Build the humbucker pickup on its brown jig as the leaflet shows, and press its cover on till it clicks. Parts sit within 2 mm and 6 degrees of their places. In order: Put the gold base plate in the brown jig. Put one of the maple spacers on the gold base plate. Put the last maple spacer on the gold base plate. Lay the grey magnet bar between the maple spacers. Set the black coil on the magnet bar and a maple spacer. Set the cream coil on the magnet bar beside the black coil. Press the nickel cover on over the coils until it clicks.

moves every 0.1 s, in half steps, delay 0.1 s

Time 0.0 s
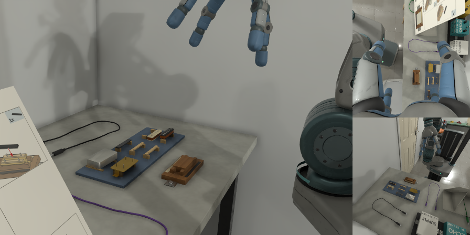C519 R524522403472593476458511590160t500407658i593500658m500593658r407500658e585492381

hold
Ri503500499r497500499
Ri511500495r489500495
Ri518500490r482500490
Ri523500486r477500486
Ri515500490r485500490
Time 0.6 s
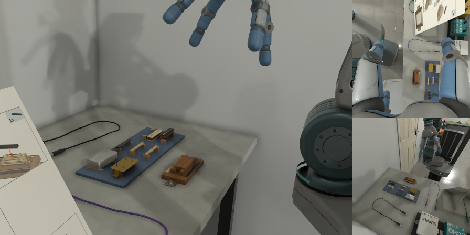C519 R524522403472593476458511590160t500407658i605500652m500593658r395500652e585492381

Ri513500490r487500490
Ri509500492r491500492
hold
hold
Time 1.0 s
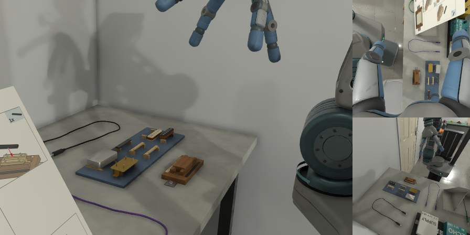C519 R524522403472593476458511590160t500407658i622500640m500593658r378500640e585492381

hold
Re510496514
Re514494522
hold
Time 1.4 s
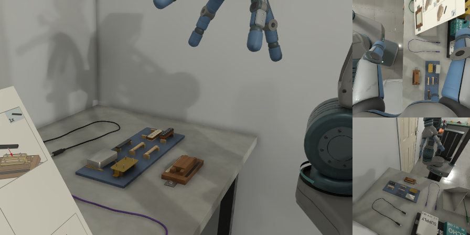C519 R524522403473593476458511590160t500407658i624500638m500593658r376500638e586492382

Re509496516
hold
hold
Re504500508
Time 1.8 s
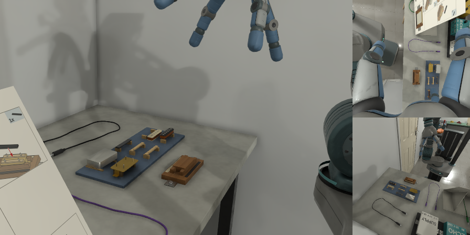C519 R524522403472593476458511590160t500407658i624500638m500593658r376500638e588491385

hold
hold
R497500501499498502500t500501500m500499500
R487512506505488504500t500512500m500488500
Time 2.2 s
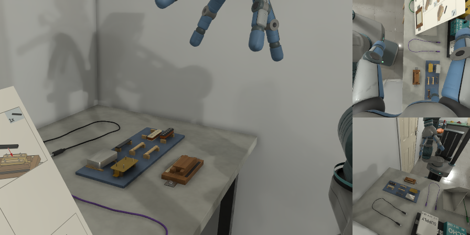C519 R524522403472593476458511590160t500407658i624500638m500593658r376500638e589491386

R481524513513474506500
R466540520524454510500t500511499m500489499
R452554528532440513500t500511499m500490499
R446564535535430514500t500512500m500489500
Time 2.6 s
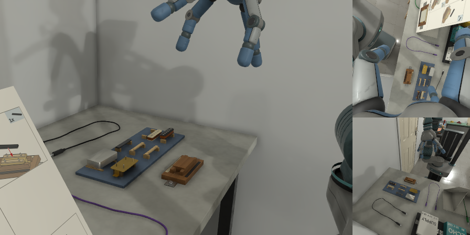C519 R517530407472594482433495574138t500422657i624500638m500579657r376500638e581492388

R445568536537424515500t500513500m500488500e447584488
R446570534540420513500t500513500m500488500e453594482
R442572535540416512500t500512500m500488500e448590493
R434574539541416510500t500512500m500488500
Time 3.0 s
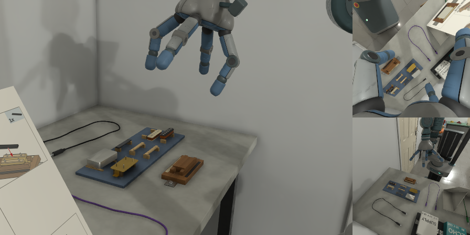C519 R506544415472596491406475523108t500438657i624500638m500565658r376500638e569508387

R440570539539420509500t500512500m500488500
R443568538540420507500t500505500m500488500
R441568537541420503500t500505500m500495500
R440568539542420501500m500495500
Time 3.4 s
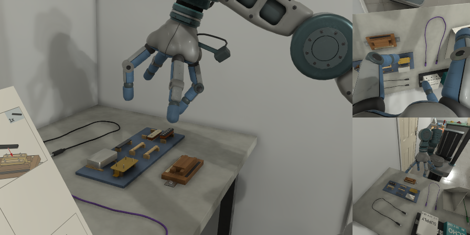C519 R493559423471596501412474461086t500448657i624500638m500553658r376500638e559524389

R444566536540424499500t500504499i500500501m500496499r500500501
R449562531535432497500t500510498i498500502m500485497r502500502
R455554527529442495500t500504499i499500501m500494499r501500501
R464548524523452495500t500498501i501500500m500501501r499500500
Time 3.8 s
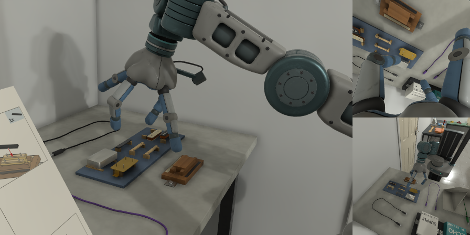C519 R483572430471595510442491419068t500456656i623500639m500543656r377500639e553538391

R471542518518462496500
R481536513510478495500m500505501
R490530505504490495500
R497518503
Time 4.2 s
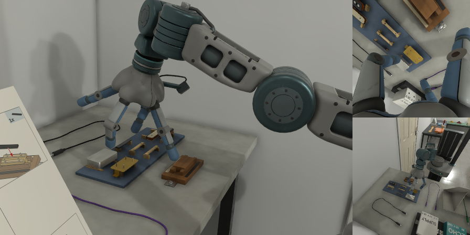C519 R479580432473595513458500409079t500451657i624500638m500549657r376500638e550544393

hold
hold
hold
hold
hold
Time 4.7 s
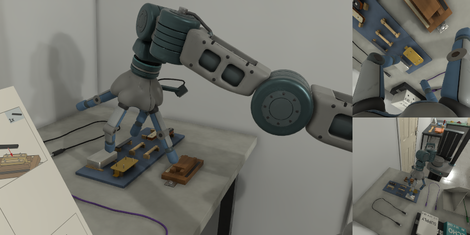C519 R479581433473595513458500409079t500451657i624500638m500549657r376500638e550545393

hold
R499514502497498495500
R501530504496498492500
R500542506495500490500
R500544506495500490500
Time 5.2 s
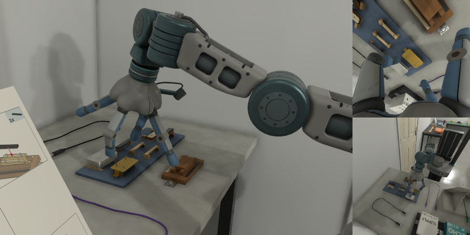C519 R479585433476597511459500409079t500451657i624500638m500549657r376500638e550546394

R500546506494500487500
R499544508494500487500
R500538506495500490500
R501532504496500492500
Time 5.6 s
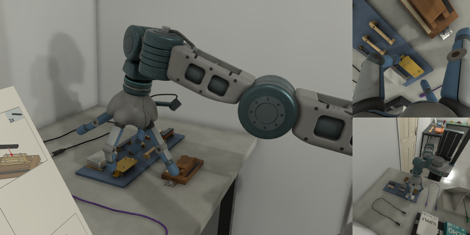C519 R479595435486599506459500409079t500451658i624500638m500549657r376500638e546549398

R501518503
hold
hold
Rt500506500m500494500
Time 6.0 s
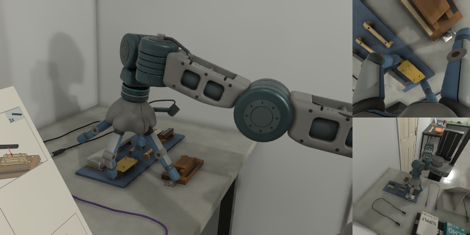C519 R479598435487599505459500409079t500451657i624500638m500549657r376500638e545551398

Rt500501500m500498500
Rt500503499i497500502m500494499r503500502
Rt500505500i499500500m500495500r501500500
Rt500505500
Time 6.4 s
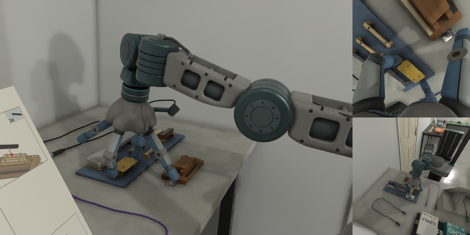C519 R479598435487599506459500409070t500455657i622500639m500544657r378500639e545551398

Rt500504500i502500499m500496500r498500499
Rt500501500m500499500
Rt500503499i500500501m500495499r500500501
Ri494500506r506500506
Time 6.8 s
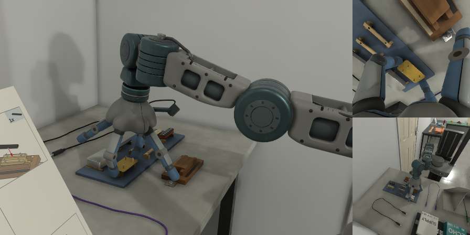C519 R479598435487599506459500409066t500458657i624500638m500543658r376500638e545551398

Ri495500505r505500505
Ri495500504m500495499r505500504
Ri497500502r503500502
Ri498500502r502500502
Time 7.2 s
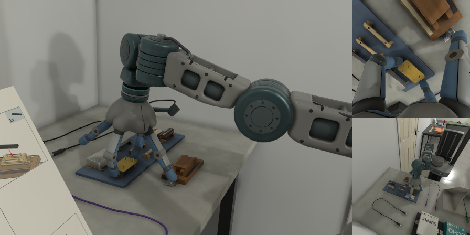C519 R479598435487599506459500409065t500458657i618500643m500542657r382500643e545551398

Ri495500504r505500504
R500490500
R502474501i498500502r502500502
R520460505
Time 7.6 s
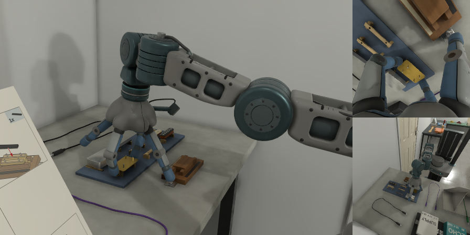C519 R479597435487599505459500409065t500458657i614500646m500542657r386500646e545550398

R549458510e530458493
R579466516i502500498r498500499
R597482518499500497500
R601494519
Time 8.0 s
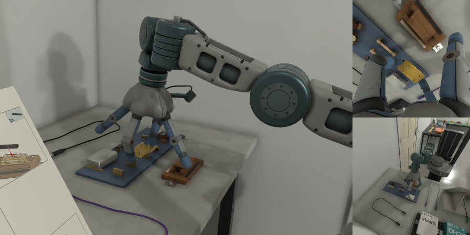C519 R491589437487599506459500409065t500458657i616500646m500542657r385500646e551543397

R592500516
R575504515
R561506512
R545512509
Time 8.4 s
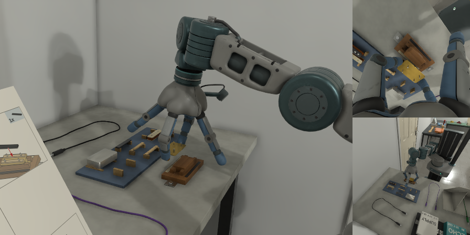C519 R510589441488599505459500409065t500458657i617500645m500542657r384500645e565544393

R528520505
R512520502
hold
hold
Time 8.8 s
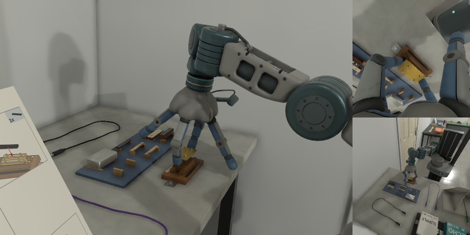C519 R514593442488599505459500409065t500458657i617500645m500542657r384500645e567547392

hold
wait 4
R501502498
R499504497
R499506497
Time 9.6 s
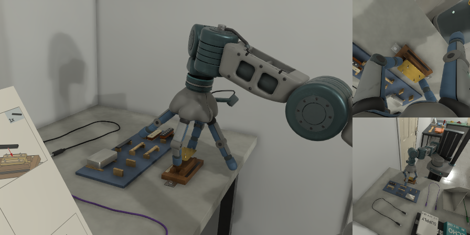C519 R514593442488599505459500409065t500458657i617500645m500542657r384500645e567547392

R501508498
R500510500
R500510500
R500512500
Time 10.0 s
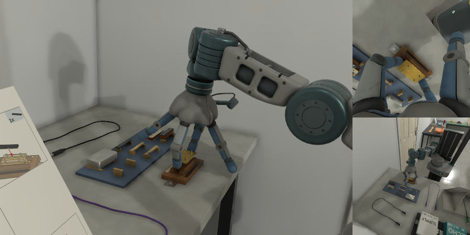C519 R514595441488599505459500409065t500458657i617500645m500542657r384500645e567549391

R500510500
R500508500
R500508500
R500506500
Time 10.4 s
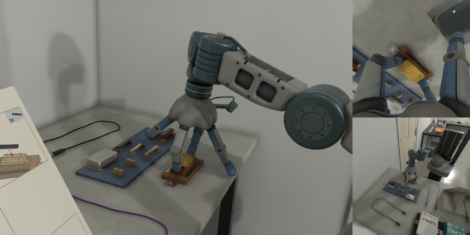C519 R514596441488599505459500409064t500458657i617500645m500542657r384500645e567551391

hold
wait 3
Rt500501500m500497499
Rt500499500m500499500
Rt500498500m500502500
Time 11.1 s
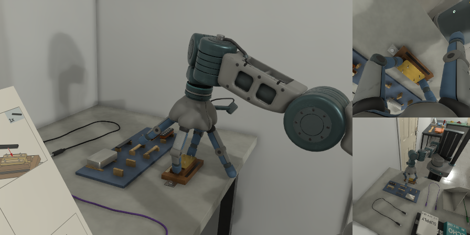C519 R514597441488599505459500409065t500458657i617500645m500542657r384500645e566551391

Rt500496500m500505500
Rt500496500m500505500
Ri501500499m500504500r499500499
Rt500498500i504500496r496500496
Ri506500495r494500495
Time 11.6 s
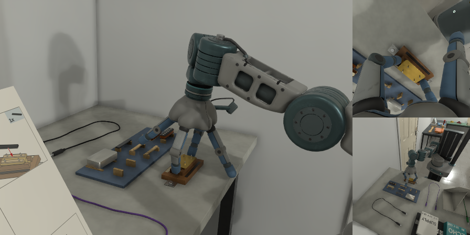C519 R514597441488599505459500409074t500453657i617500644m500547657r383500645e566551391

Ri506500495r494500495
Rt500499500r496500496
Ri502500498
Rr498500498
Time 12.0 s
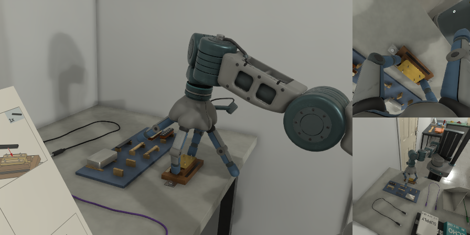C519 R514597441488599505459500409076t500452657i623500639m500548657r377500639e566551391

hold
R500498500
R500486500
R497470503t500503500m500497500
R485454512499500497500t500505499m500492498r501500501
R473446525497500495500t500503500m500497500r500500499
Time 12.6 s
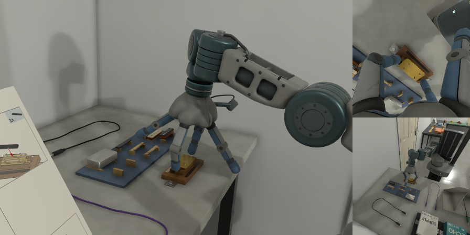C519 R514594441488599505459500409076t500453657i623500639m500547657r376500638e567548392

R452456543495500490500t500506499i499500500m500490498r501500501
R437474555494500485500t500500501i501500499m500502501r499500499
R432492557494500485500t500499501
R438500551496500488500i501500499
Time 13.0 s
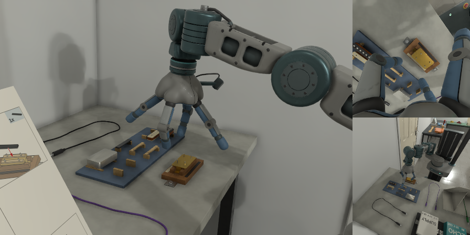C519 R505586449495600502459500409063t500458657i623500639m500540656r376500638e559534404

R450506540499500491500
R461514533500500494500
R476522519499500497500
R491522508
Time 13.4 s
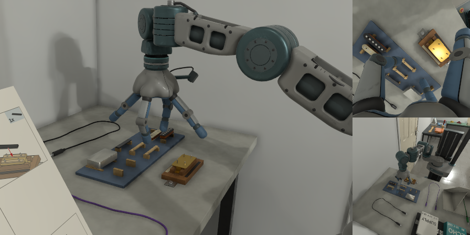C519 R495587458503600499459500409069t500456658i624500638m500544658r375500638e546528414

R499514502
R500504500
hold
hold
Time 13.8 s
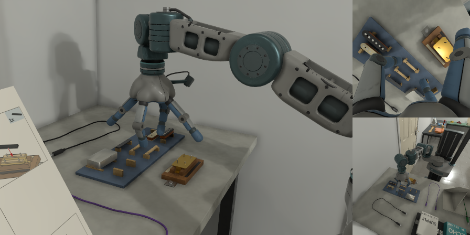C519 R493590459503600498459500409069t500456658i624500638m500544658r375500638e545531416

hold
hold
hold
R501512498
R501522498
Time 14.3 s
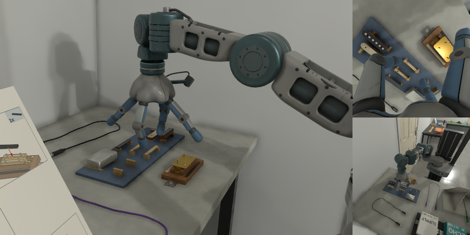C519 R493590459503600499459500409069t500456658i624500638m500544658r375500638e545531416

R500530500
R500530500
R499528497501500498500
R501522498
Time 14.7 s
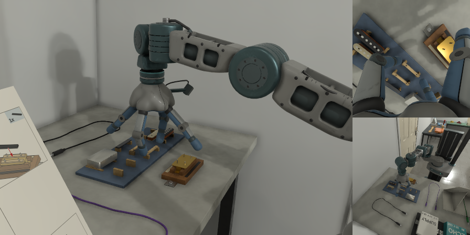C519 R493597459504600499459500409069t500456658i624500638m500544658r375500638e545537415

R500512500
hold
R500500500
Rt500505500m500495500
hold
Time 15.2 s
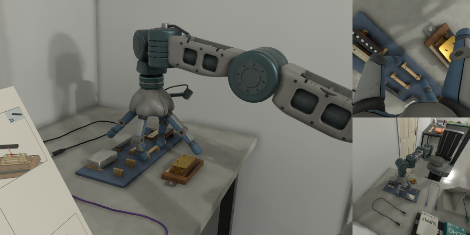C519 R493598459504600499459501409069t500456658i624500638m500544658r375500638e545538415

Rt500505500m500495500
Rt500505500m500495500
Rt500502499i499500501m500498499r501500501
Ri497500503r502500502
Rm500498499r503500502
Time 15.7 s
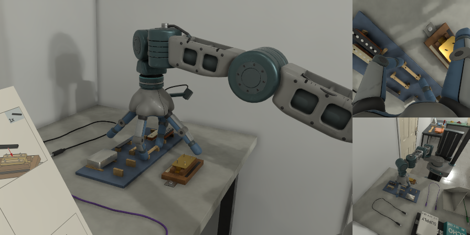C519 R493598459504600499459501409059t500462658i624500638m500540658r376500638e545538415

Ri497500503r502500502
Ri497500502r502500502
Rt500501500r503500502
hold
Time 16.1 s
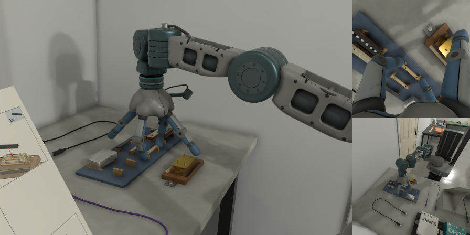C519 R493598459504600499459501409060t500461657i620500641m500540657r378500640e545538415

hold
R501486498
R504470495
R520456484r500500501
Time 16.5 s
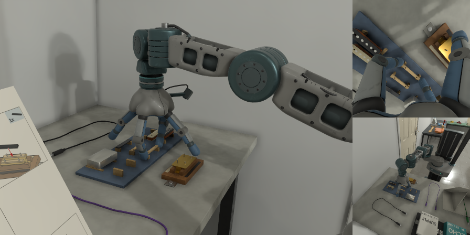C519 R493598459504600499459501409060t500461657i619500642m500540657r381500642e545538415

R539456471i500500501e533458471
R559466457e550472458
R567482447e562486449
R567494447r498500498e558494448
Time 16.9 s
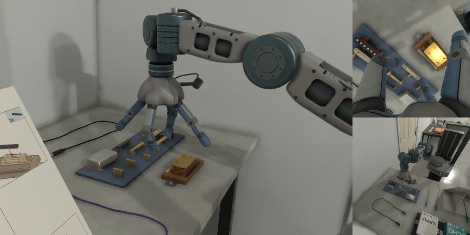C519 R502589452503600499459501409060t500461657i619500642m500540657r381500643e555530407

R558502452i502500498
R546506463
R539510471
R525516481
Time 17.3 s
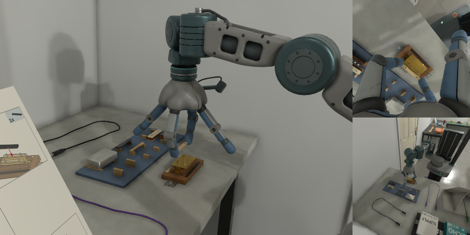C519 R514589443503600499459501409060t500461657i620500641m500540657r379500641e564530398

R511522491
R503516497
hold
hold
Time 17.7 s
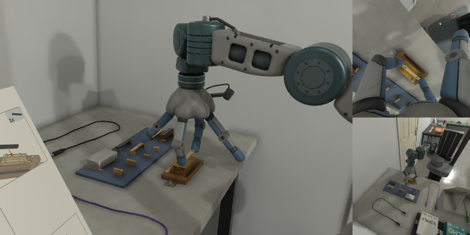C519 R516593441504600499459501409060t500461657i621500641m500540657r379500641e565533396

hold
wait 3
R498502499
R496502499
R496504499
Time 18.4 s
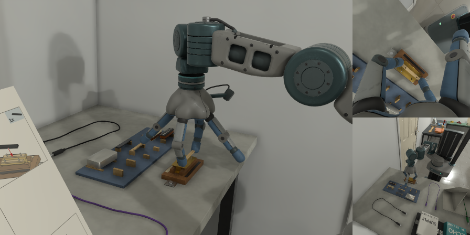C519 R516593441504600499459501409060t500461657i621500641m500540657r379500641e565533396

R498506499
R500508500
R501508498
R503508499
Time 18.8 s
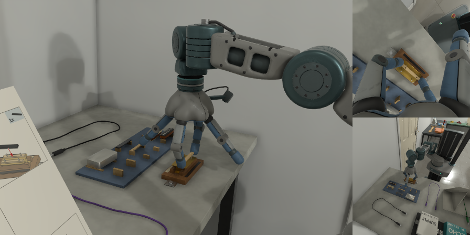C519 R516594440504600499459501409060t500461657i621500641m500540657r379500641e565535396

R502506501
R500504500
hold
R500502500
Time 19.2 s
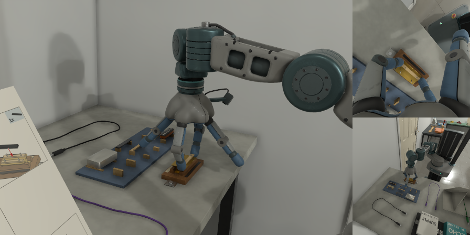C519 R516595440504600499459501409060t500461657i621500641m500540657r379500641e565536396

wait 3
Rt500501500m500499500
Rt500501500m500501500
Rt500498500m500502500
Rt500496500m500504500
hold
Rm500502500
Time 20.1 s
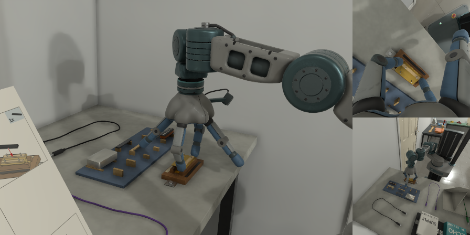C519 R516595440504600499459501409065t500459657i621500641m500543657r379500641e565536396

Rt500499500
Rt500499500i502500499r498500499
Rt500499500i502500498r498500498
hold
Ri502500498r498500498
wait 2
R499482502499500502500
R497468503
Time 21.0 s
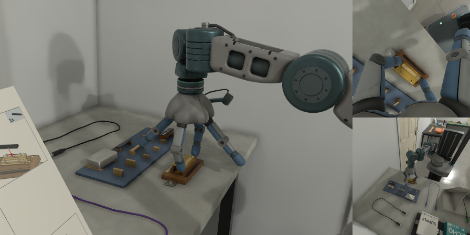C519 R516595440504600499459501409068t500456657i624500639m500544657r376500639e565536396

R497474501
Re511488499
Re520496498
hold
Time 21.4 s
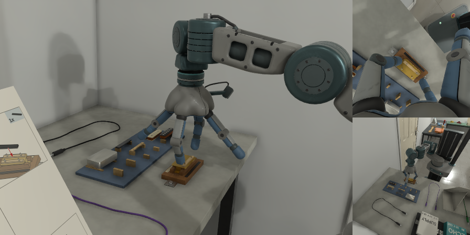C519 R516591441503600499459500409068t500456657i624500638m500544657r376500638e567532396

Re518494504
Re519490506
Re518480510
Re511476510
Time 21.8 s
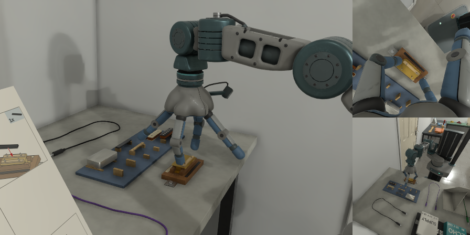C519 R516591441504600499459500409068t500456657i624500638m500544657r376500638e569530397

Re509466510
R499498502t500499500e509456510
R485484514503500505500e501464515
R461468529506500513500
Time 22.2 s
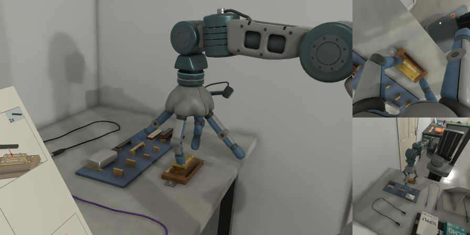C519 R515591441503600499459500409069t500456657i624500638m500544657r376500638e571521400

R437466544510500520500
R424478557512500527500
R419492559512500527500
R421500558511500525500
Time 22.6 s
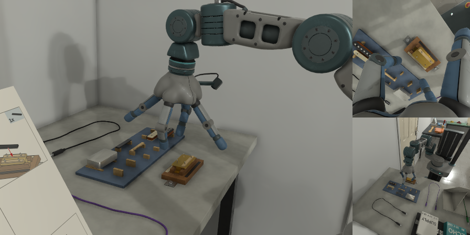C519 R502585451488599506458500409069t500456657i624500638m500544657r376500638e568522406

R430504550509500522500e474526533
R441508543507500517500e478528528
R457514534504500508500
R466520524501500498500
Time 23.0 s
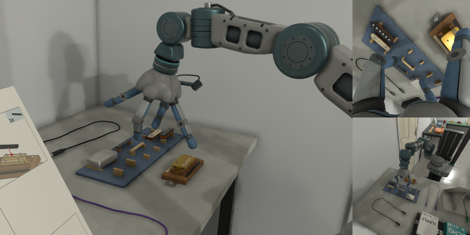C519 R488586461475596511459500409069t500455657i624500638m500544657r376500638e562527413

R478520514498500493500
R492514506497500490500
R500510500
R500504500
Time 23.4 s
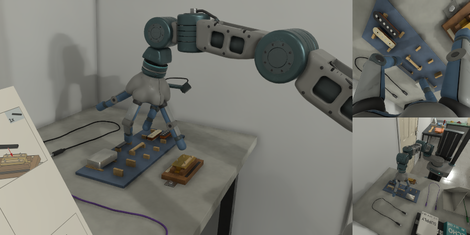C519 R484589463480597509459500409069t500455657i624500638m500544657r376500638e556529416

R500500500
R500500500500500500500
hold
R500500500
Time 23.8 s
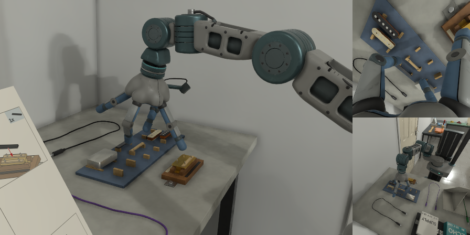C519 R484590463481598509459500409069t500455657i624500638m500544657r376500638e556529416

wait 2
R500506500497500495500
R500512500497500490500
R497516501496500488500
R497516501494500487500
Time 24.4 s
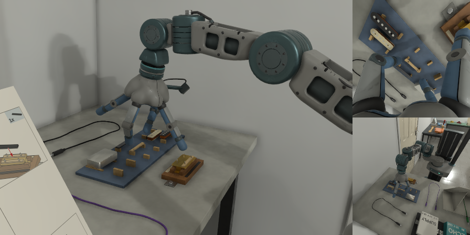C519 R484591463484598508459500409069t500455657i624500638m500544657r376500638e554530417

R497518501494500487500
R498520499494500485500
R498518499494500485500
R496518499496500488500
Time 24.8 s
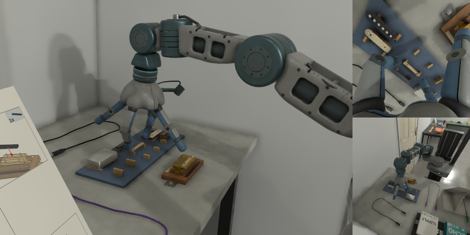C519 R484595463494600503459500409069t500455657i624500638m500544657r376500638e546533420

R497518501495502490500
R498512499497502490500
hold
hold
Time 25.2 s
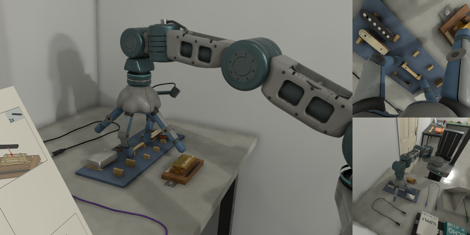C519 R484599463502600500458500409069t500455657i624500638m500544657r376500638e541535421

R500500500500500500500
Rt500505500m500495500
hold
Rt500505500
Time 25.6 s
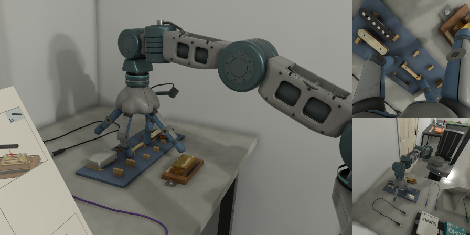C519 R484599463502600500458500409068t500456657i624500638m500543657r376500638e541535421

Rt500505500m500495500
Rt500501500m500498500
Ri499500501r501500501
Ri498500502r502500502
Rt500502499m500497499
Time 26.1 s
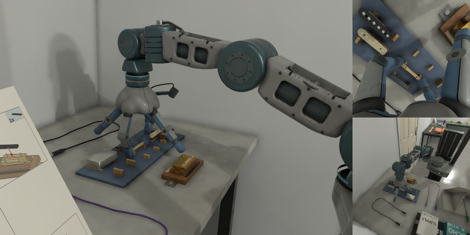C519 R484599463502600500458500409060t500460658i623500639m500540658r377500639e541535421

hold
Ri499500501r501500501
hold
hold
R503482497t500501500
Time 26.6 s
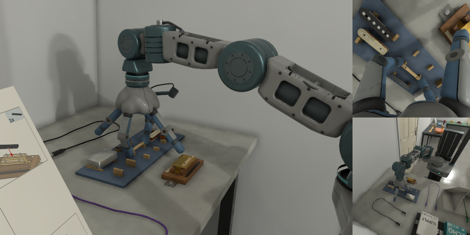C519 R484599463502600500458500409059t500461657i622500640m500539657r378500640e541535421

R509466492
R529456478
R553458463
R572468450
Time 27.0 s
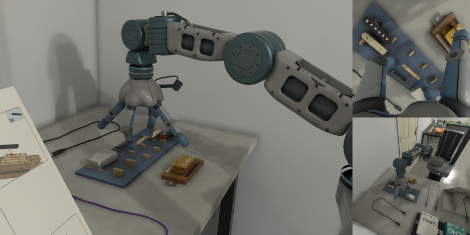C519 R487592460502600500458501409059t500461657i622500640m500539657r378500640e543531419

R581484443
R576496443e577484448
R568500449
R557506458
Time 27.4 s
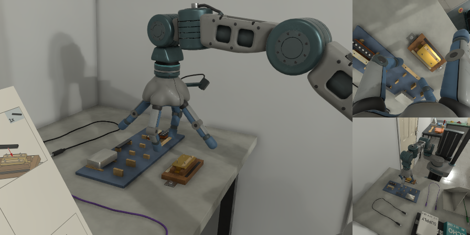C519 R505589448501600500458501409059t500461657i622500640m500539657r378500640e563523406

R544512469
R528516480
R514520490
R506516496
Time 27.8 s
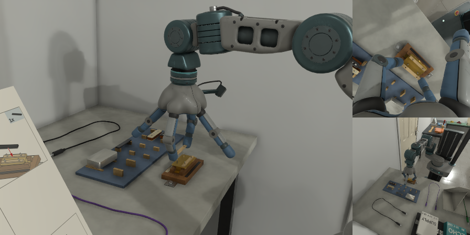C519 R511592443502600500458501409059t500461657i622500640m500539657r378500640e569521401

R503506499
hold
hold
hold
hold
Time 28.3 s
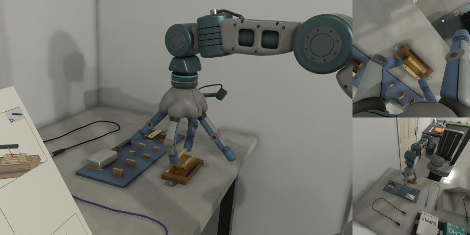C519 R512593443502600500458500409059t500461657i622500640m500539657r378500640e569521401

hold
R499502497
R497502497
R497504497
R498506499
R500508500
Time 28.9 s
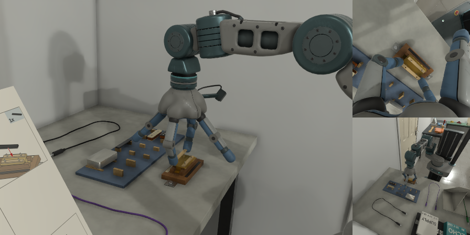C519 R511594442502600500458500409059t500461657i622500640m500539657r378500640e569521401

R500508500
R500506500
R500506500
hold
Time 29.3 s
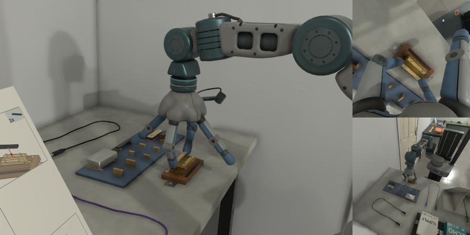C519 R511595442502600500458500409059t500461657i622500640m500539657r378500640e569522401

hold
hold
R500502500
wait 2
Rt500501500m500499500
Rt500501500m500501500
Rt500498500m500502500
Rt500496500m500504500
hold
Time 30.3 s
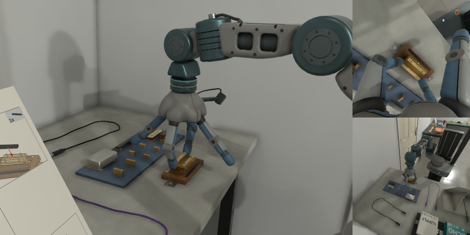C519 R511595442502600500458500409062t500460657i622500640m500540657r378500640e569522401

hold
Rm500502500
hold
Ri501500499r499500499
Ri502500498
Rr498500498
hold
Ri501500499
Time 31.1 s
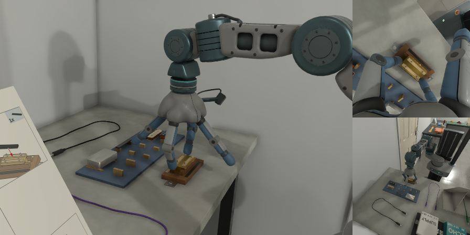C519 R511595442502600500458500409068t500456658i623500639m500544657r377500639e569522401

R499496502r499500499
R497482501
R492468504501500503500
R475456517504500508500e494498511
R453456533506500513500e484508522
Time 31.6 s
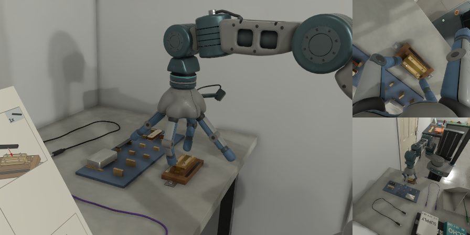C519 R510591443500600500458500409068t500456658i624500638m500544657r376500638e568520402

R433468549507500517500e475514538
R420484555509500522500e466518543
R416494560511500523500e466520539
R417500558511498523500e464524536
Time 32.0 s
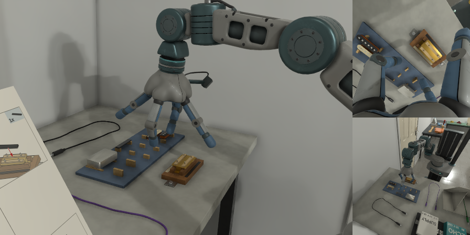C519 R498585452490599505458500409068t500456658i624500638m500544657r376500638e564523408

R423502552509498522500e468524533
R433506547508500520500
R445510538506500513500
R456514531506500508500
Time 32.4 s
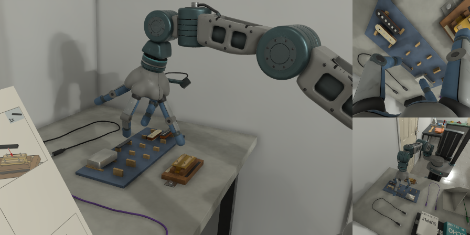C519 R482585463476596511459500409068t500456658i624500638m500544657r376500638e557528416

R470520519501500503500
R489522509499500497500
R495516503
hold
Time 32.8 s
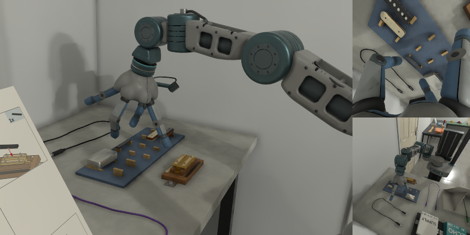C519 R475589468474596512459500409068t500456658i624500638m500544657r376500638e551531419

hold
hold
hold
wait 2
R500510500497500495500
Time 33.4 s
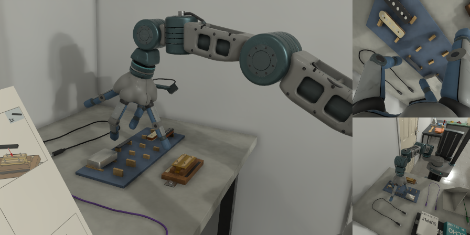C519 R475590468474596512459500409068t500456658i624500638m500544657r376500638e551531419

R500522500496500492500
R497532501495502490500
R498532499496502488500
R498530499495500490500
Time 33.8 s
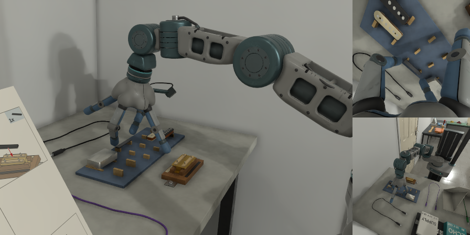C519 R475595468481598509458500409068t500456658i624500638m500544657r376500638e546533421

R498524499496500492500
hold
R498504499
hold
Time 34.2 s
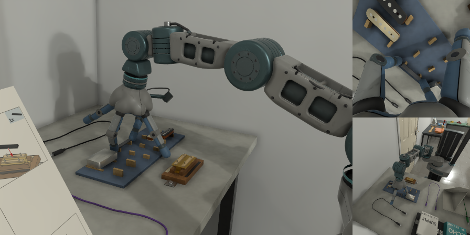C519 R474599467484598507458500409068t500456658i624500638m500544657r376500638e544535422

Rt500505500m500496500
hold
Rt500505500m500496500
Rt500505500m500496500
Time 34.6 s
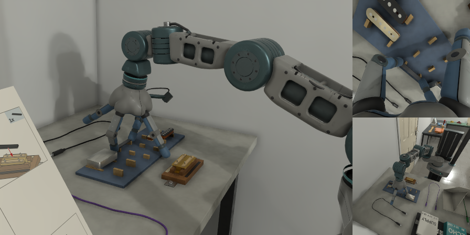C519 R474599467484598507458500409060t500462658i624500638m500540657r376500638e544535422

Rt500501500m500499500
Rt500502499i499500501m500497499r501500501
Rt500501499i498500502r502500502
Rt500503499i497500503m500496499r503500503
Rr503500503
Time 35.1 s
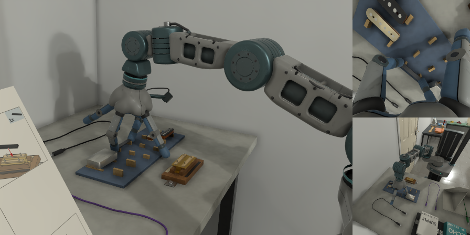C519 R474599467484598507458500409059t500462657i623500639m500540657r377500639e544535422

Ri498500502
hold
hold
R500484500
R505466497
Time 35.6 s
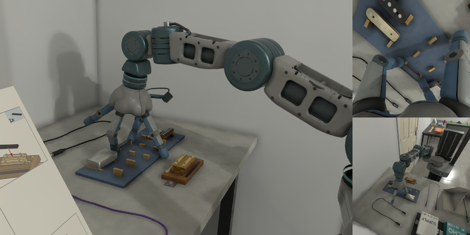C519 R474599467484598507458500409059t500462657i620500642m500540657r380500642e544535422

R522454486501500498500e517480489
R541452474e537476479
R562464460499500497500
R578480450
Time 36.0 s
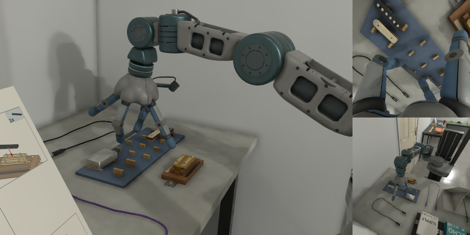C519 R482589463485599508458501409059t500462657i620500642m500540657r380500642e551529417

R586496445
R587496443498500499500
R584500444497500497500
R578502450e562474447
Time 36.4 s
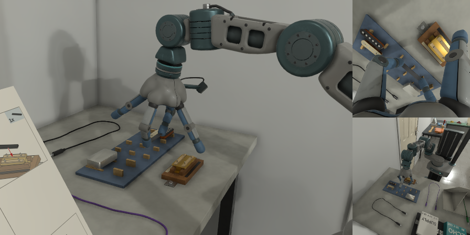C519 R500588451486599507458501409059t500462657i620500642m500540657r380500642e568522405

R565502459e552482452
R555502464
R543508472
R532518479499500497500
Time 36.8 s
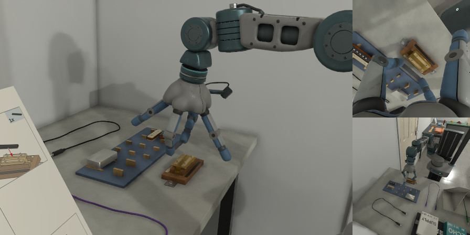C519 R511589444486599507458500409059t500462657i620500642m500540657r380500642e576519397

R518524489
R506526496
R500518500498500499500
hold
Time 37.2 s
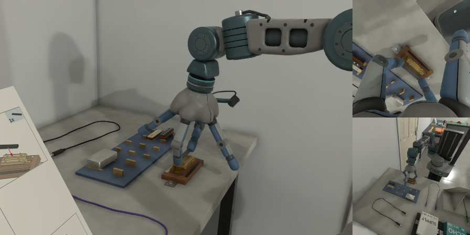C519 R514593442487599506458500409059t500462657i620500642m500540657r380500642e579518394

hold
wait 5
R501500498
R501502498
R501504498
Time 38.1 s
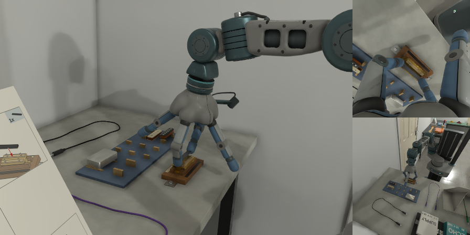C519 R514594442487599506458500409059t500462657i620500642m500540657r380500642e578518394

R500504500
R500504500
R500504500
hold
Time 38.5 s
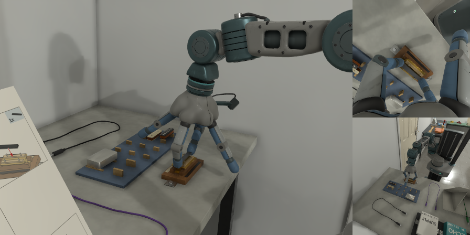C519 R514595442487599506458500409059t500462657i620500642m500540657r380500642e578518394

R498502499
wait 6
R498500499
hold
hold
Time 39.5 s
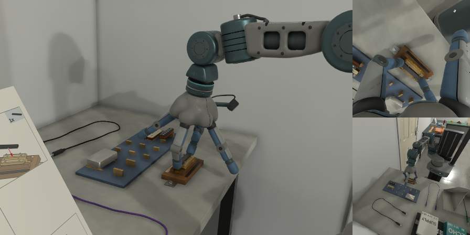C519 R514595441487599506458500409059t500462657i620500642m500540657r380500642e578518394

hold
Rt500501500m500498500
Rt500499500m500499500
Rt500498500m500502500
Rt500496500m500504500
hold
Rt500496500i501500499m500502500r499500499
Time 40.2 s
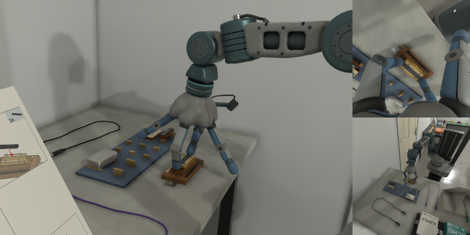C519 R514595441487599506458500409066t500459657i620500642m500543657r380500642e578518394

Ri502500498r498500498
Ri503500497r497500497
hold
Ri502500498r498500498
hold
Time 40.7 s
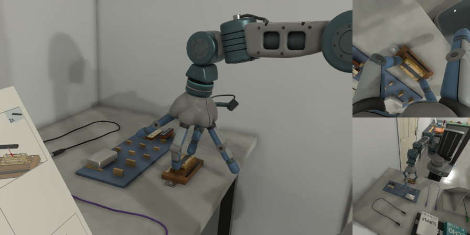C519 R514595441487599506458500409069t500456657i623500639m500544657r377500639e578518394

hold
R501484503
R504470508
R512466527499500496500
R519478544498500493500
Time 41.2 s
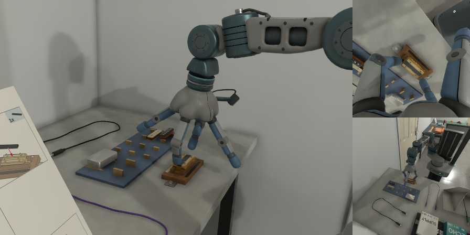C519 R514591443487599506458500409069t500456657i624500638m500544657r376500638e579517394

R517494548496500492500
R514506539e494518532
R508514520499498497500e494520517
R504516508e496514507
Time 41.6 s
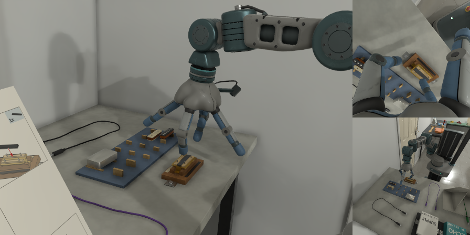C519 R518590451492600504458500409069t500456657i624500638m500544657r376500638e578519401

R500514500
R501512498
R503510499
R503504499
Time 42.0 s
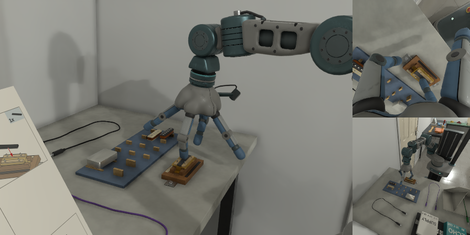C519 R518593451492600504459500409069t500456657i624500638m500544657r376500638e577521402

R503498499
R503494499
R500486500
R500482500
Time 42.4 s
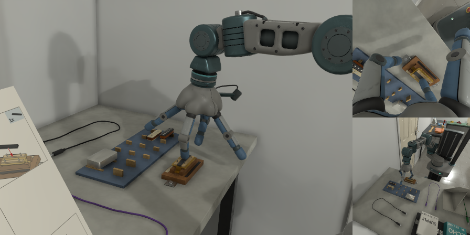C519 R519592451492600504459500409069t500456657i624500638m500544657r376500638e578521401

R500486500
R500494500
hold
hold
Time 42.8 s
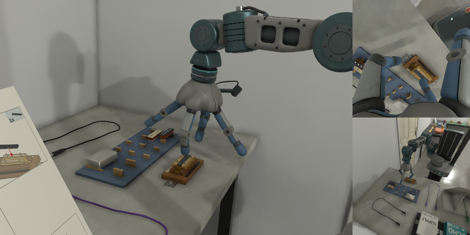C519 R518590451492600504459500409069t500456657i624500638m500544657r376500638e578520401

hold
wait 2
R498484506t500496500m500504500
R494468517501500503500
R481466544504500508500
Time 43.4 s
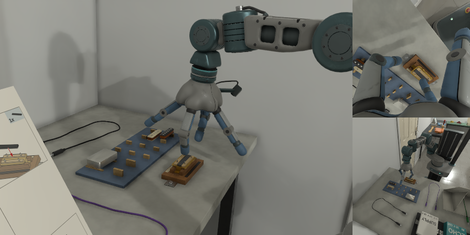C519 R518588452492600504459500409072t500454657i624500638m500545657r376500638e578519402

R472476571506500513500
R463488591507500517500
R460496598508500520500
R462500595508502520500
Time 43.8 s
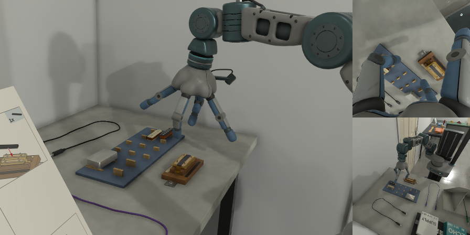C519 R512584467482598508459500409076t500452657i624500638m500548657r376500638e575522415

R465504585509502518500
R470508570506500513500
R477512556504500508500
R484520535501500503500e485526526
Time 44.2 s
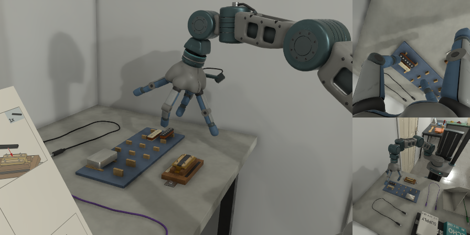C519 R505585484473595512459500409076t500452657i624500638m500548657r376500638e571526425

R492524516501500498500
R498516506
R499506502
hold
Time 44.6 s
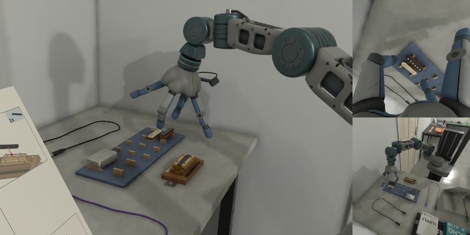C519 R503588487473596512459500409076t500452657i624500638m500548657r376500638e569529427

hold
hold
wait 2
R498510499497500495500
R499522497496500492500
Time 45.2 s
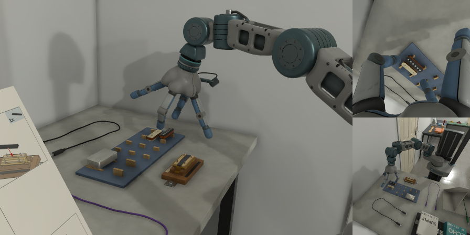C519 R503589488473596512459500409076t500452657i624500638m500548657r376500638e568529427

R496532499496500492500
R498532499496500492500
R498528499496500492500
R498522499498500493500
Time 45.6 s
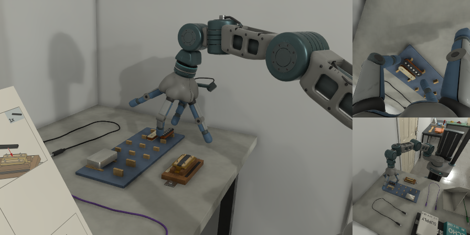C519 R503595487479597509459500409076t500452657i624500638m500548657r376500638e565532429

R499512497
hold
hold
Rt500506500m500494500
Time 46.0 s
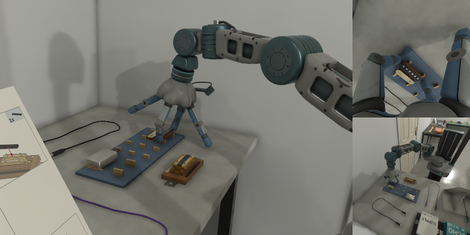C519 R503597487481598509459500409076t500452657i624500638m500548657r376500638e564533429

Rt500501500m500498500
Rt500503499i498500502m500495499r503500503
Rt500505500i500500499m500495500r500500499
Rt500505500
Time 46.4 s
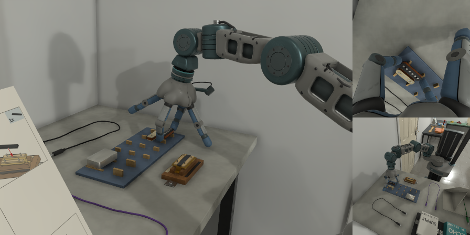C519 R503597487481598509459500409067t500456657i623500639m500543657r377500640e564533429

Rm500496501
Rt500501500m500498500
Rt500502499i498500502m500495498r502500502
Rt500504499i496500504m500494498r504500504
Ri495500505r505500505
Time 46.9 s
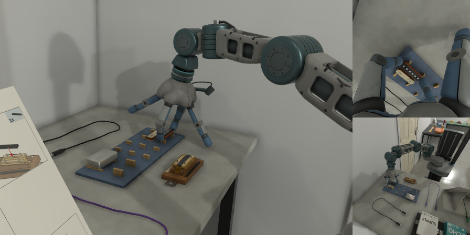C519 R503597487481598509459500409063t500458657i622500640m500541657r378500640e564533429

Ri495500504
Rr503500503
hold
Ri496500503
R501490498i494500504
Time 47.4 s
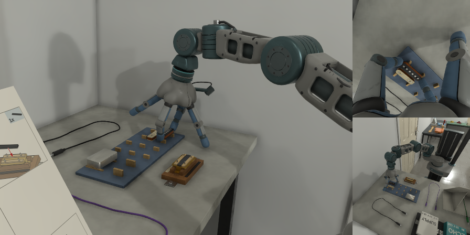C519 R503597487481598509459500409063t500459657i617500644m500541657r382500644e564533429

R501474496
R507458479
R514452452
R524456424
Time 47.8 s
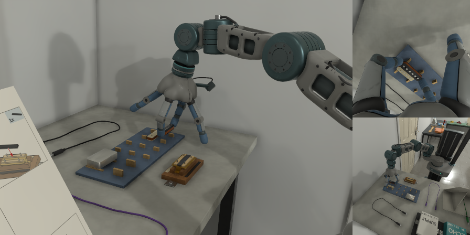C519 R503593485481598509459500409063t500459657i612500648m500541657r382500644e565530427

R528474404499500502500
R532490395499500502500e554472409
R533498391499500502500e552474404
R531500396
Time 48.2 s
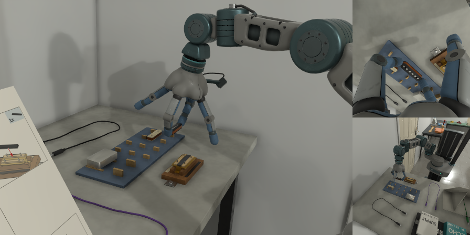C519 R509587467480598510458500409063t500459657i611500648m500541657r382500644e574523412

R526502405499498502500
R521506420
R518506434
R514512454e516472465
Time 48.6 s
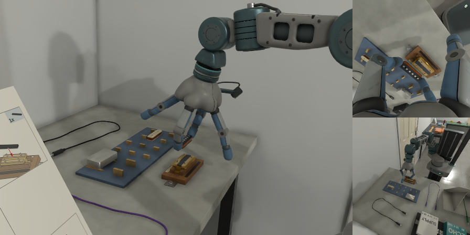C519 R515587446478597510459500409063t500459657i611500648m500541657r382500644e583515391

R509520473e510480484
R504520489500500500500e501490496
hold
hold
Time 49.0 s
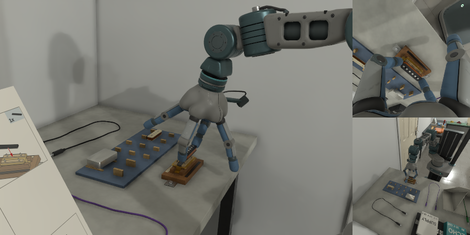C519 R517591441478597510459500409063t500459657i611500648m500541657r382500644e585512389

hold
R502500501
hold
hold
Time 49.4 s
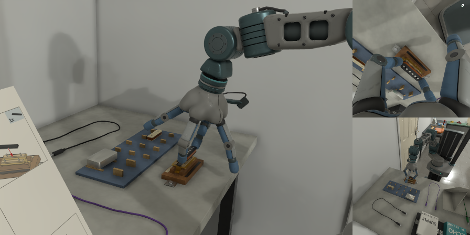C519 R517591441478597510459500409063t500459657i611500648m500541657r382500644e585512389

hold
R499500497
R497502495500502500500
R497506497e499492502
R498508499e498492506
R500508500e501492503
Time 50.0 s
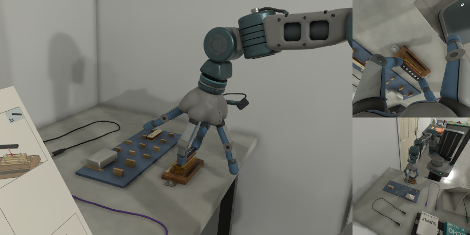C519 R516591440478597510458500409063t500459657i611500648m500541657r382500644e584511389

R501508498e501492503
R500508500e501492504
R499508502e498496506
Re499498504
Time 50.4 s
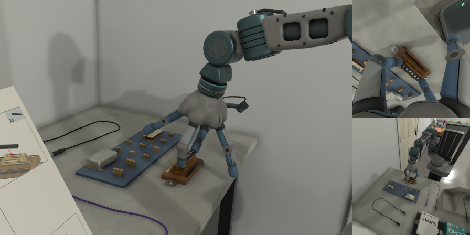C519 R516593440478597510458500409063t500459657i611500648m500541657r382500644e584510390

R500502500
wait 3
Rt500502500m500497500
Rt500501500m500501500
Rt500498500m500502500
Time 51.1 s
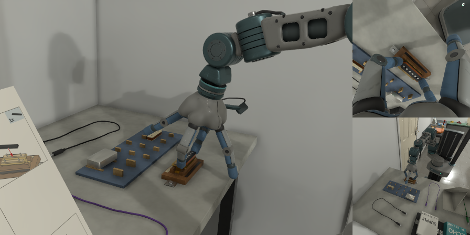C519 R516594440478597510458500409063t500459657i611500648m500541657r382500644e584510390

Rt500496500m500504500
Rt500495500
Ri503500498m500503500r499500499
Ri508500495r496500497
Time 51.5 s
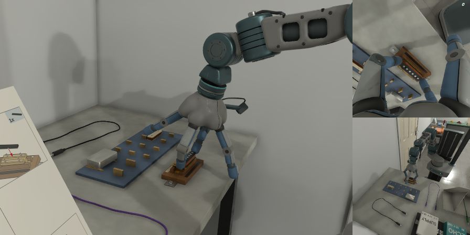C519 R516594440478597510458500409071t500454657i611500648m500545658r382500644e584510390

Ri509500493r495500496
Ri508500493m500501500r495500496
Ri505500495r496500497
Ri504500497
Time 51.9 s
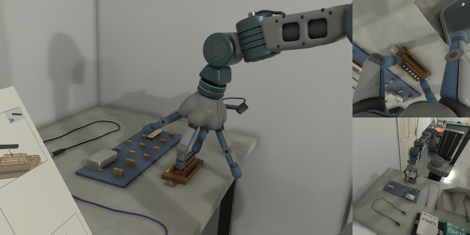C519 R516594440478597510458500409074t500453657i621500641m500546658r378500640e584510390

hold
Rr499500499
R500498500
R499484502
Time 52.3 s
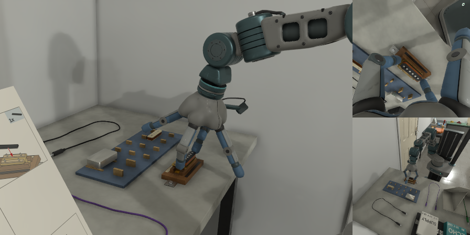C519 R516594440478597510458500409074t500453657i624500638m500547658r376500639e584510390

R495470509t500499500m500501500
R485464531501500503500
R474466557t500499500
R467476580503500505500m500501500
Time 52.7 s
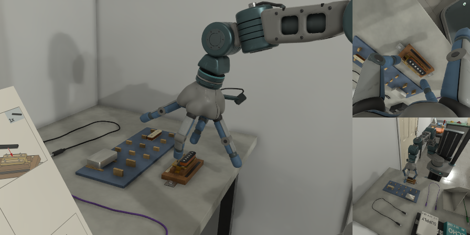C519 R513587446477597511458500409075t500453657i624500638m500547657r376500638e583510395

R461488590503500505500
R460496594503500505500
R457500595503500505500e460542573
R460502594504500508500e464544570
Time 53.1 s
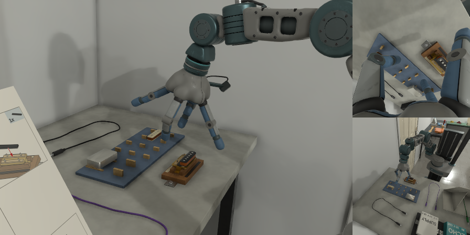C519 R505585466474596512458500409076t500453657i624500638m500548657r376500638e575517410

R461502590
R464502581503500505500
R467504571
R476508559
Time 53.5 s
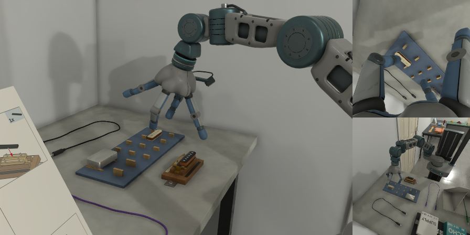C519 R498586481472595513459500409076t500452657i624500638m500548657r376500638e569523421

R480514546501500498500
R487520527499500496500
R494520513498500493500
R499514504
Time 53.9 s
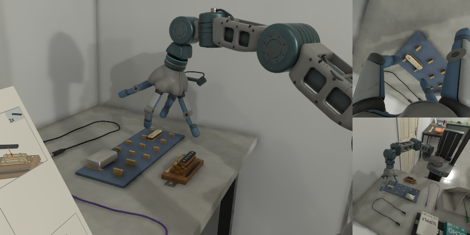C519 R494590489474596511459500409076t500452657i624500638m500548657r376500638e561528430

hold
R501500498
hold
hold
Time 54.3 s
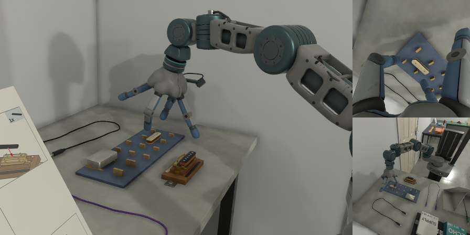C519 R495590489475596512459500409076t500452657i624500638m500548657r376500638e560528430

hold
hold
R499504496497500495500
R498508489496500492500
R493514483496500488500
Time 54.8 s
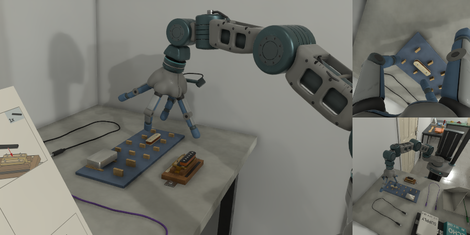C519 R494591488477597510459500409076t500452657i624500638m500548657r376500638e559528430

R496520480494498487500
R496526482494498487500
R498528489
R498524493499500496500
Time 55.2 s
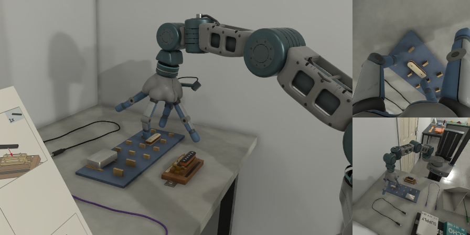C519 R494595485485599507459500409076t500452657i624500638m500548657r376500638e555530430

R501522498
R500514500
hold
Rt500511500
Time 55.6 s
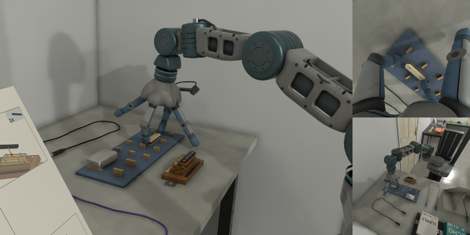C519 R494598484485599506460500409076t500452657i624500638m500547657r376500638e554531430

Rt500503500m500496500r501500500
Ri497500503r503500503
Rt500500499i495500504m500492499r505500505
Ri495500504m500494500r507500506
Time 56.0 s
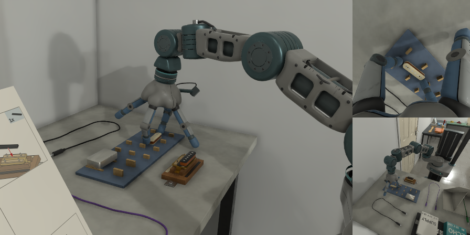C519 R494599484486599506459500409067t500457657i622500640m500544657r379500640e554532429

R499500502500500500500t500502500i496500504r505500504
Rt500502500i494500505m500497500
R500500500t500502500i494500505m500497500r503500502
Rt500503500i498500502r504500503
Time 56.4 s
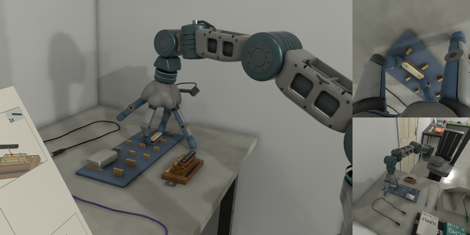C519 R494599484486599506459500409063t500459657i615500646m500541657r384500645e554532430

Rm500497500r504500503
Ri503500498
Rt500503499m500496499r502500501
hold
R500498500
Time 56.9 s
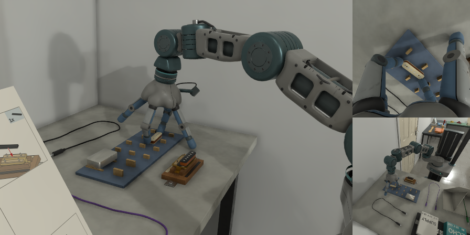C519 R494599484486599506459500409061t500460657i616500645m500540657r388500648e554532430

R500482500
R502462494
R510444476e519474481
R521440450t500501500m500498500e532468467
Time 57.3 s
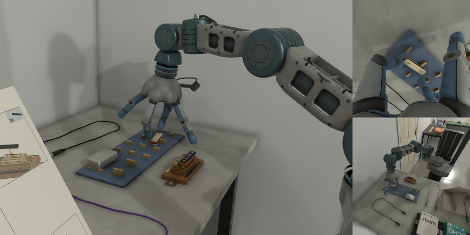C519 R494594483486599506459500409056t500462656i617500645m500537656r389500648e554530429

R533452427t500501501i507500493m500500501r487500490e548458446
R540472408500502500500t500500501i506500494m500498500r489500492e559458427
R545488399t500501501i506500494m500500501r489500492
R545496399t500502500i501500499m500497500r498500498
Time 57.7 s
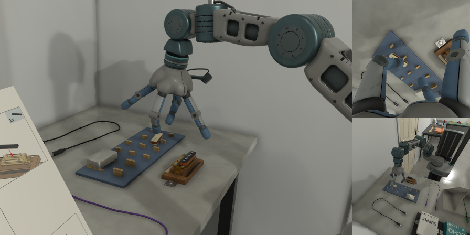C519 R502585465485599508458501409054t500463657i622500640m500536657r378500640e567520414

R533500420t500501500i502500499m500500501r498500498
R515502461m500501500
R503502491
Rm500501500
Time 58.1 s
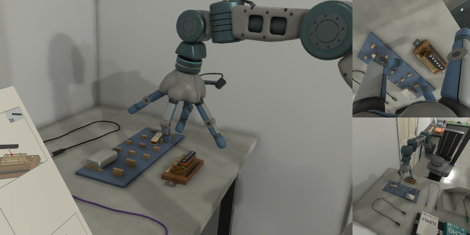C519 R507585455486599507458501409053t500464657i624500638m500536657r376500638e573516405

hold
Rt500497500m500503500
Rt500488500m500512500
hold
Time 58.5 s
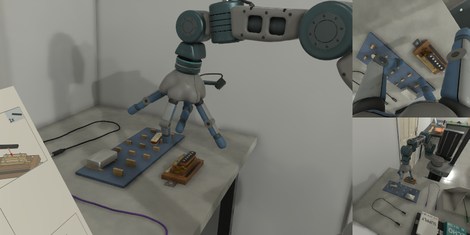C519 R507585455486599507458500409056t500462657i624500638m500538657r376500638e573516406

hold
hold
hold
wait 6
R498488506501498503500
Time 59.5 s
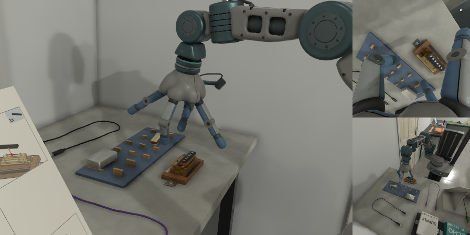C519 R507585455486599507458500409077t500452657i624500638m500548657r376500638e572516406

R494476517
R486476542502492507500
R475486568502486511500
R470496583503484516500
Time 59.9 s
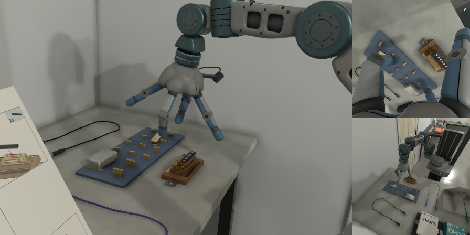C519 R504581463481598507464500407077t500452657i624500638m500548657r376500638e571517412

R469500585505484516500
R473508573506486515500
R477516562503488510500
R483528545501492503500
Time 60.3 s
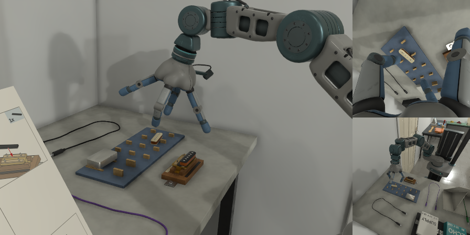C519 R498582477472596507473499404077t500452657i624500638m500548657r376500638e568520422

R487536532503496499500
R492534516501498496500
R498526506
R499516502499500497500
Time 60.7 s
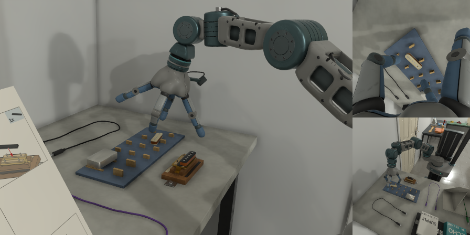C519 R496589482473596506476500403077t500452657i624500638m500548657r376500638e564525428

hold
R500500500
hold
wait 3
R500512500499500496500
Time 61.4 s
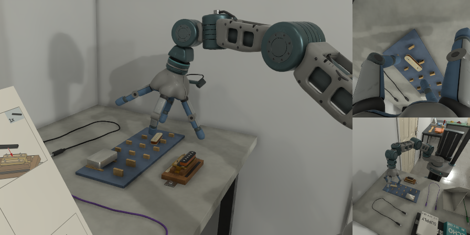C519 R496590482473596506476500403077t500452657i624500638m500548657r376500638e563526428

R498522499499502491500
R496530501498502489500
R497530501498500487500
R499528502498500489500e479524506
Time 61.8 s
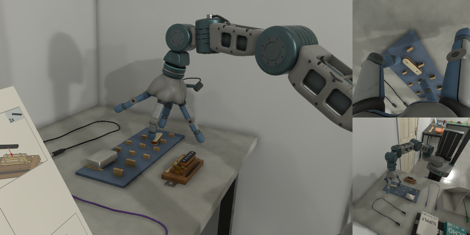C519 R496596483481598505476500403077t500452657i624500638m500548657r376500638e559529429

R500522500499500491500e484524505
R499514502e491514501
R498504499501500498500
hold
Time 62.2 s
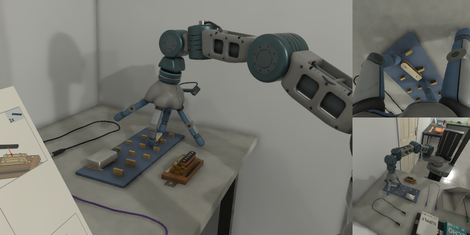C519 R496599483485599504476500403077t500452657i624500638m500548657r376500638e557532430

R500500500t500506500m500495500
Rt500512500m500489500
Rt500508500m500492500
Rt500502499i499500501m500495499r502500502
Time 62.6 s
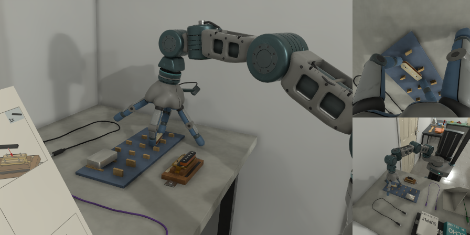C519 R496599482485599504476500403064t500459657i624500638m500543657r376500638e557532430

Rt500500499i496500503m500496499r506500505
Rt500503499i495500504m500494499r507500506
Ri495500504r506500505
Ri493500505r506500505
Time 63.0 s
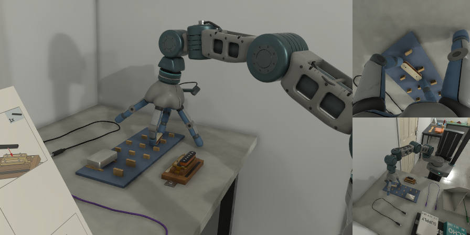C519 R496599482485599504476500403063t500459657i619500642m500542657r382500643e557532430

Rr505500504
Ri495500504
R500492500r501500500
R500474500i497500502
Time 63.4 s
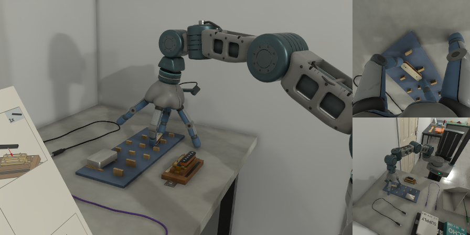C519 R496599482485599504476500403063t500459657i614500646m500542657r387500647e557532430

R504454487500502500500r501500500
R513440467500506500500
R525444439500508500500
R535462417500510500500
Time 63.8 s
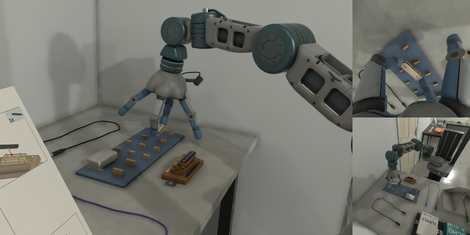C519 R498588476485599505472501404063t500459657i611500648m500542657r388500647e561525424

R539482403498512499500
R538492399498512499500e551468418
R537498405498510499500e550470420
R533502414500510500500e540476427
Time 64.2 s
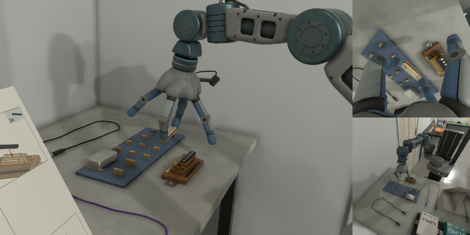C519 R506586459485599506465501406063t500459657i611500648m500542657r388500647e570519411

R527504427498508499500e533476439
R521508439498506499500
R517512457498504499500
R510520476
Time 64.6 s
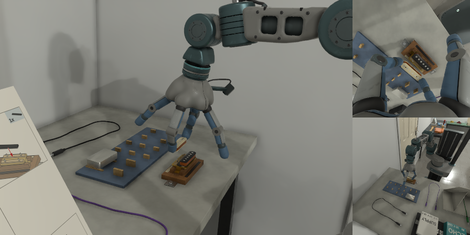C519 R511587444485599507460500408063t500459657i611500648m500542657r388500647e577514398

R504518489500502500500
R501512496
hold
hold
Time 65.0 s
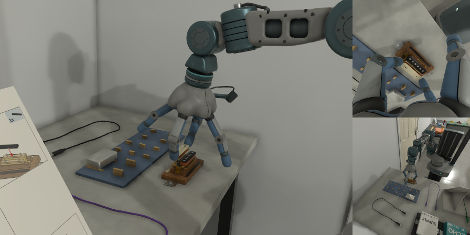C519 R512590442485599507458500409063t500459657i611500648m500542657r388500647e579513395

hold
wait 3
R497500501
R497502501501500503500
R498506499
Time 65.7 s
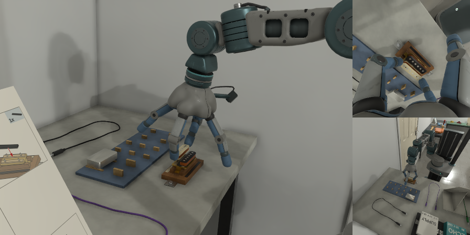C519 R512590442485599507459500409063t500459657i611500648m500542657r388500647e579513395

R500508500
R500510500
R500510500
R501508498
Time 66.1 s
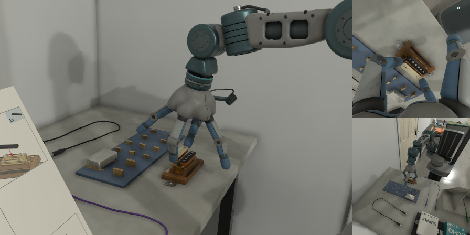C519 R512592442484598508459500409063t500459657i611500648m500542657r388500647e579514395

R500506500
R500506500
hold
hold
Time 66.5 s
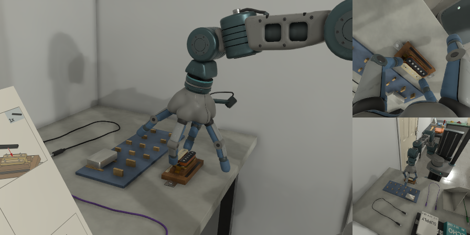C519 R512593442484598508459500409063t500459657i611500648m500542657r388500647e579514395

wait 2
Rt500501500m500497499
Rt500499500m500499500
Rt500498500m500502500
Rt500496500m500505500
hold
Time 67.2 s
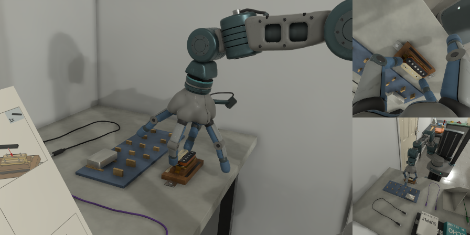C519 R512593442484598508459500409066t500457657i611500648m500543657r388500647e579514395

Rt500497500i503500498r497500498
Rt500498500i508500495r493500495
Ri510500493r492500494
Ri508500493r492500494
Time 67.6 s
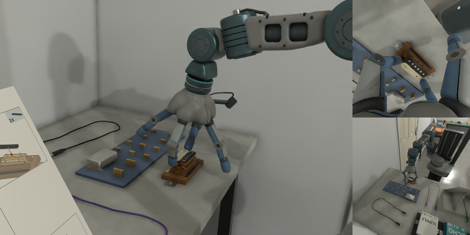C519 R512593442484598508459500409074t500454657i616500645m500547657r384500644e579514395

Ri505500495r494500495
Ri503500497
Rr498500498
Ri502500499
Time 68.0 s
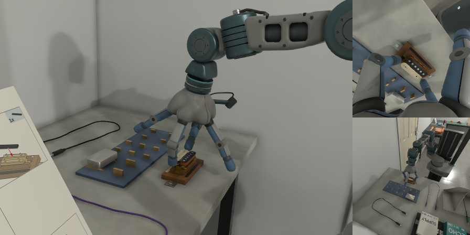C519 R512593442484598508459500409074t500454657i623500639m500547657r377500639e579514395

R500498500
R496484501499500502500
R487468502t500496500m500503500
R460462501503502505500
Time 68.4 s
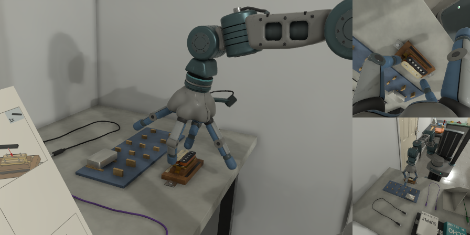C519 R511590442483598507459500409075t500453657i624500638m500547657r376500638e579513395

R430468502504504506500t500497500m500503500
R407480500504504508500e450524517
R398492503505502510500
R396500503505502510500
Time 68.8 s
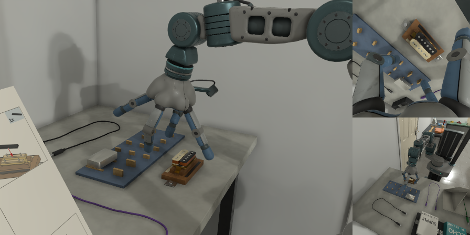C519 R496585443479597510456500410080t500450657i624500638m500550657r376500638e572515398

R396500503505502510500
R403502501506504508500
R415504501504504508500
R430510502503502505500
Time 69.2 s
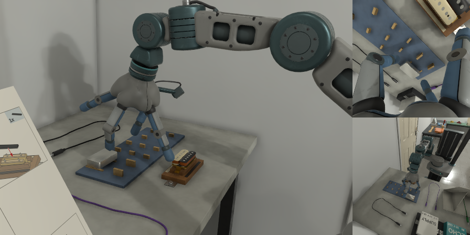C519 R473585443473595514454500411080t500450657i624500638m500550657r376500638e555522403

R446514503
R466518501499500497500e467522510
R483522501497502495500e474520508
R496516501e486516504
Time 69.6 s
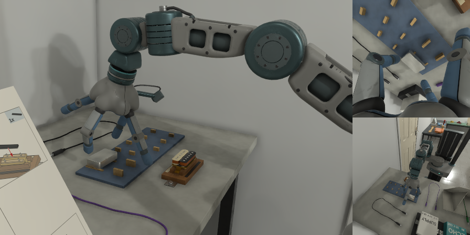C519 R465589443474596513454500411080t500450657i624500638m500550657r376500638e549525405

Re498506499
R503502499
R500500500500498500500
hold
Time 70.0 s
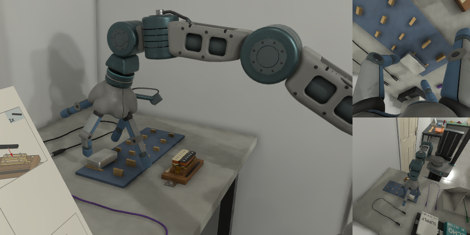C519 R465590443475596513454500411080t500450657i624500638m500550657r376500638e547527405

hold
hold
R497512501497500495500
R497522501496500492500
R497530503495500490500
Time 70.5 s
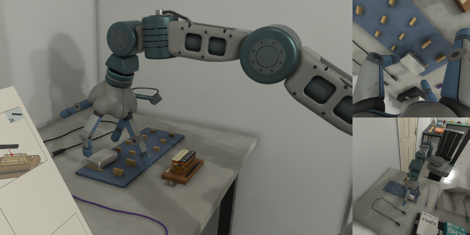C519 R465591443477597512454500411080t500450657i624500638m500550657r376500638e545528406

R499530502495500490500
R499528502495500490500
R499522502496500492500
R500512500
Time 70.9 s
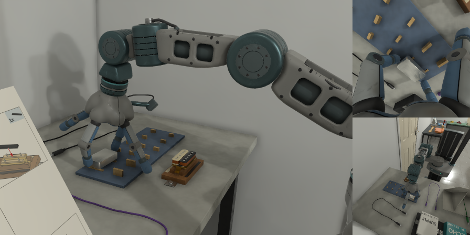C519 R465597444484598508454500411080t500450657i624500638m500550657r376500638e540530409

hold
hold
R500500500t500506500m500494500
Rt500501500m500498500
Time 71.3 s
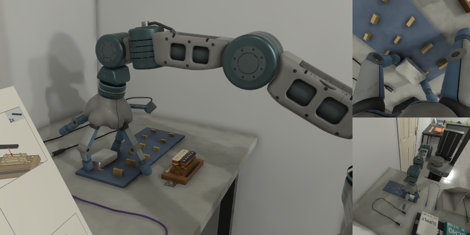C519 R465598444485599508454500411080t500450657i624500638m500550657r376500638e540531409

Rt500504499i497500503m500493499r504500504
Rt500505500i499500500m500495500r499500500
Rt500504500
Rt500500501m500496501
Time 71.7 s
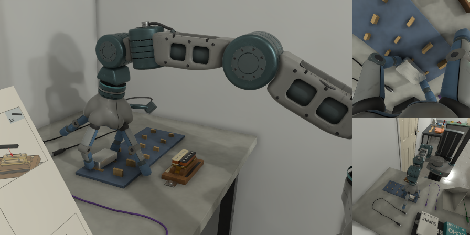C519 R465598444485599508454500411069t500455657i623500639m500544657r377500639e540531409

Rt500501500m500496499r500500499
Rt500503499i497500503m500494498r504500503
Ri495500505r507500506
Rt500505499i493500506m500494499
Rr506500505
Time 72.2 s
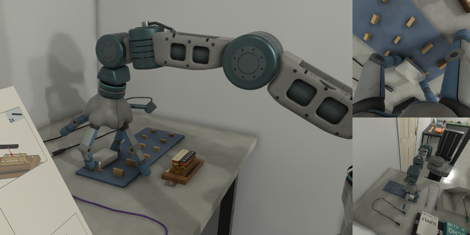C519 R465598444485599508454500411068t500456657i620500642m500543657r380500642e540531409

Ri496500503r507500505
Ri497500502m500493499r507500505
Ri497500502r507500505
R500492500i495500503r506500504
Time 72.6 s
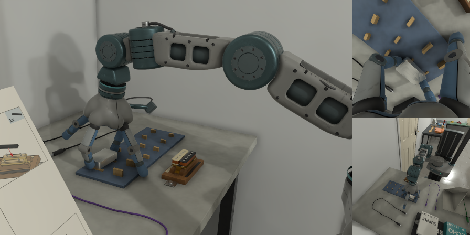C519 R465598444485598508454500411068t500456657i615500646m500543657r387500647e540531409

R502476501i495500504
R513458500i494500504
R532446498
R558448497i500500499
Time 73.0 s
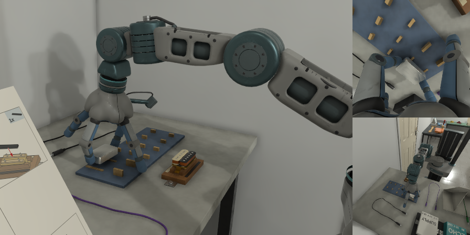C519 R466593444485598508454500411068t500456657i609500650m500543658r392500651e543527408

R579462497500498500500i500500499
R594478496500496500500i499500500e584468478
R601490496e587476473
R601498494498496499500
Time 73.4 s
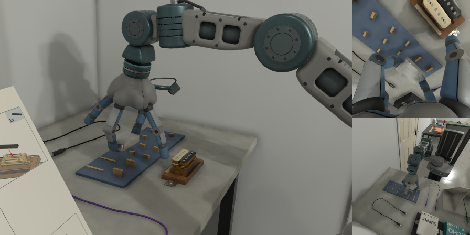C519 R481586443484598508455500411068t500456657i608500650m500543658r393500651e555521405

R599500494
R592502495499496497500
R582502496
R568504498
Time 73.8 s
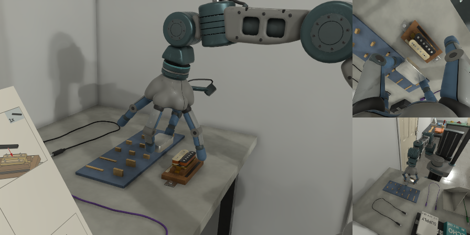C519 R503586442484598508458500409068t500456657i607500650m500543658r393500651e575514397

R556506498
R539512498500498500500
R522518499
R511518499
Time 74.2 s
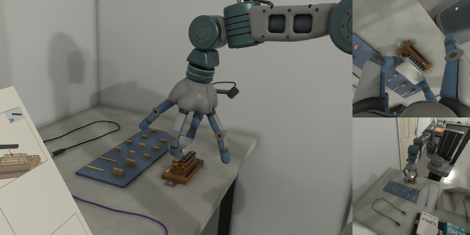C519 R513587442484598508459500409068t500456657i607500650m500543658r393500651e580512394

hold
R500502500
hold
hold
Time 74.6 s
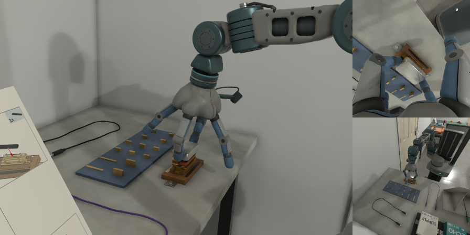C519 R514589441484598508459500409068t500456657i607500650m500543658r393500651e581512394

hold
R500500500
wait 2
R499502497
R497504495497500501500
R497506497
R500508500
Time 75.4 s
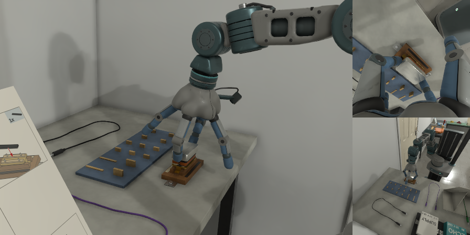C519 R514590441484598507459500409068t500456657i607500650m500543658r393500651e581512394

R500510500
R500510500
R500512500
R500512500
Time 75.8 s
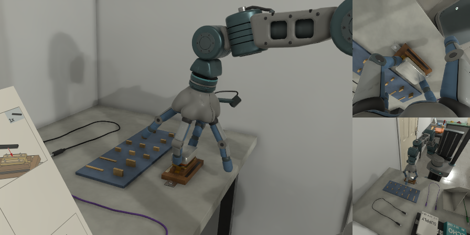C519 R514592441484598506459499409068t500456657i607500650m500543658r393500651e580512394

R500510500
R500508500
hold
hold
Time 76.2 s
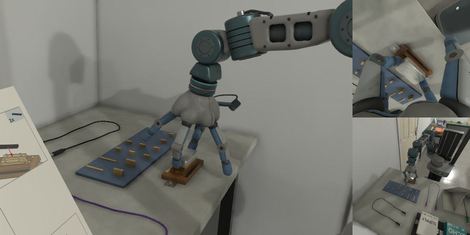C519 R514594441484598506459499409068t500456657i607500650m500543658r393500651e580513394

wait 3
Rt500513496i502500499m500479493r498500499
Rt500527491i501500500m500460482r499500499
Rt500539482i498500502m500445466r502500501
Rt500538482i494500504m500445465r505500503
R498502499i493500504m500444464r508500504
R498506499r507500504e499510497
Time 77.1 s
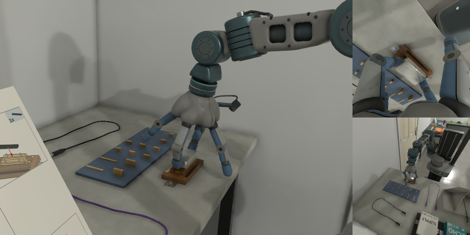C519 R514594441484598506459499409064t500459656i605500652m500542657r395500652e580513394

R498510499i496500502r506500503
R500514500i496500502r504500502
R498518499
R498522499
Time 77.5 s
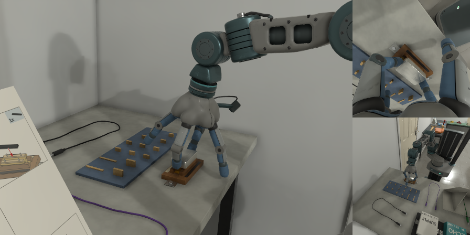C519 R514595441483598507459499409064t500459656i601500654m500542657r401500655e580514394

R498526499
R498528499
R498530499
hold
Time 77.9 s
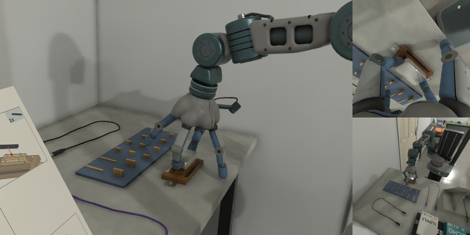C519 R514595441482598507459499409064t500458655i599500655m500541657r402500655e580514394

R498530499
hold
R498526499
R498520499
R500512500
R500506500
R501502498
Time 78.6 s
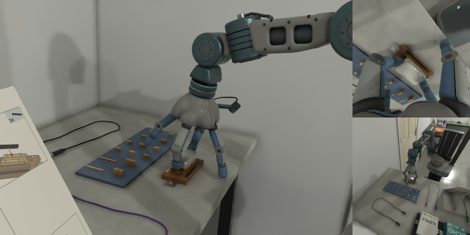C519 R514595441483598507459499409064t500458656i599500655m500541657r402500655e580514394

R501498498
R501496498
R500496500
hold
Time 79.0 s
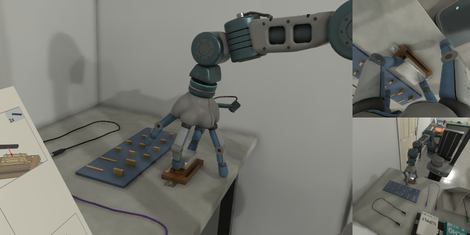C519 R514595441484598506459499409064t500458656i599500655m500541657r402500655e580514394

R500496500
hold
hold
hold
hold
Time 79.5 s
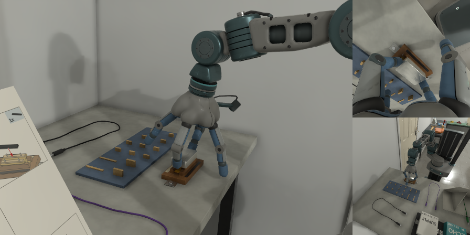C519 R514594441484598506459499409064t500458656i599500655m500541657r402500655e580513394

R500500500
hold
R500502500
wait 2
Rt500529488i499500500m500455477
Rt500510497m500483495
Rt500499500i501500500m500501500
R500500500t500497500i501500500m500503500
Rt500495500m500504499
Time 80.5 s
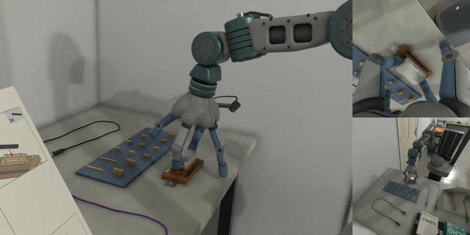C519 R514595441484598506459499409068t500457656i599500655m500544657r402500655e580514394

Rt500493501i512500493m500507500r487500493
Ri515500491r485500491
Rt500497501i515500491r485500491
Ri514500490m500501500r486500490
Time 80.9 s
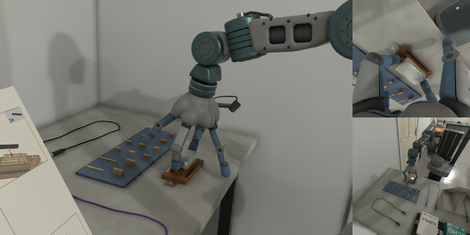C519 R514595441484598506459499409080t500450656i607500651m500549657r393500651e580514394

Rt500500501i511500491r489500492
Rr491500493
Ri505500495r495500495
hold
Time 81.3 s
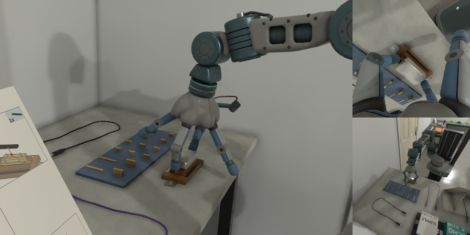C519 R514595441484598506459499409082t500449658i622500640m500550657r378500640e580514394

hold
R500486500r499500499
R500468500
R500448500501500503500
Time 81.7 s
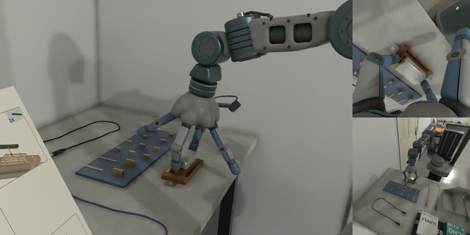C519 R514594441484598506459499409082t500449658i624500638m500550657r377500639e580513394

R500436500t500494500m500506500
R500426500503500505500t500491500m500509500e516484491
R500424500504500508500
R503432499503500510500
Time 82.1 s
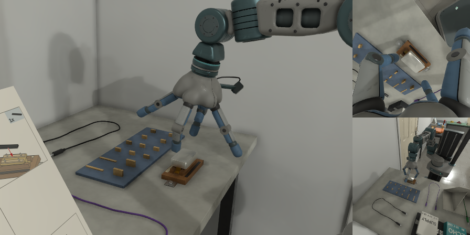C519 R514581441482598508459499409090t500445658i624500638m500554657r376500638e583509393

R501444498504500508500
R500460500502500507500
R500472500503498505500
R502486501
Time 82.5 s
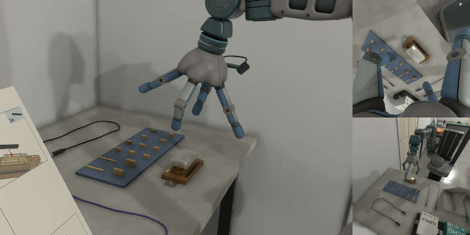C519 R514568441475596510459499409099t500441658i624500638m500559657r376500638e587505390

hold
hold
hold
hold
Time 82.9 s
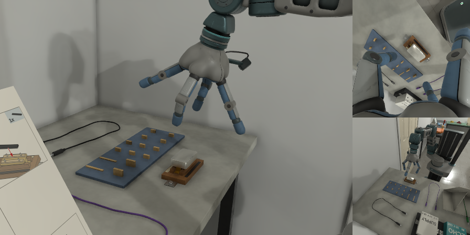C519 R514567441475596511459500409099t500441658i624500638m500559657r376500638e587505390

hold
hold
hold
hold
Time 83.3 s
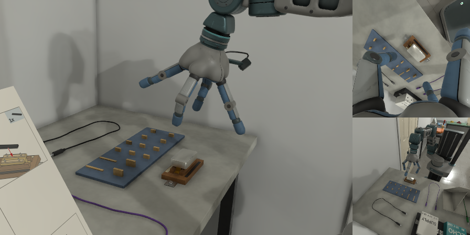C519 R514567441475596511459499409099t500441658i624500638m500559657r376500638e587505390

hold
hold
hold
hold
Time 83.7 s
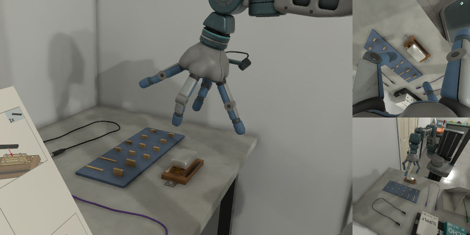C519 R514567441475596511459499409099t500441658i624500638m500559657r376500638e587505390

done
